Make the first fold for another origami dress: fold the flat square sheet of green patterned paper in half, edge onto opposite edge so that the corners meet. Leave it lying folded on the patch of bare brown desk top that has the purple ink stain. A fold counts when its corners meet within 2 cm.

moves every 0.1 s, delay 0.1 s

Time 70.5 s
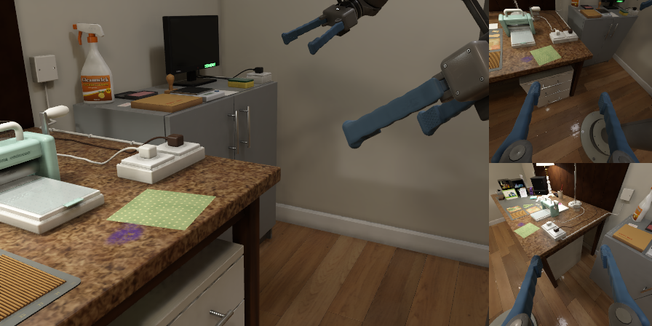C518 R535522565417546468459488590124e546439537 L545538392455559567585504553124e642495300

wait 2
L497498503501500501500
L494495507504501502500
L488491511507501503500
L483487515510501504500e487509504
L477483519512501506500e483511505
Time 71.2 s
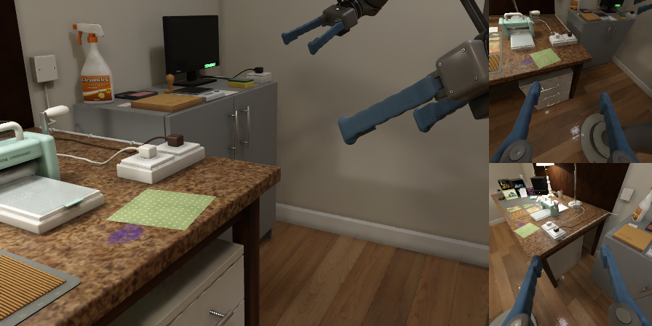C518 R535522565417546468459488590124e546439537 L543536394455556570585503552124e641496300

L470478523515500507500e478514507
L463474524517499509500e475517510
L457470525520497510500e471519512
L450467524521495511500e467520515
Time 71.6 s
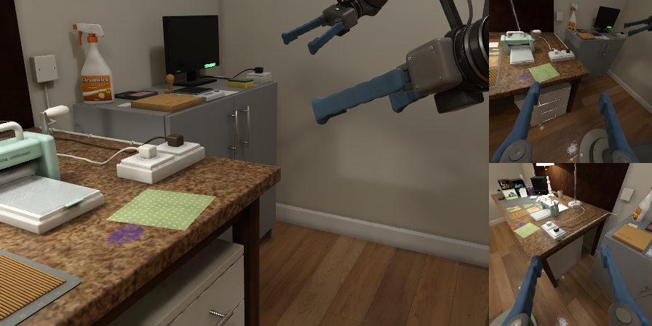C518 R535522565417546469459487590124e546439537 L535530401452542577585501552124e635500303

L443467521522492510500e464521518
L437467518521489510500e460522521
L432471514520486509500e458521524
L427476511519483507500e455520527
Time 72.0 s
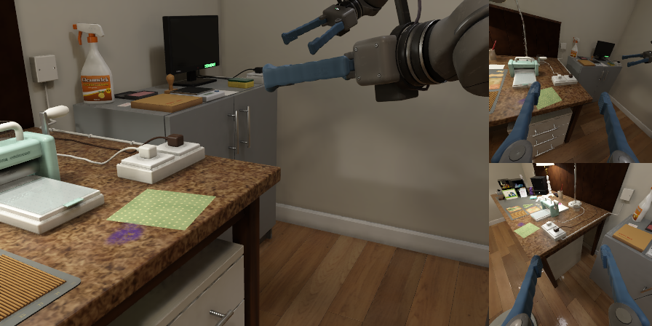C518 R535522565417546469459487590124e546439537 L518520408444517581582497557124e623507308

L423484507517480504500e453518531
L421494505514478501500e452515534
L422505505510476498500e452513537
L425515507506476494500e452509540
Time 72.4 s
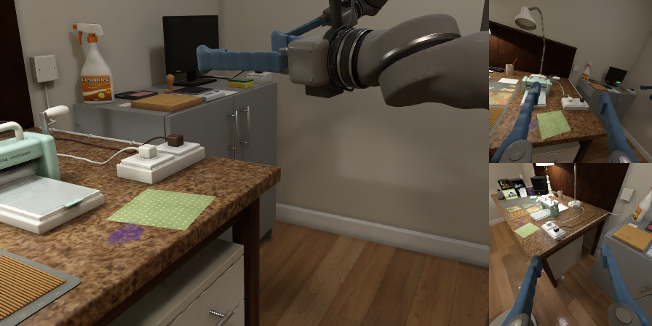C518 R535522565417546469459487590124e546439537 L494513412429499570570489570124e609513318

L431528510502477490500e452506542
L438538513498478486500e454503544
L446546517494480483500e456500545
L456552522490483481500e458497546
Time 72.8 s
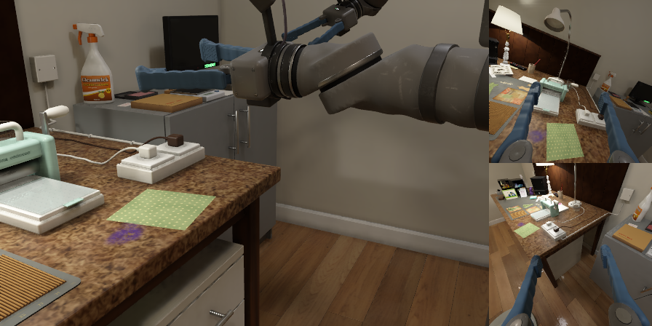C518 R535522565417546469459487590124e546439537 L471519415414502551550480584124e594516331

L467555525488486479500e461494546
L478556529486490478500e464493546
L487554531485493477500e468491544
L495550532485496478500e471490543
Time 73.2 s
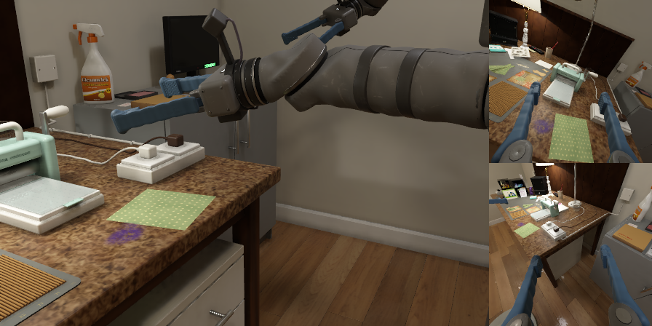C518 R535522565417546469459487590124e546439537 L459536422410525535531482593124e581515345

L502546531485499479500e475489540
L507540530486501480500e478489537
L510534527487502482500e482490533
L512528525489503484500e485490529
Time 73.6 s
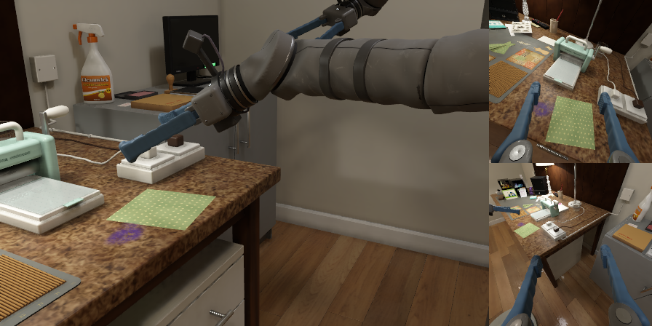C518 R535522565417546469459487590124e546439537 L458551432417550527526491596124e573512358

L512523521490503486500e488492525
L511517517492503489500
L509512512494502492500
L506507507
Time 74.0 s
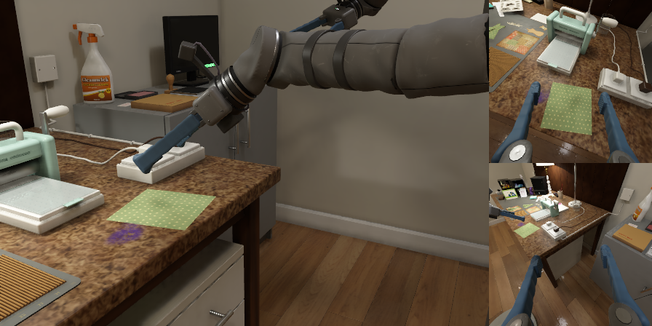C518 R535522565417546469459487590124e546439537 L462559439427565522528498596124e569510367

L503504504
hold
hold
hold
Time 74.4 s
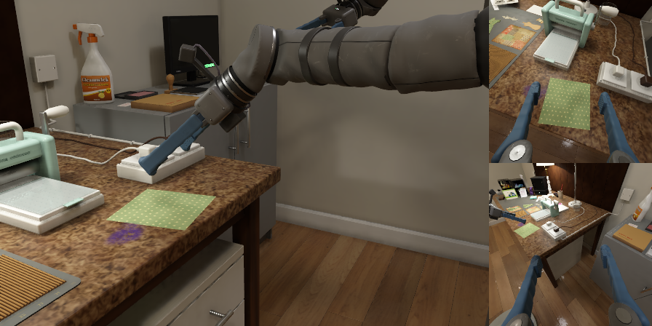C518 R535522565417546468459488590124e546439537 L463561441430568521529500596124e569509369

L500510500500501499485
L499521501500501499471
L499531501
L499534501500500500460
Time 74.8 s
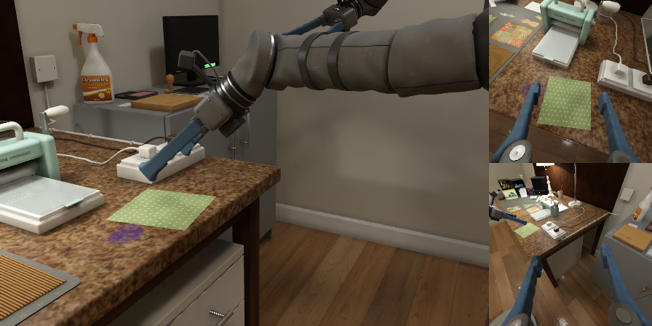C518 R535522565417546468459488590124e546439537 L463565441431569521529500596123e569510370

L499534501500500501465
L499534502
L499530501
L499524501500500500500
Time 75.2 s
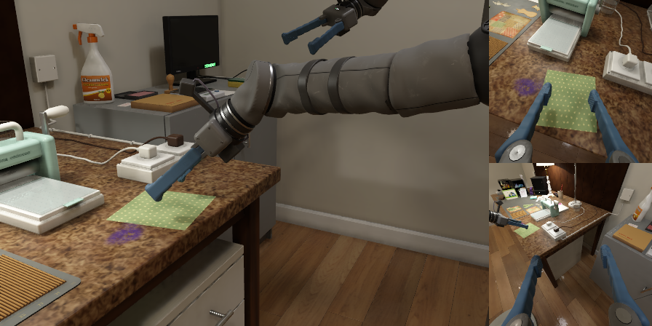C518 R535522565417546469459487590124e546439537 L463576442430568522530500596080e570514373

L500519500
L500516500
L500513500
L500511500
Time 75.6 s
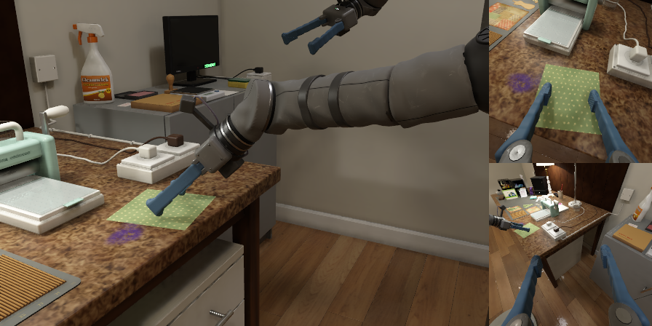C518 R535522565417546469459488590124e546439537 L463582442431569522530500596080e571516376

L500507500
hold
hold
L501505500500500500490
L501505500500500500490
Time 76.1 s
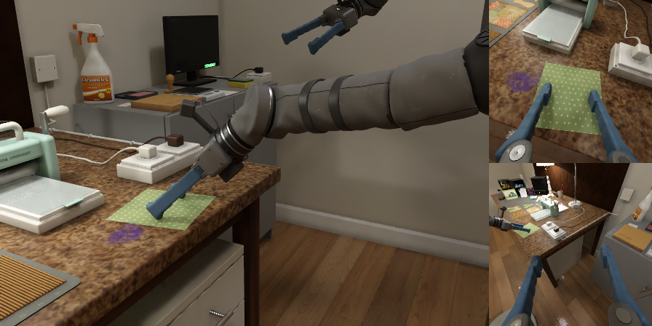C518 R535522565417546468459487590124e546439537 L462583442430568522530500595080e571517377

L501505500500500500490
hold
L501505499499500499490
hold
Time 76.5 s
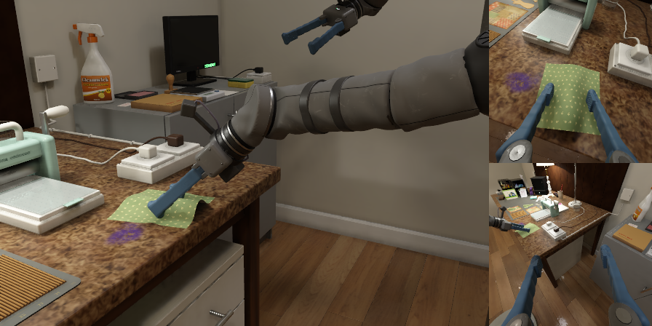C518 R535522565417546468459487590124e546439537 L463583442430568522530500595065e571517377

L500506499499500499494
hold
L500506498500499499490
L500506498500499499490
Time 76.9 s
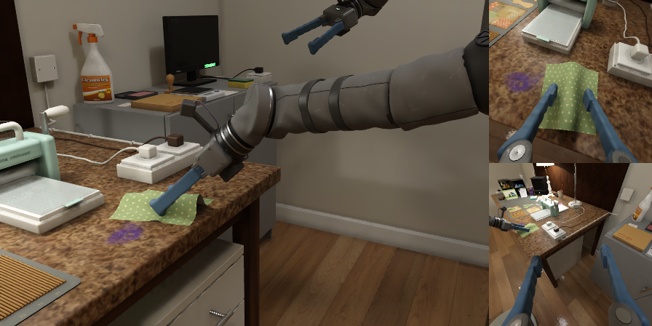C518 R535522565417546468459488590124e546439537 L463583442430568522530500595051e571517377

hold
hold
L501504499499500500494
L501501499499500500490
L501498499
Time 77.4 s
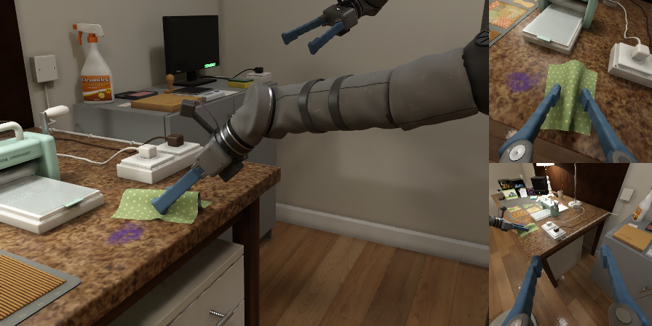C518 R535522565417546468459487590124e546439537 L462583442430568522530500596040e571517377

L501494498500500499490
L500490499500500500490
L500487500500500500497
L500485500
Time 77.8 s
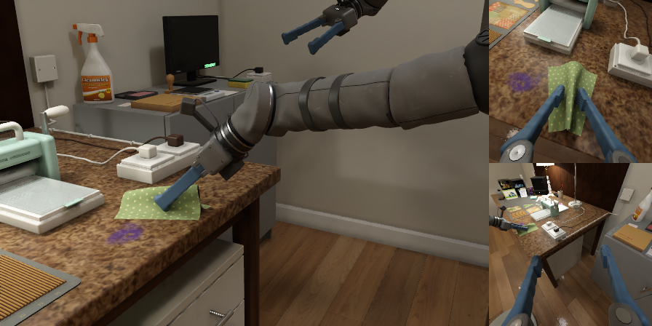C518 R535522565417546468459488590124e546439537 L463582442430569522530500596026e571517376

L500483499500500500497
L500480500
L500479500500500500493
L500480501
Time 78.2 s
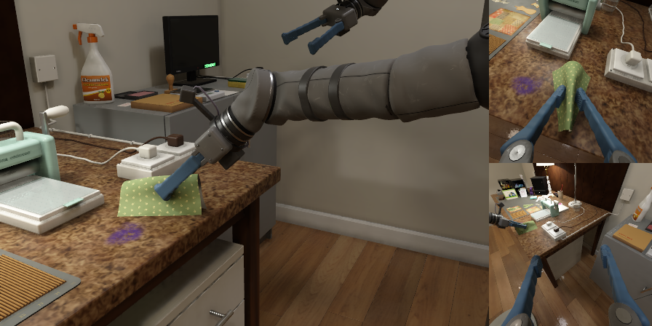C518 R535522565417546468459488590124e546439537 L463576441430568521530500596021e570515374

L500482500500500500493
L499486500500500500493
L499489499500500500495
L500493500
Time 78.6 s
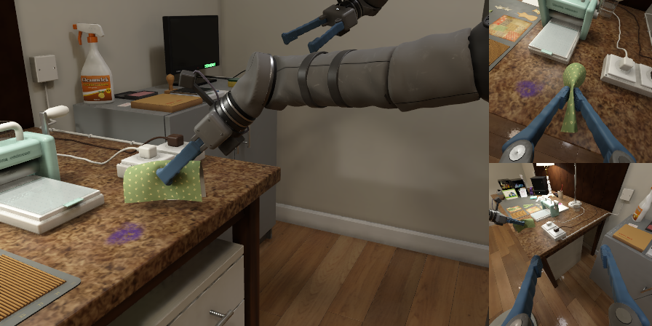C518 R535522565417546468459488590124e546439537 L463571442430568521530500596004e569512372

L500495500
L499496499504497500500
L498496498508494500500
L496496497513490501500
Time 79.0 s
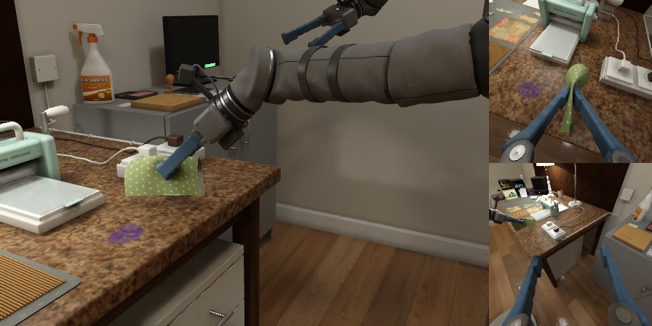C518 R535522565417546468459488590124e546439537 L463568442430568522529499596001e569512372

L495495496516488501500
L494495495518486502500
L494496494519486502500
L494498493520485502500
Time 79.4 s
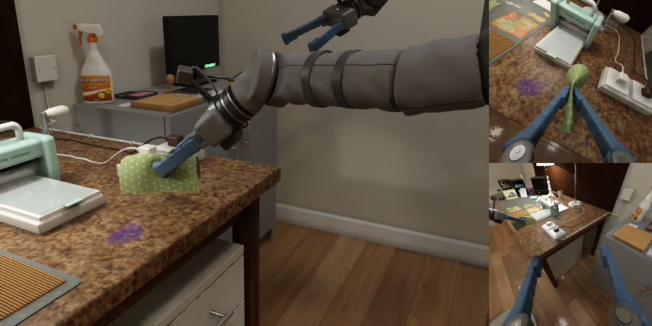C518 R535522565417546468459488590124e546439537 L461567440427564524517484597001e571515371

L493499493520485502500
L493501493520485502500
L493502493520485502500
L494503494519485502500
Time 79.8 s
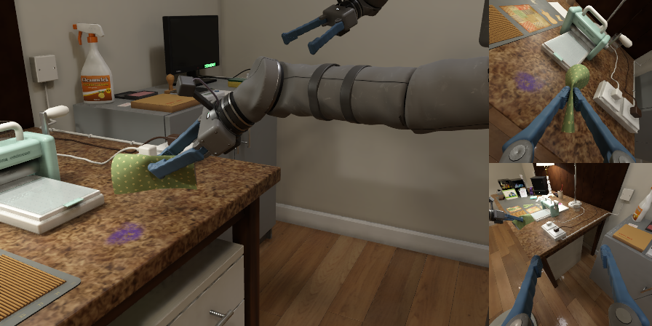C518 R535522565417546468459488590124e546439537 L459566438422558525502463593001e575521370

L494504494519485502500
L495506495519485502500
L495506495520485502500
L495507495520485502500
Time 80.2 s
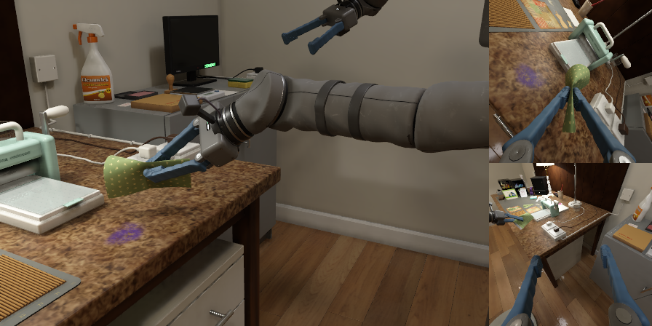C518 R535522565417546468459488590124e546439537 L457568437418552523488444582001e578527373

L496507495519486502500
L497506496517487502500
L498505497513490501500
L498503498509493501500
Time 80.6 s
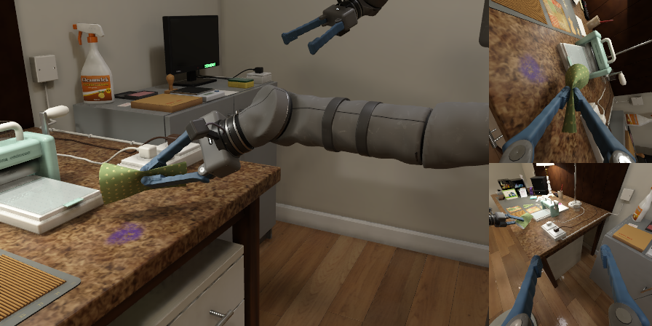C518 R535522565417546468459488590124e546439537 L456570435414546521477428566001e583533378

L499502499
hold
hold
hold
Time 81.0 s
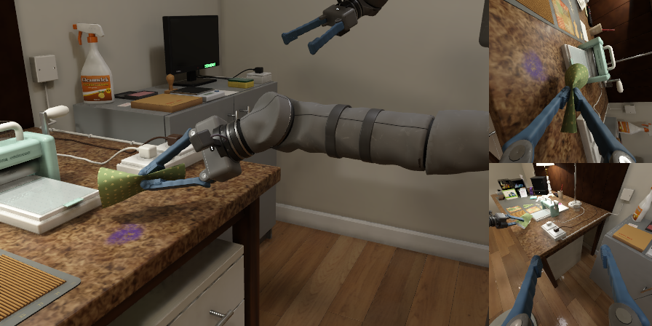C518 R535522565417546468459488590124e546439537 L455570435412544519474423559001e584535380

L502508497
L503516493
L505522490
L505522489499500500500
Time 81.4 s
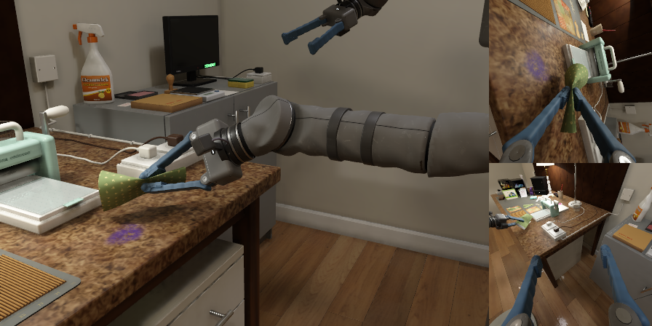C518 R535522565417546468459488590124e546439537 L456572434412544519474423559001e585536380

L505520489497500499500
L505516490494500497511
L504511492490500495500
L503507494487500494521
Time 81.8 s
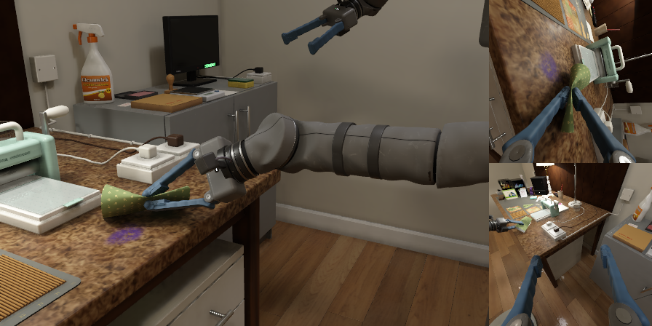C518 R535522565417546468459488590124e546439537 L457579430413545518473425561001e587538379

L502503495485500493500
L502501495483500492512
L503501494482500491500
L504504490480499490514
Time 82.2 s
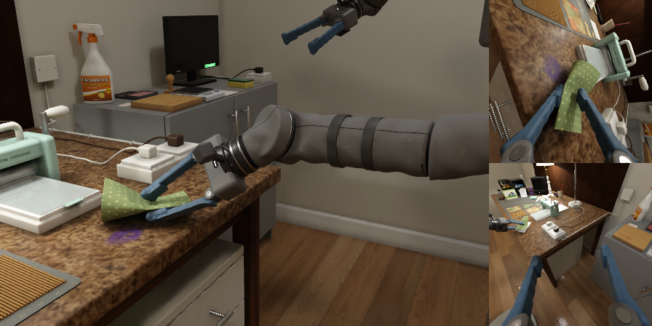C518 R535522565417546469459488590124e546439537 L458580429416553510469437571032e584535380

L504503490479500490500
L505505488478500489514
L505504487478500490500
R500500500 L505505486478499490514
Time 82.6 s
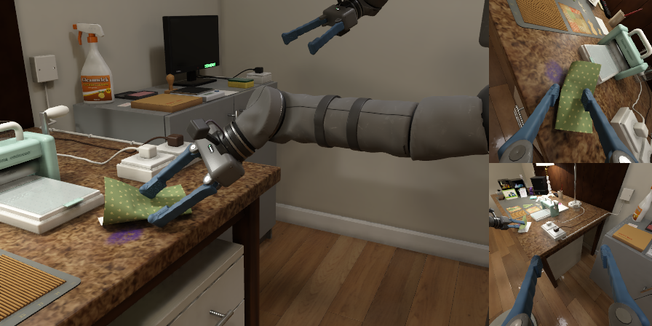C518 R535522565417546469459488590124e546439537 L459579428421562498464457583056e580531384

L505503488479499490500
L505501488480500490500
R500500500 L504495491481500491500
L503490493483500492500
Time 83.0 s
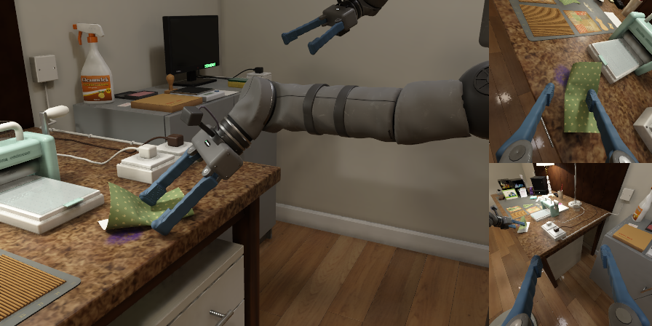C518 R535522565417546468459488590124e546439537 L460581423429567482460482590070e577527390

L503488496487500494500
L501487497
L501491499
hold
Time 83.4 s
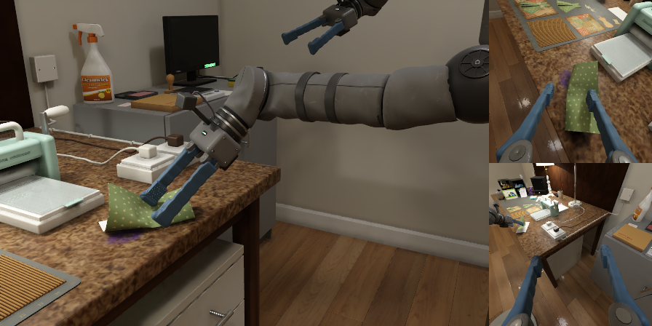C518 R535522565417546469459487590124e546439537 L461578421433569471460499592070e574523395

L500498500
hold
hold
hold
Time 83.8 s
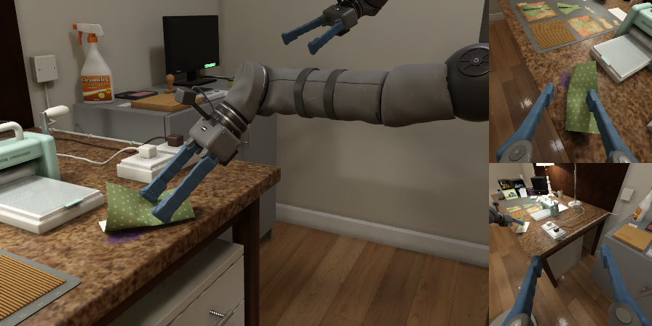C518 R535522565417546468459488590124e546439537 L461576421433569471460500592070e574523395

L500499501500500500476
L499499503500500500460
L497499506500500500460
L495500510501500500460
L494501513504500502500
L493502515508500504470
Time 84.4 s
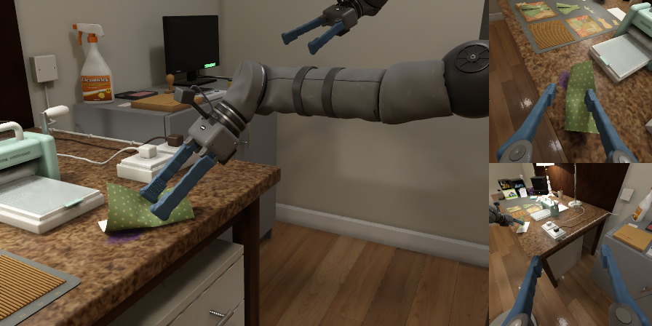C518 R535522565417546468459487590124e546439537 L460576423433569471460500592051e573521397

L495504511513500506500
L497507506518500508500
L499511502521500510500
L500515501521500510500
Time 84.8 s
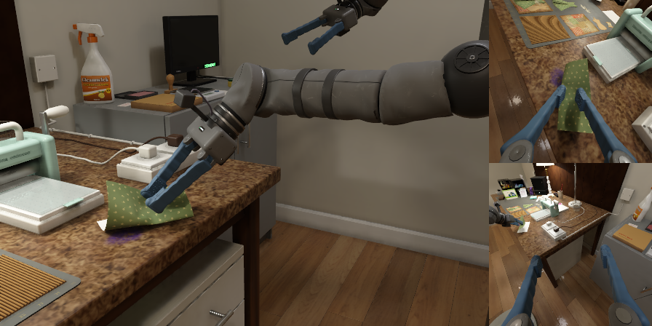C518 R535522565417546468459488590124e546439537 L459577427430568479460487591021e574523396

L500517500516500507500
L500516500
L500511500504501502500
L501505500500501500500
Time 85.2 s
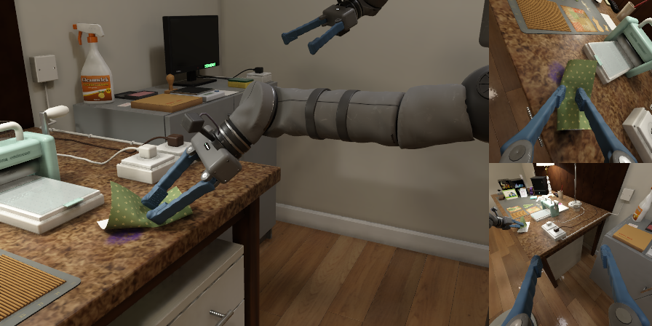C518 R535522565417546468459488590124e546439537 L458582427425565491461467586021e578528389

L501498500494500497500
L501488499487500493500
L503481496481500491500
L504475492479500490500
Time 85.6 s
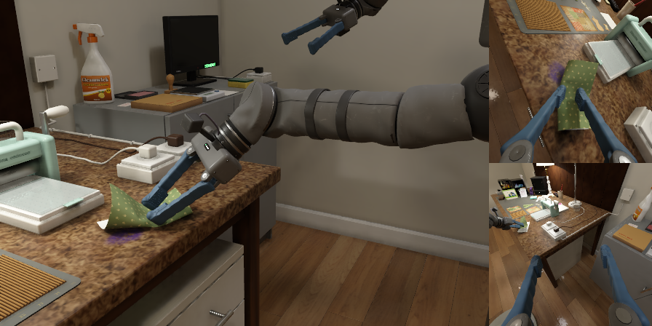C518 R535522565417546468459488590124e546439537 L459581427426566488461472588021e577527390

L507477485480500491500
L509479480484500493479
L512483475490500495500
L513487472
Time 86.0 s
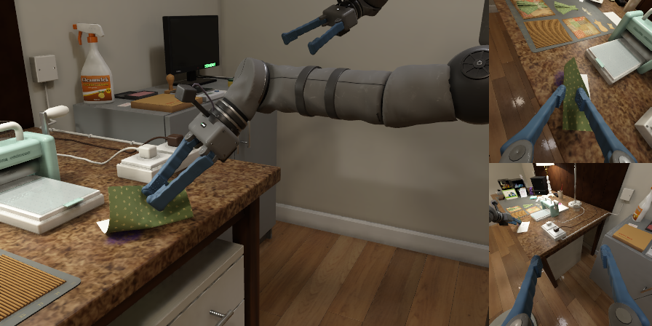C518 R535522565417546468459488590124e546439537 L460574423432568474460495592021e574523394

L510492478
L506495487
L502498495499499500500
hold
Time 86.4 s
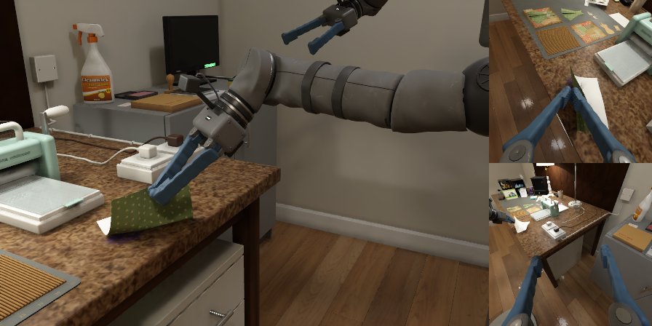C518 R535522565417546468459488590124e546439537 L463570416433569472460499592000e576526387

hold
hold
hold
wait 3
L508501504500501501500
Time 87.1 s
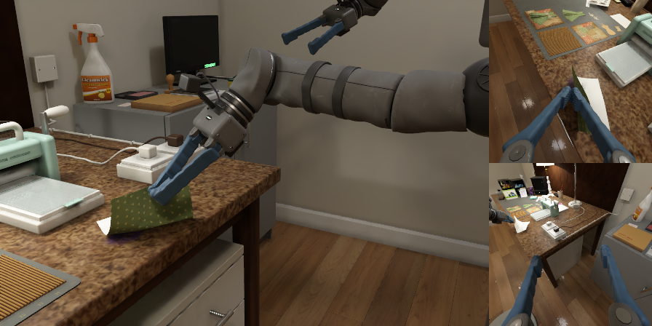C518 R535522565417546468459488590124e546439537 L464570415433568470459500591000e576526387

L516501508499503502500
L524503514499504503500
L527504520498504503500
L524505523499504503500
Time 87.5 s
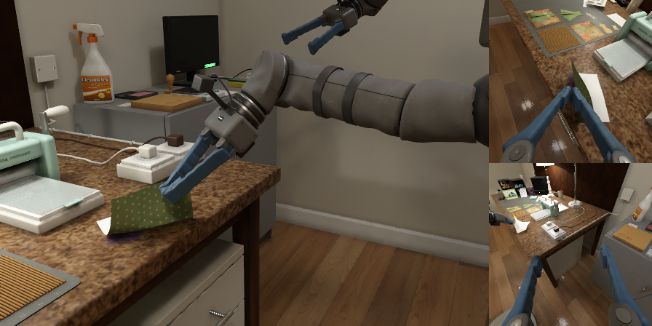C518 R535522565417546468459488590124e546439537 L469571418431567472462500593000e579529385

L518506522499503503500
L507510519499502502500
L499515519
L494517517
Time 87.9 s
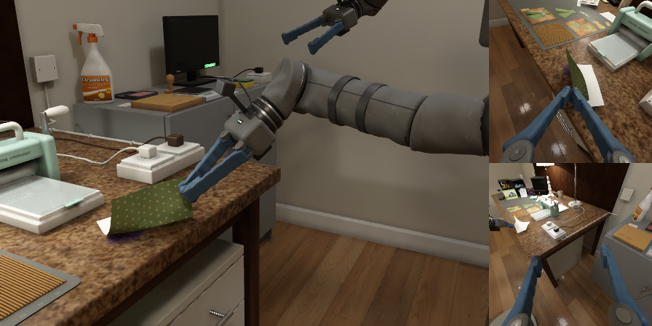C518 R535522565417546468459488590124e546439537 L474573425428564473465500594000e583534386

L492518514
L493519511
L495520509
L496519506
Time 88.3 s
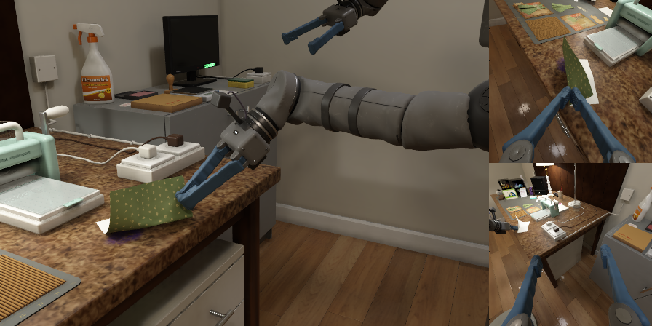C518 R535522565417546469459487590124e546439537 L472579429428564473465500594000e581533391

L498518504
L499513502
L500506501
L501500500
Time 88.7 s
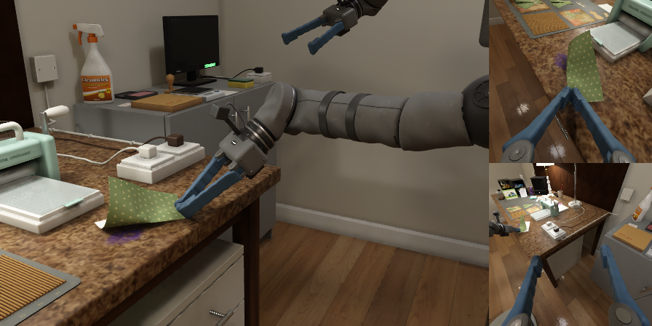C518 R535522565417546469459487590124e546439537 L471583431428564473465500594000e581532394

L501494499
L502487497
L502480493
L497480488
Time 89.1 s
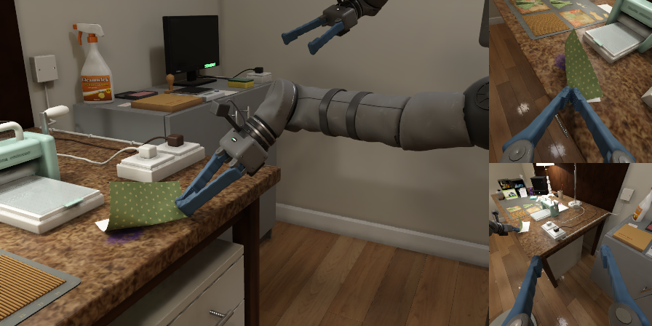C518 R535522565417546468459488590124e546439537 L471581430428564473465500594000e581532393

L490484484
L484494486
L482504493
L486513500
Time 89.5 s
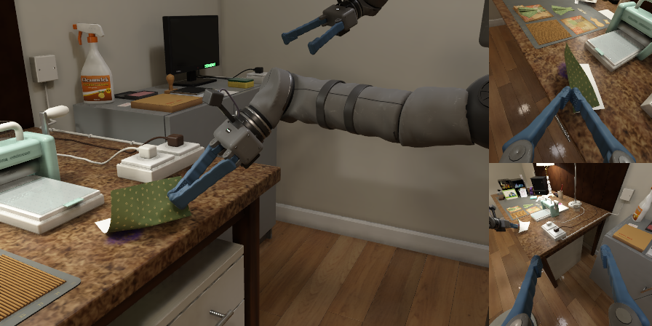C518 R535522565417546468459487590124e546439537 L468577426428564473465500594000e580531390

L491517504
L495518504
L498518503
L499513501
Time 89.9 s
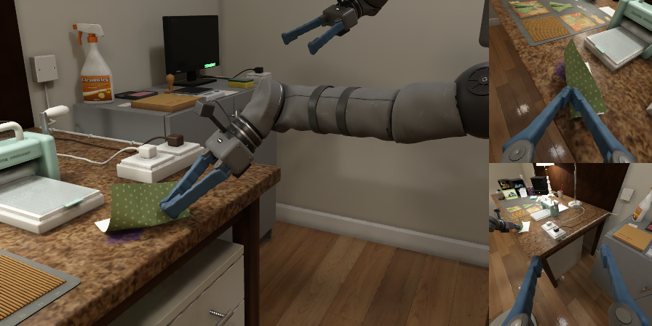C518 R535522565417546469459487590124e546439537 L465582427428564473465500594000e578528394

hold
L500500500
L500494500
L502486497
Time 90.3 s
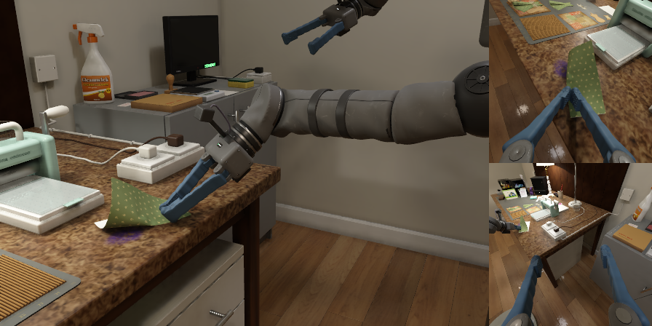C518 R535522565417546468459488590124e546439537 L465583427428564473465500594000e578528395

L504479494
L505476488
L503477483
L496478480
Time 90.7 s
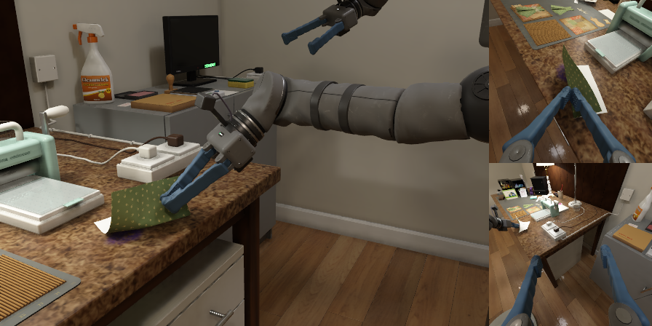C518 R535522565417546468459488590124e546439537 L466577425428564474465500594000e578529392

L489481477
L483482476
L481485477
L483492487
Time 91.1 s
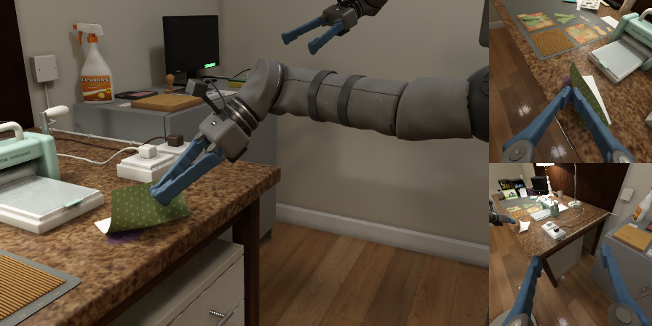C518 R535522565417546468459488590124e546439537 L462571418428564473465500594000e577528386

L486500499
L490507508
L491510511
L493513511
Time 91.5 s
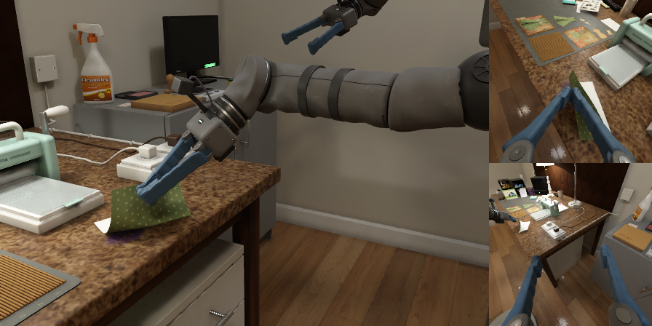C518 R535522565417546469459488590124e546439537 L458571417428564473465500594000e574524388

L493514511
L494516510
L495517509
L496520507
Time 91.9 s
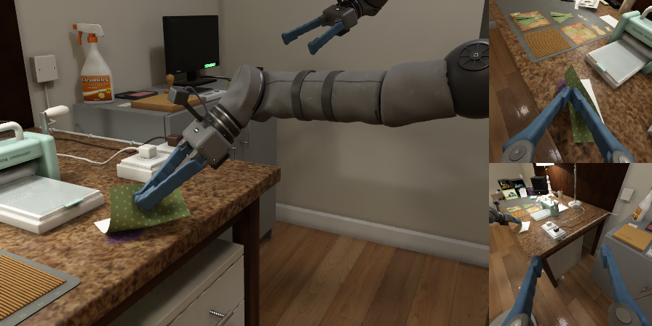C518 R535522565417546469459487590124e546439537 L456576420428564473465500594000e573521394

L497520505
L498520503
L499519502
L499514501
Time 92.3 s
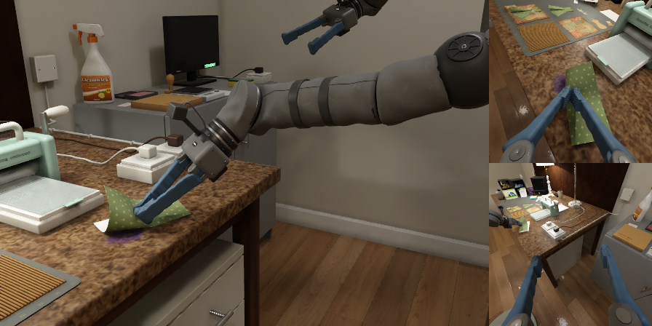C518 R535522565417546469459487590124e546439537 L455582422428564473465500594000e572520400

L499507501
L500500500
L501494500
L503487497
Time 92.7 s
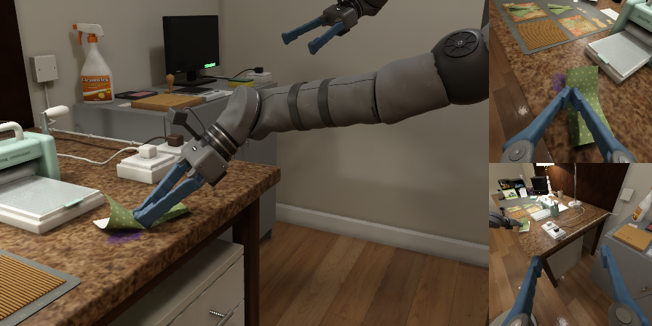C518 R535522565417546468459488590124e546439537 L455583422428564473465500594000e572519402

L504479494
L508474487
L510473483
L509479485
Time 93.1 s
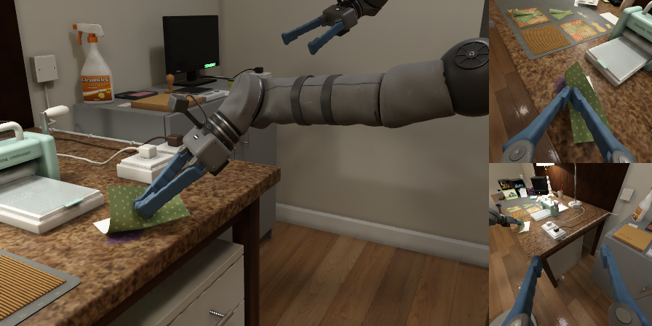C518 R535522565417546468459488590124e546439537 L456577420428564474466500594000e573521396

hold
hold
hold
hold
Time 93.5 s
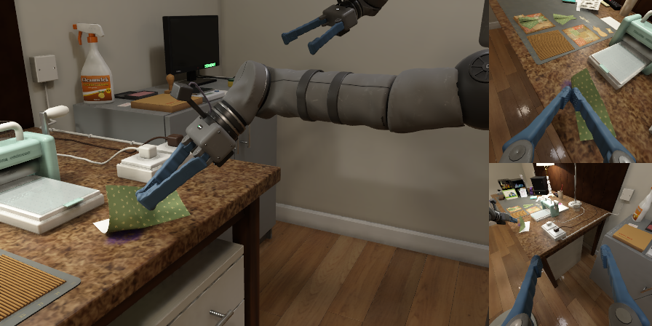C518 R535522565417546468459488590124e546439537 L458573417428564474465500594000e574524389

L501500500
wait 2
L497497496500506501500
L495495492499511503500
L493493488499516504500
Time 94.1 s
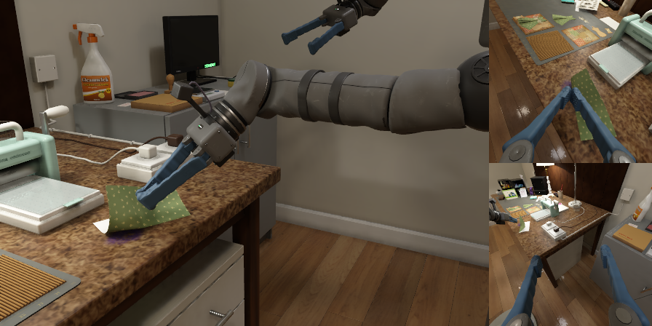C518 R535522565417546468459488590124e546439537 L458572417427564475468500595000e575524388

L493492487499517504500e505499456
L493491487499518504500
L493491489500517504500
L493497496500513503500
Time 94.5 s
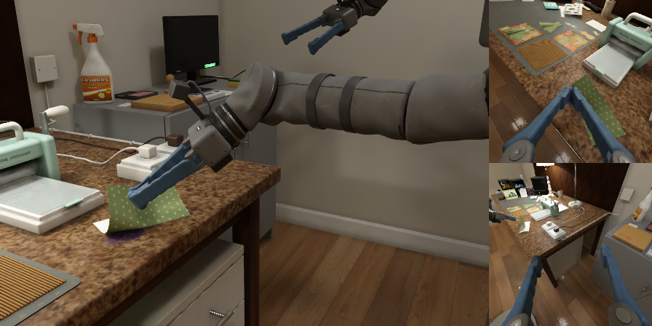C518 R535522565417546468459488590124e546439537 L455570413421560488486500599000e576524376

L491503504
L491508509
L491511511
L491513512
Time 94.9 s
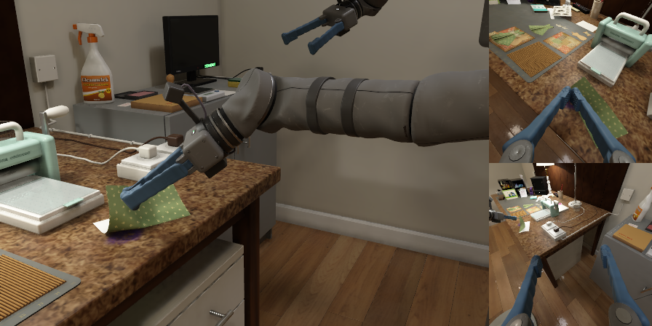C518 R535522565417546468459488590124e546439537 L453571413419559495494500600000e576523372

L490515514
L490516514
L491518513
L493519510
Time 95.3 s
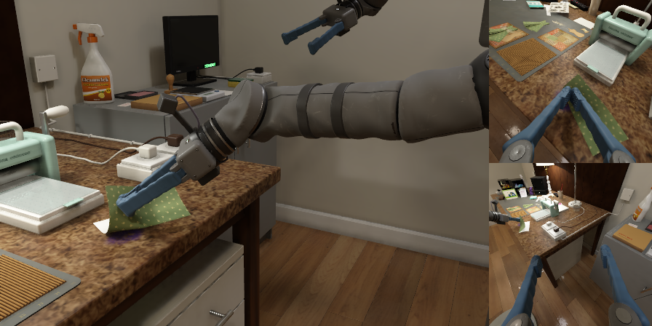C518 R535522565417546469459487590124e546439537 L450576418419559496495500600000e574522379

L495520507
L497520504
L498519503
L499514502
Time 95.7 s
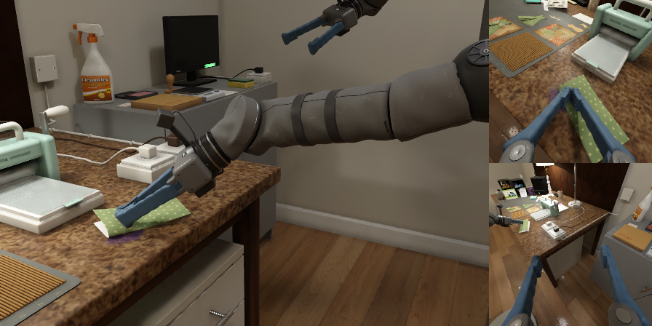C518 R535522565417546469459487590124e546439537 L448582420419559496495500600000e573521386

L500507501
L501500500
L501494500
L503486497
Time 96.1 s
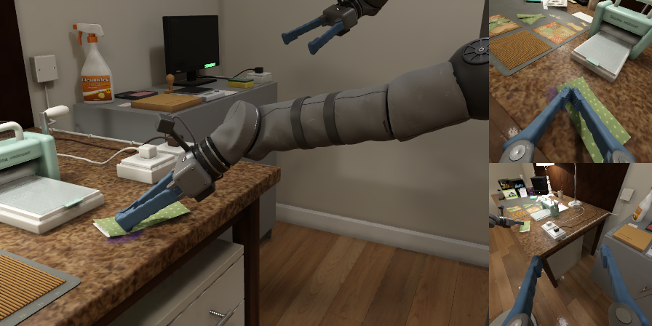C518 R535522565417546468459488590124e546439537 L448583420419558496495500600000e572521388

L503480494
L499480485
L493484481
L488494483
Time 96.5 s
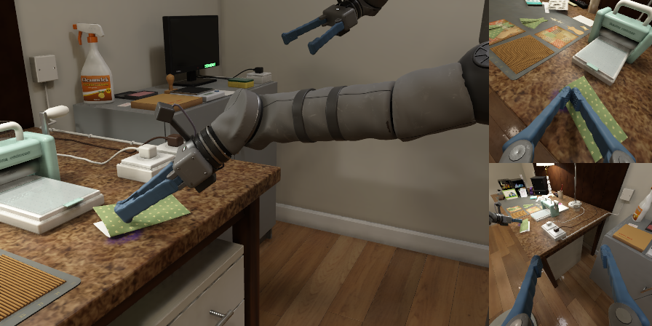C518 R535522565417546468459488590124e546439537 L448578418419559495494500600000e573521383

L485505492
L487513499
L490517503
L495519503
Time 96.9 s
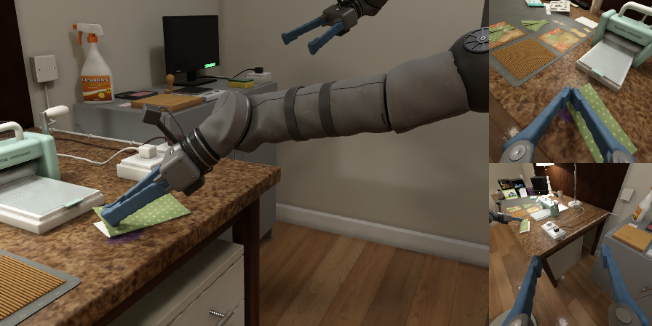C518 R535522565417546469459488590124e546439537 L444579415419559496495500600000e571518386

L497518502
L499512502
hold
L501500500
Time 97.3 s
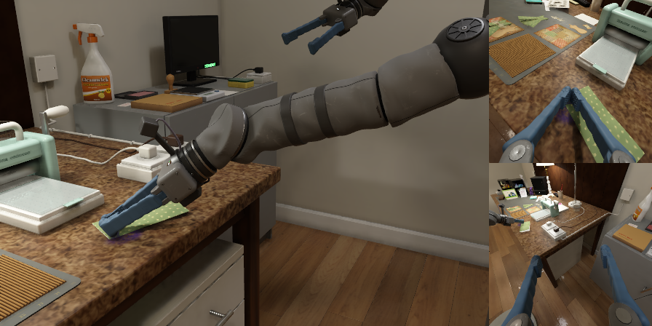C518 R535522565417546469459487590124e546439537 L442583416419558496495500600000e570515395

L501494499
L503487497
L505479494
L508474490
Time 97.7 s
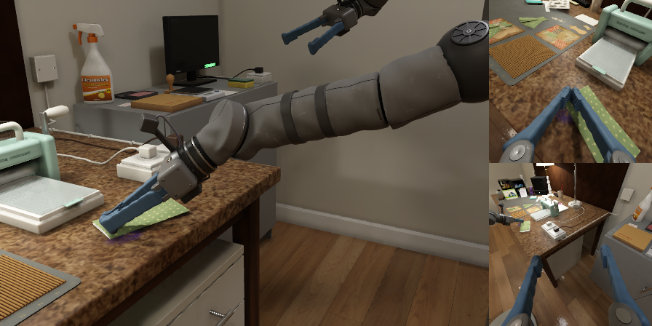C518 R535522565417546468459488590124e546439537 L443581416419559496495500600000e570516392

L509472487
L508479489
L505488493
hold
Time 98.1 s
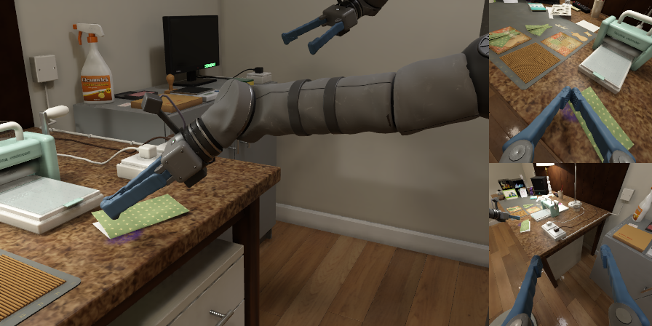C518 R535522565417546468459488590124e546439537 L445573412419559495494500600000e572518380

hold
hold
hold
L502506503500496496500
L504512507501493493500
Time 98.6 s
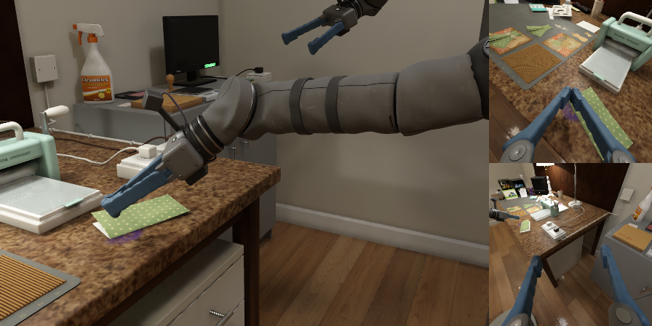C518 R535522565417546468459488590124e546439537 L446573412419559496495500600000e572519378

L503516511501493493500
L501518513
L499519511
L497519509
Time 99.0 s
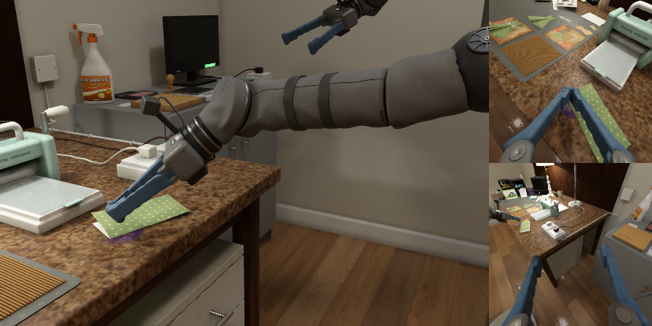C518 R535522565417546469459487590124e546439537 L446577414423564491488500599000e570517386

L497519506
L498518503
L499513501
L500506501
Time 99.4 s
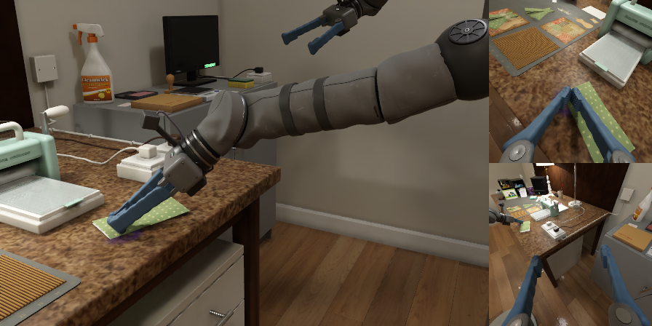C518 R535522565417546469459487590124e546439537 L446583417424564491488500599000e569515394

L501500500
L501494499
L503487497
L505480496
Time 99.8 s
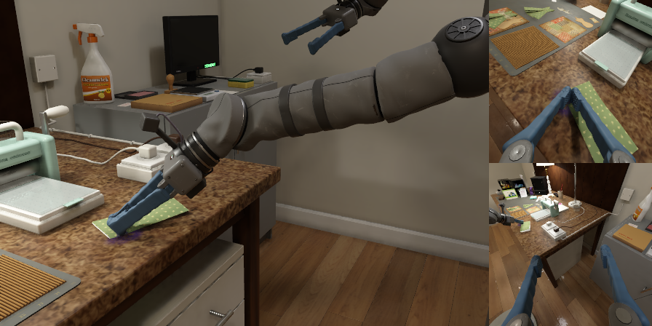C518 R535522565417546468459488590124e546439537 L446583417424564491488500599000e569515395

L513480500
L519484505
L519494511
L513504515
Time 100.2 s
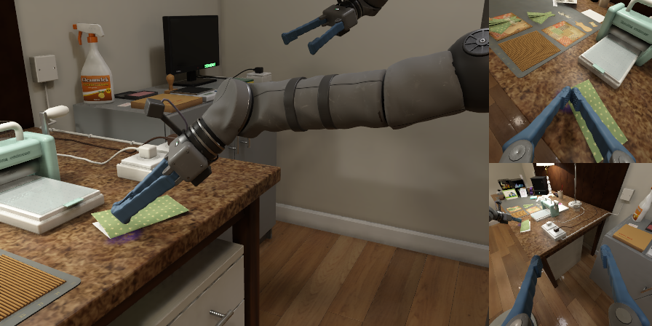C518 R535522565417546468459488590124e546439537 L449577417424564491488500599000e571519386

L505513514
L500518511
L498519507
L498518504
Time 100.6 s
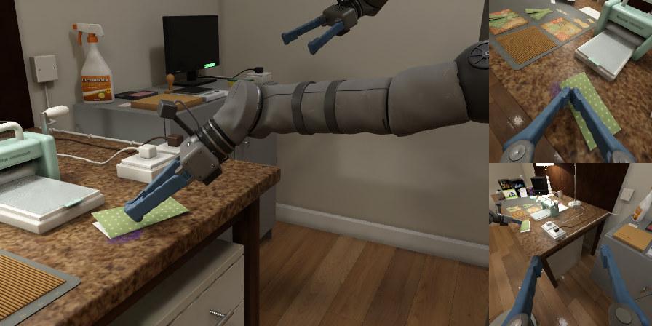C518 R535522565417546468459488590124e546439537 L452580421424564491487500599000e573521387

L499512502
hold
L501500500
L501494499
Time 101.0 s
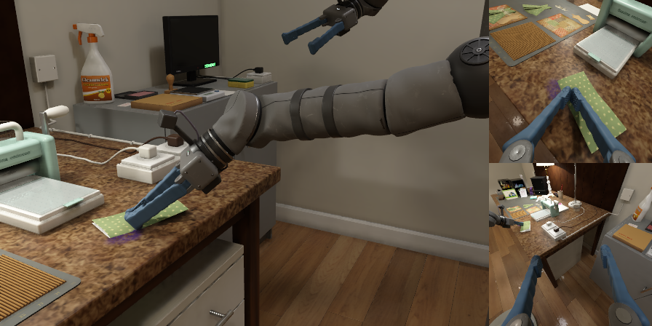C518 R535522565417546468459487590124e546439537 L451583422424564490488500599000e572521390

L502486497
L505480495
L512480499
L518485505
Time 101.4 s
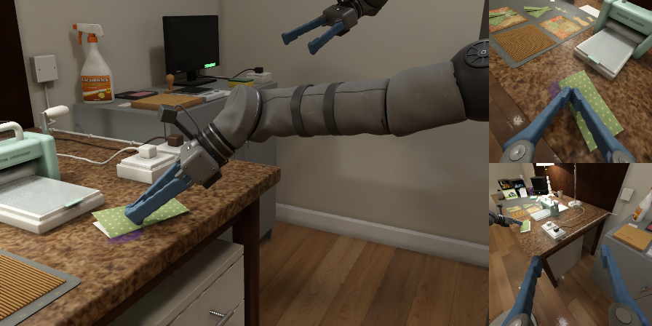C518 R535522565417546468459488590124e546439537 L452580421424564491488500599000e573521387

L517495511
L511505514
L504513513
L500517511
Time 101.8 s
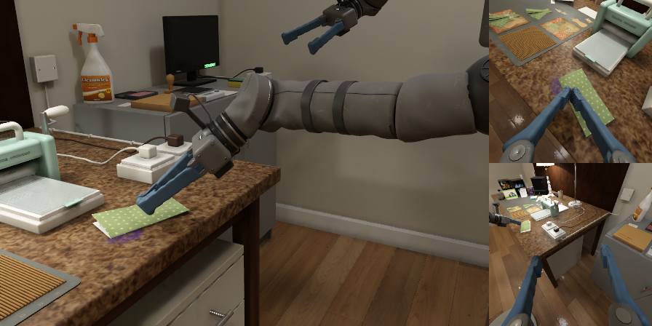C518 R535522565417546468459488590124e546439537 L457577423424564491488500599000e575524383

L498519506
L498518504
L499513502
L500506501
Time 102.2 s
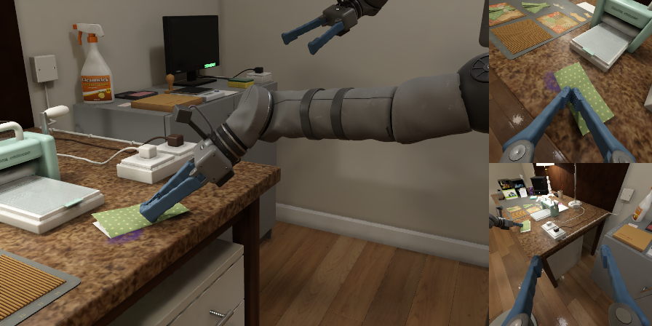C518 R535522565417546469459487590124e546439537 L456583426424564490487500599000e575525388

L501500500
L501494500
L503486497
L504479494
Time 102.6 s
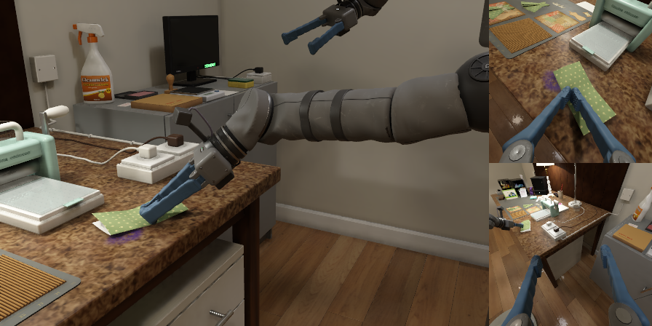C518 R535522565417546468459488590124e546439537 L456583426424564491488500599000e575525388

L508474490
L510473488
L508479489
hold
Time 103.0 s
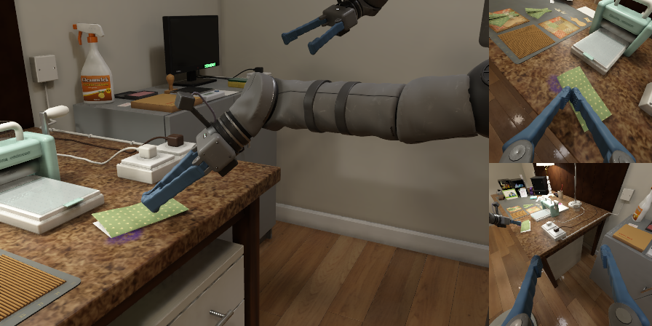C518 R535522565417546468459488590124e546439537 L459576424424564491488500599000e576526382

hold
hold
hold
hold
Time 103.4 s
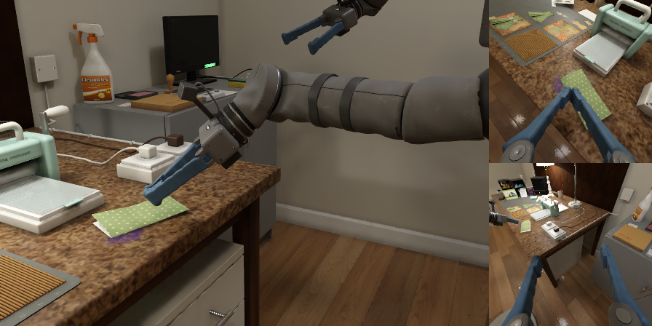C518 R535522565417546468459488590124e546439537 L460573422424564491488500599000e577526379

L497505500499499504500
L493511500499498507500
L491516502499498507500
L490517504
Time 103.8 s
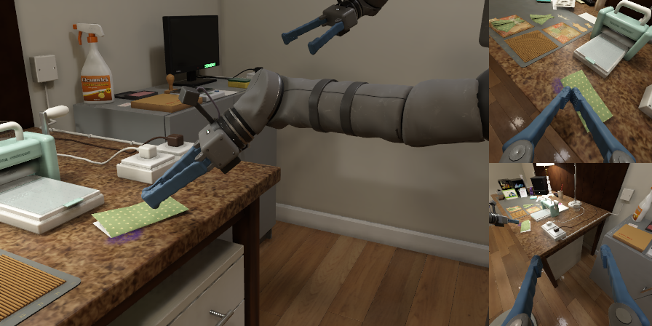C518 R535522565417546468459488590124e546439537 L458575422421561489486500599000e577526380

L491518506
L493518505
L495519504
L497518503
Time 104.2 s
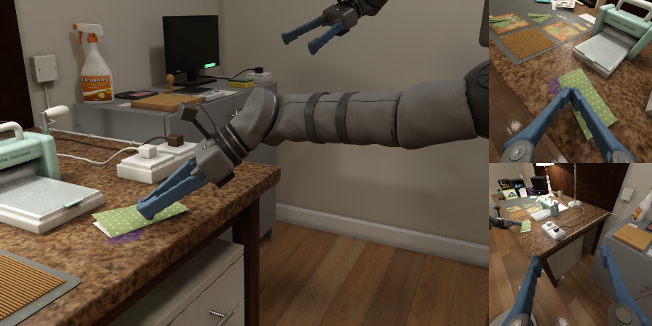C518 R535522565417546469459487590124e546439537 L456580424420559488485500599000e576526385

L499513502
L500506501
L501500500
L501494499
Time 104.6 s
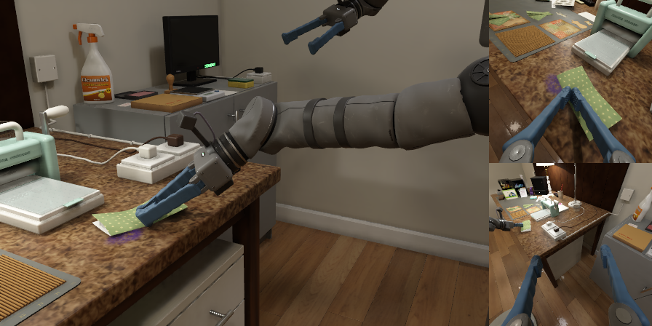C518 R535522565417546468459487590124e546439537 L455583424419558488486500599000e576526388

L503486497
L503480493
L499480487
L492484483
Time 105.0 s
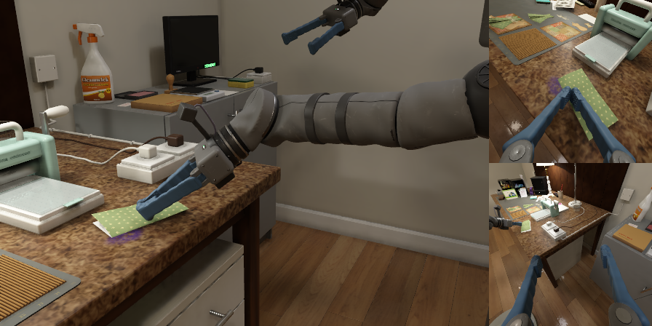C518 R535522565417546468459488590124e546439537 L456579423420559489486500599000e576526385

L486494485
L484505492
L487514499
L490517502
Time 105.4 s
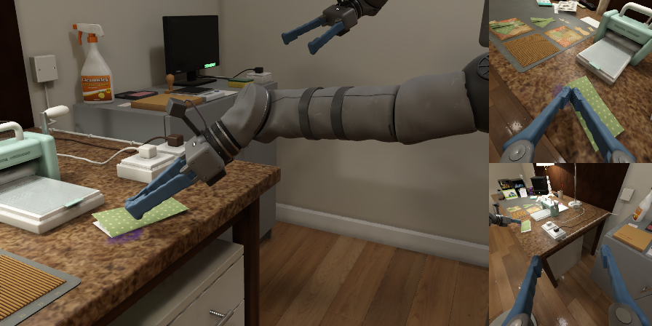C518 R535522565417546468459487590124e546439537 L452578419420559488486500599000e575524384

L494519503
L497518503
L499513502
L500506500
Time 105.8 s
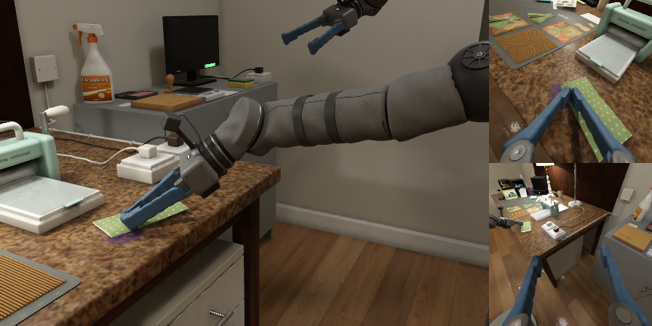C518 R535522565417546469459487590124e546439537 L449583420420558488486500599000e573522390

L501500499
L501494499
L503486497
L503480494
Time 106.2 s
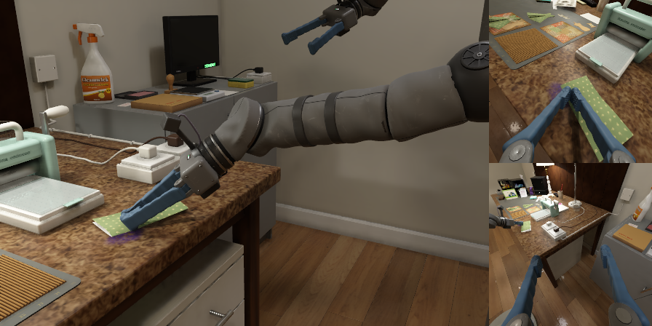C518 R535522565417546468459488590124e546439537 L450583420420559488486500599000e573522390

L499480487
L493484483
L487495485
L484505491
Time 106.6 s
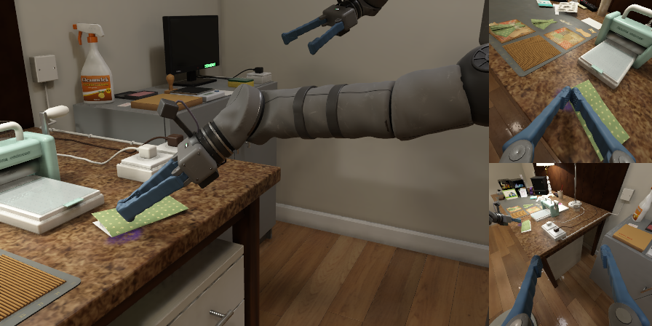C518 R535522565417546468459488590124e546439537 L449577416420559488486500599000e573522385

L486513498
L490517502
L494518503
L497517502
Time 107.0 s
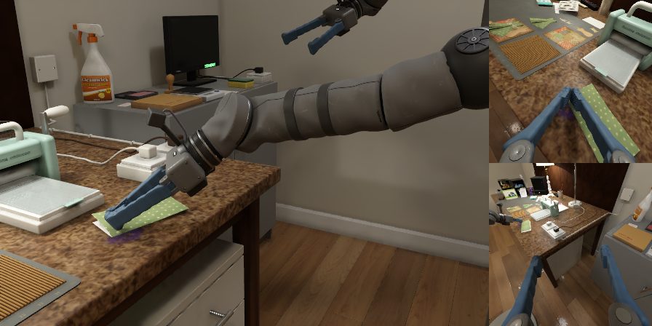C518 R535522565417546469459487590124e546439537 L445581415420559488486500599000e571518391

L499513502
L500506501
L501500500
L501494499
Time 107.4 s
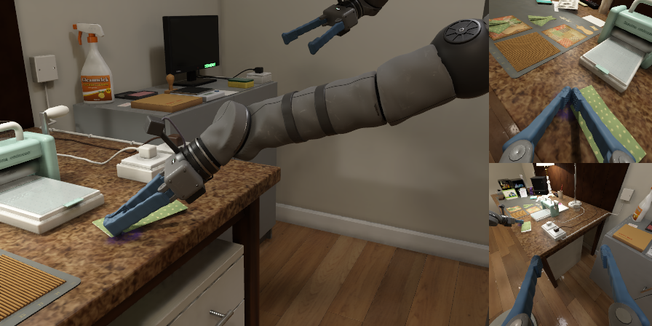C518 R535522565417546469459487590124e546439537 L444583416420558488486500599000e570516397

L503487497
L505479495
L509474490
L511473488
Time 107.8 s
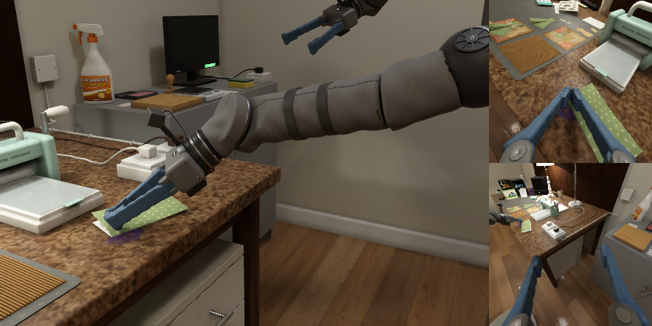C518 R535522565417546468459488590124e546439537 L445579415420559488486500599000e571518392

L509478489
hold
hold
hold
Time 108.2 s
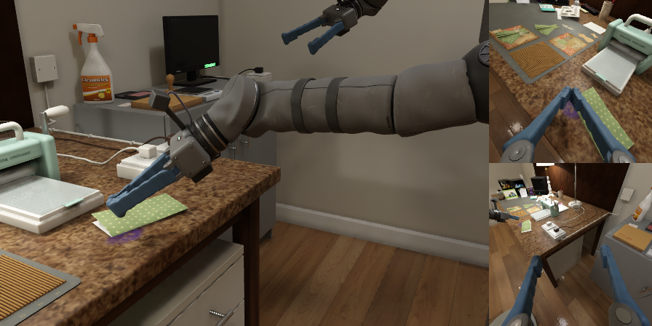C518 R535522565417546468459488590124e546439537 L448573412420559489486500599000e573520381

hold
hold
L499500499500505501500
L498499498500510503500
L497498496499514504500
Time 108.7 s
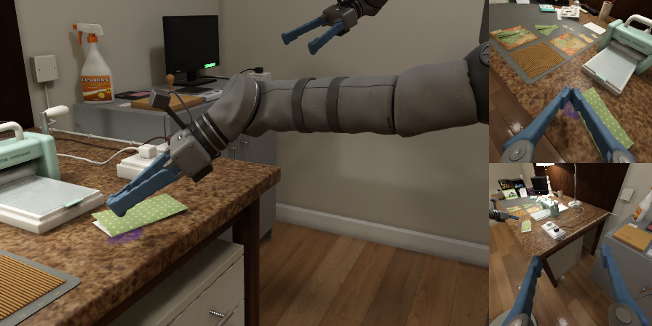C518 R535522565417546468459488590124e546439537 L448573412420558489487500599000e573521380

L496499498500516504500
L493504503500512503500
L490511508
L489516512
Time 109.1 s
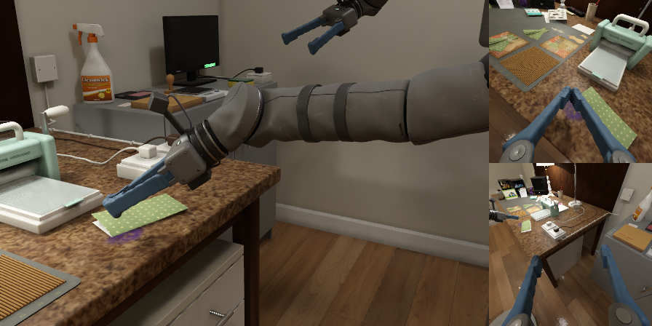C518 R535522565417546468459488590124e546439537 L446573411417555501501500600000e574520373

L489518512
L491519509
L493519507
L496520505
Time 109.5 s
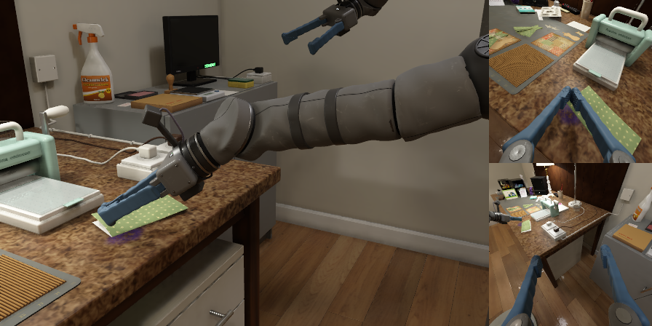C518 R535522565417546469459487590124e546439537 L443578415416555504504500600000e571519382

L498518503
L499513502
L499506501
L500500500
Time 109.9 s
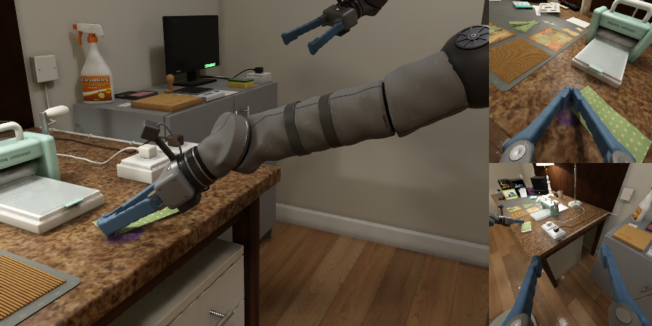C518 R535522565417546469459487590124e546439537 L441583416416554504504500600000e570517390

L501494499
L503486497
L506480496
L512480499
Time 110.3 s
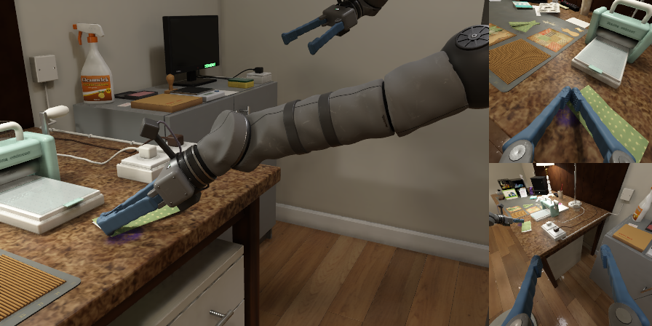C518 R535522565417546468459488590124e546439537 L442582416416555503504500600000e570517388

L517485504
L515494510
L509504513
L503513513
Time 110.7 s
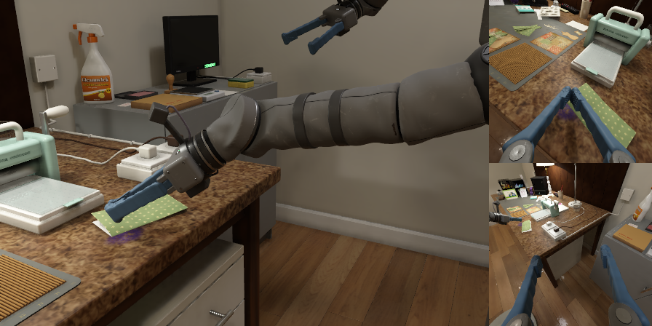C518 R535522565417546468459488590124e546439537 L446577417416555503504500600000e573521379

L499518510
L498519507
L498518503
L499513502
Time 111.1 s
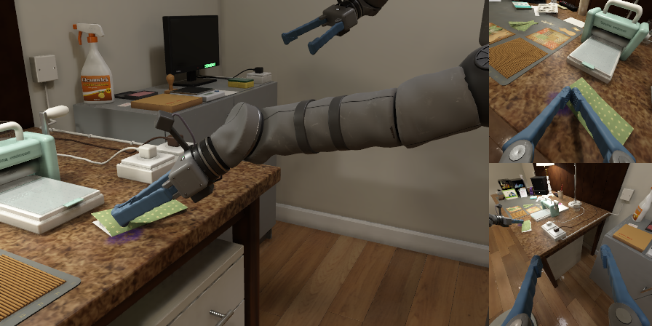C518 R535522565417546468459488590124e546439537 L446581420416555503504500600000e573522383

L499506500
L500500500
L501494499
L503486497
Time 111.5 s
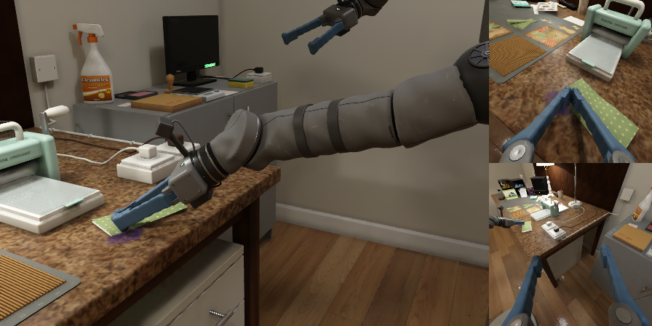C518 R535522565417546468459487590124e546439537 L446583421416554503504500600000e573521386

L505478495
L508474491
L510473489
L509479490
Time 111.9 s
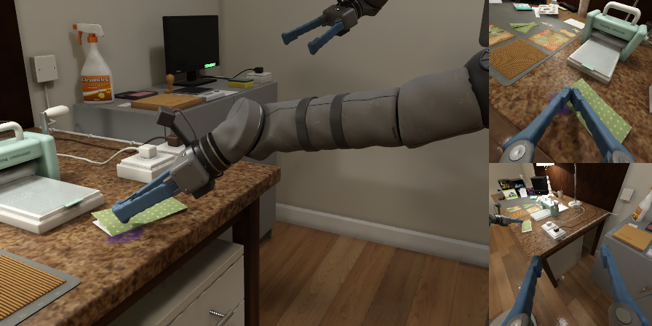C518 R535522565417546468459488590124e546439537 L447578419416555503504500600000e574522379

hold
hold
hold
hold
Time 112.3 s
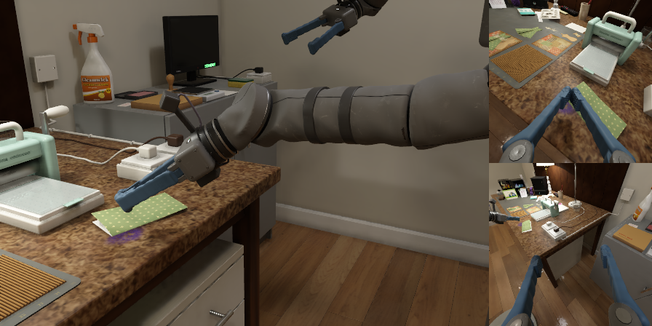C518 R535522565417546468459488590124e546439537 L450572417416555503504500600000e575522373

hold
L505499500500496498500
L512498501500492497500
L519497504501487494500
L523497507501483493500
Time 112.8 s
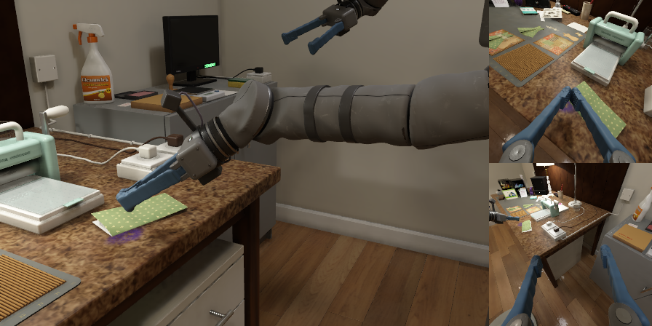C518 R535522565417546468459488590124e546439537 L451572417417556501501500600000e575523373

L523498512501481492500
L521500516501480492500
L517502517501482492500
L511504516501485493500
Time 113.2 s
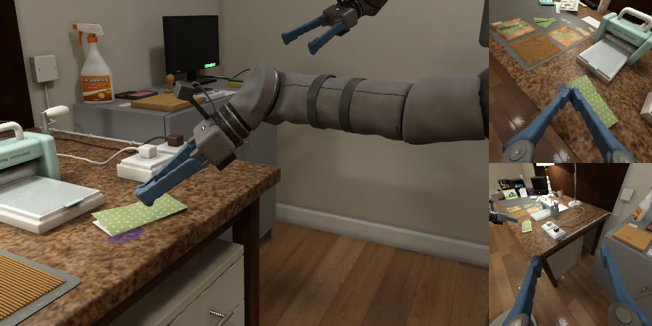C518 R535522565417546468459487590124e546439537 L458572420423562487482499598000e576526380

L503509515500490496500
L495514515
L491517514
L490518513
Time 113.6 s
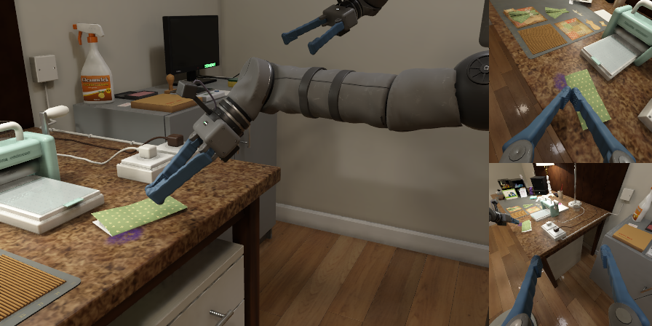C518 R535522565417546469459487590124e546439537 L460574425429567477469500595000e575524392

L492519510
L493519508
L496519505
L498518504
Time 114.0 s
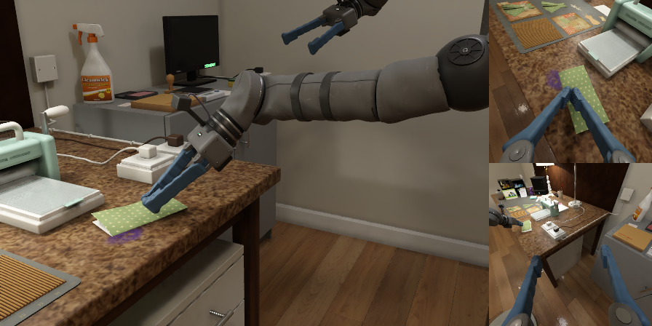C518 R535522565417546469459487590124e546439537 L457580428429567476469500595000e573520401

L499513501
L499506501
L500500500
L500494499
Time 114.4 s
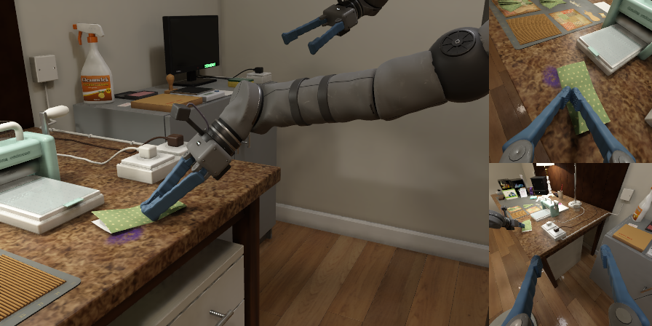C518 R535522565417546469459487590124e546439537 L456583429429566476469500595000e573518405

L503487497
L506480496
L515479499
L525480504e511520473
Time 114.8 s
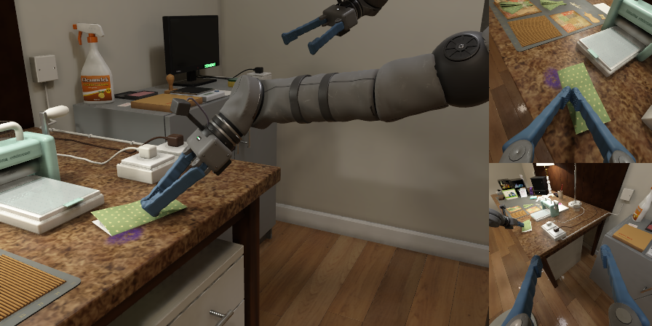C518 R535522565417546468459488590124e546439537 L457580429429567477469500595000e573520401

L532481509
L533484511
L521494512
L506505513
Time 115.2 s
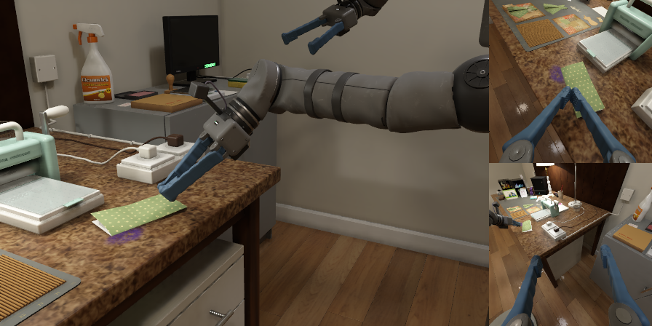C518 R535522565417546468459488590124e546439537 L466574431429567477469500595000e577527393

L495514513
L491517513
L492519510
L493519508
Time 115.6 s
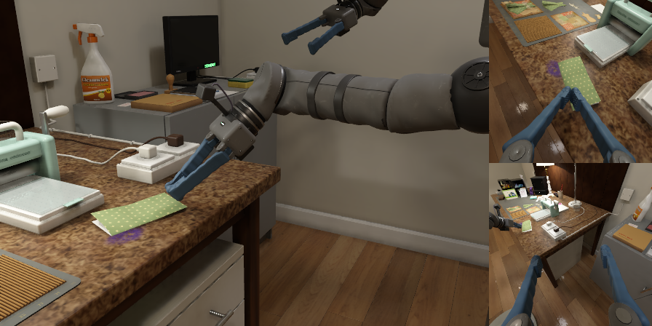C518 R535522565417546468459488590124e546439537 L466577435429567477469500595000e577527397

L496519505
L498518503
L499513502
hold
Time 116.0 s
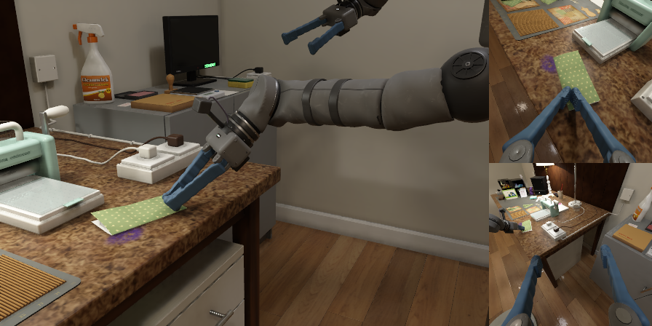C518 R535522565417546469459487590124e546439537 L465583437429567477469500595000e576525402

L500500500
L501494499
L502487497
L503480494
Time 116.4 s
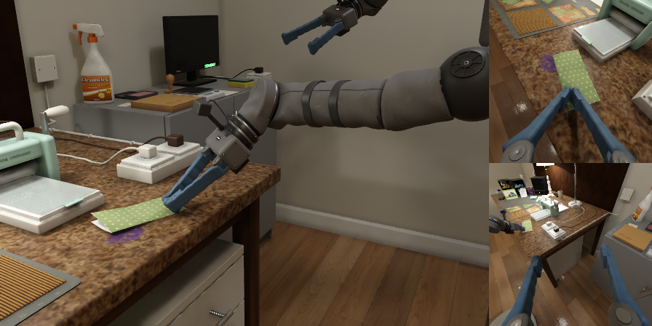C518 R535522565417546468459488590124e546439537 L464583437429567477469500595000e576524402

L499480487
L493484483
L487494484
L484504491
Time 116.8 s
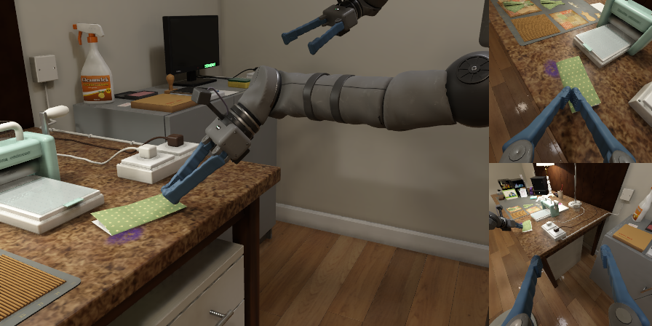C518 R535522565417546468459488590124e546439537 L464578434429567477469500595000e576525398

L486513498
L490517502
L494519502
L497517501
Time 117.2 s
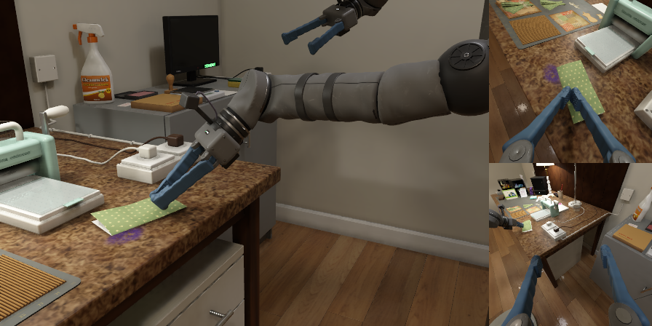C518 R535522565417546469459488590124e546439537 L460580432429567477469500595000e574522401

L499512496
L501507490
L502505484
L502505480
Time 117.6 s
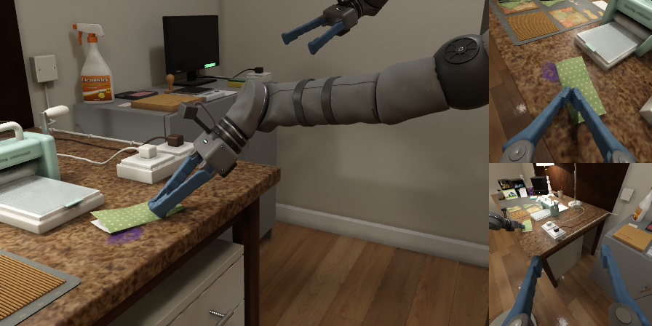C518 R535522565417546469459488590124e546439537 L459583432429566477469500595000e574521403

L503504478
L503503480
L502499484
L502494490
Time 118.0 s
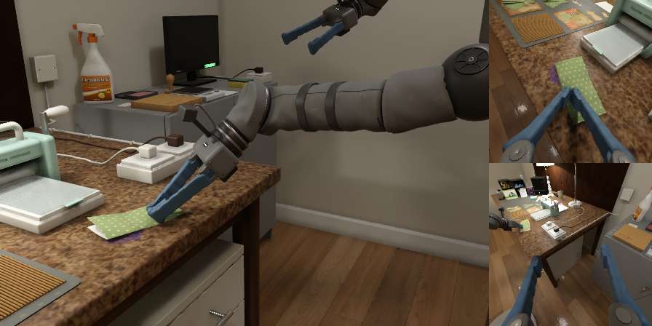C518 R535522565417546468459488590124e546439537 L459583426429566477469500595000e575523397

L503487492
L505479493
L509474490
L511473488
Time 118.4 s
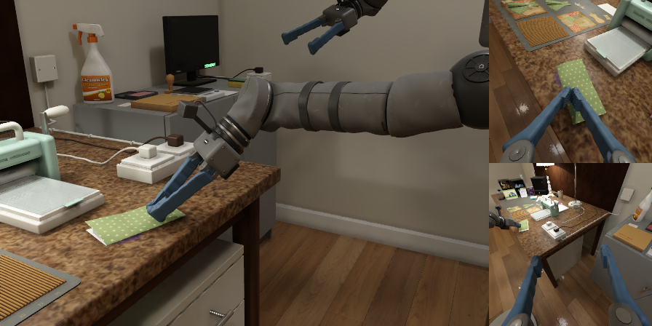C518 R535522565417546468459488590124e546439537 L460580423429567477469500595000e575525392

L509479490
hold
hold
hold
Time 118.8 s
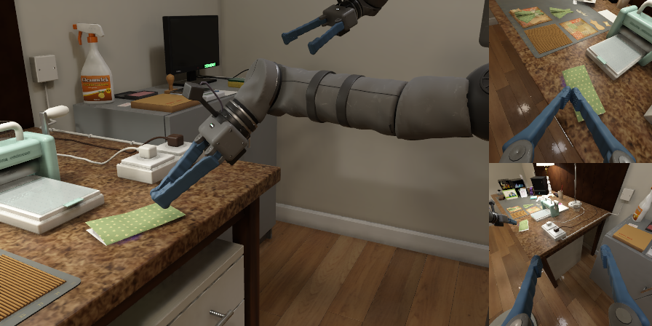C518 R535522565417546468459488590124e546439537 L463573420429567477469500595000e577527386

hold
hold
L504486501500500500531
L510473503500500500540
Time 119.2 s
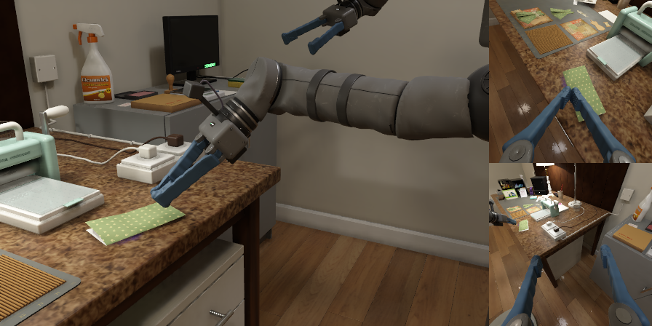C518 R535522565417546468459488590124e546439537 L463573420429567477469500595000e577527386

L523461508500500500540
L536458512500500499540
L548461516500500499540
L555468518500499500540e521524502
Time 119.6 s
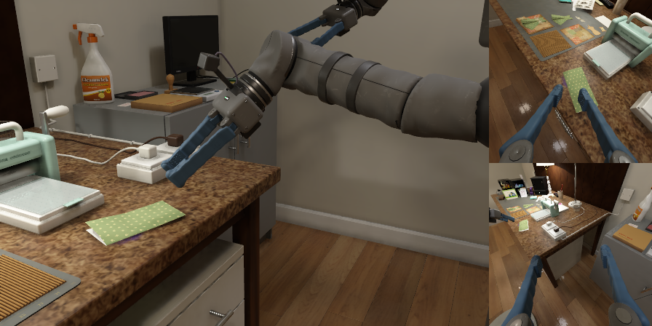C518 R535522565417546468459488590124e546439537 L471561422429567477469500595046e579530383

L553477517499499500540
L544484514499499500536
L529491509
L516495505
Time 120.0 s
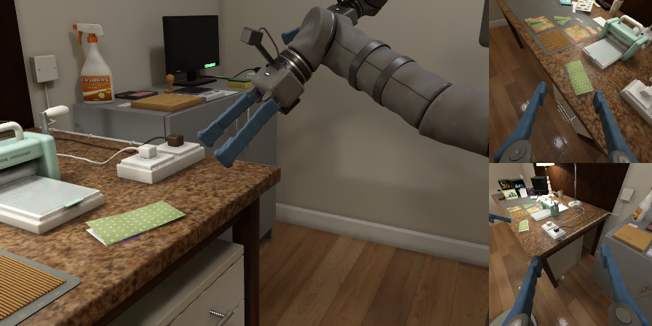C518 R535522565417546468459488590124e546439537 L487554427429567477469500595100e586537384

hold
hold
hold
hold
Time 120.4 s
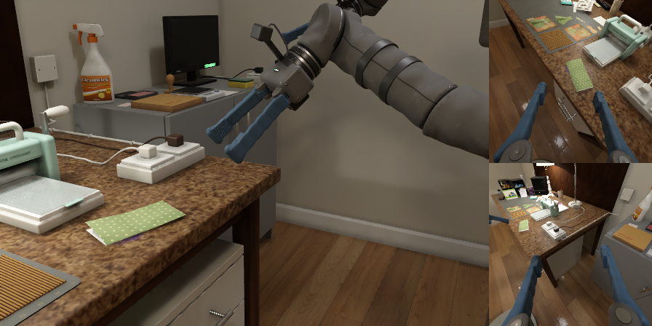C518 R535522565417546468459488590124e546439537 L489553428429567477469500595100e587539385

hold
hold
hold
hold
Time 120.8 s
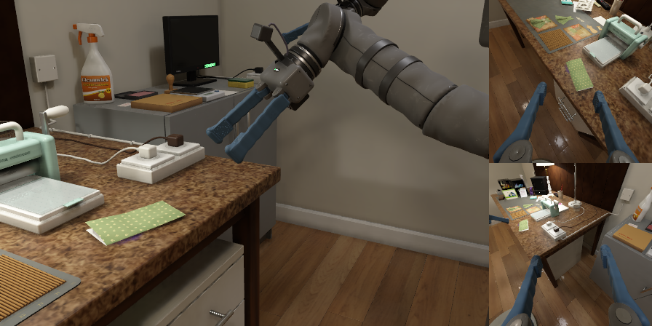C518 R535522565417546468459488590124e546439537 L489553428429567477469500595100e587539385

hold
hold
hold
hold
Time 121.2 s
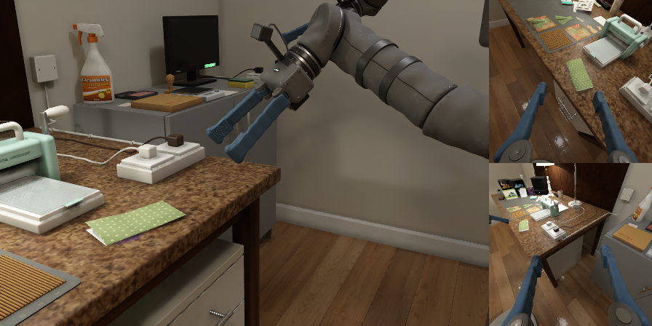C518 R535522565417546468459488590124e546439537 L489553428429567477469500595100e587539385

done
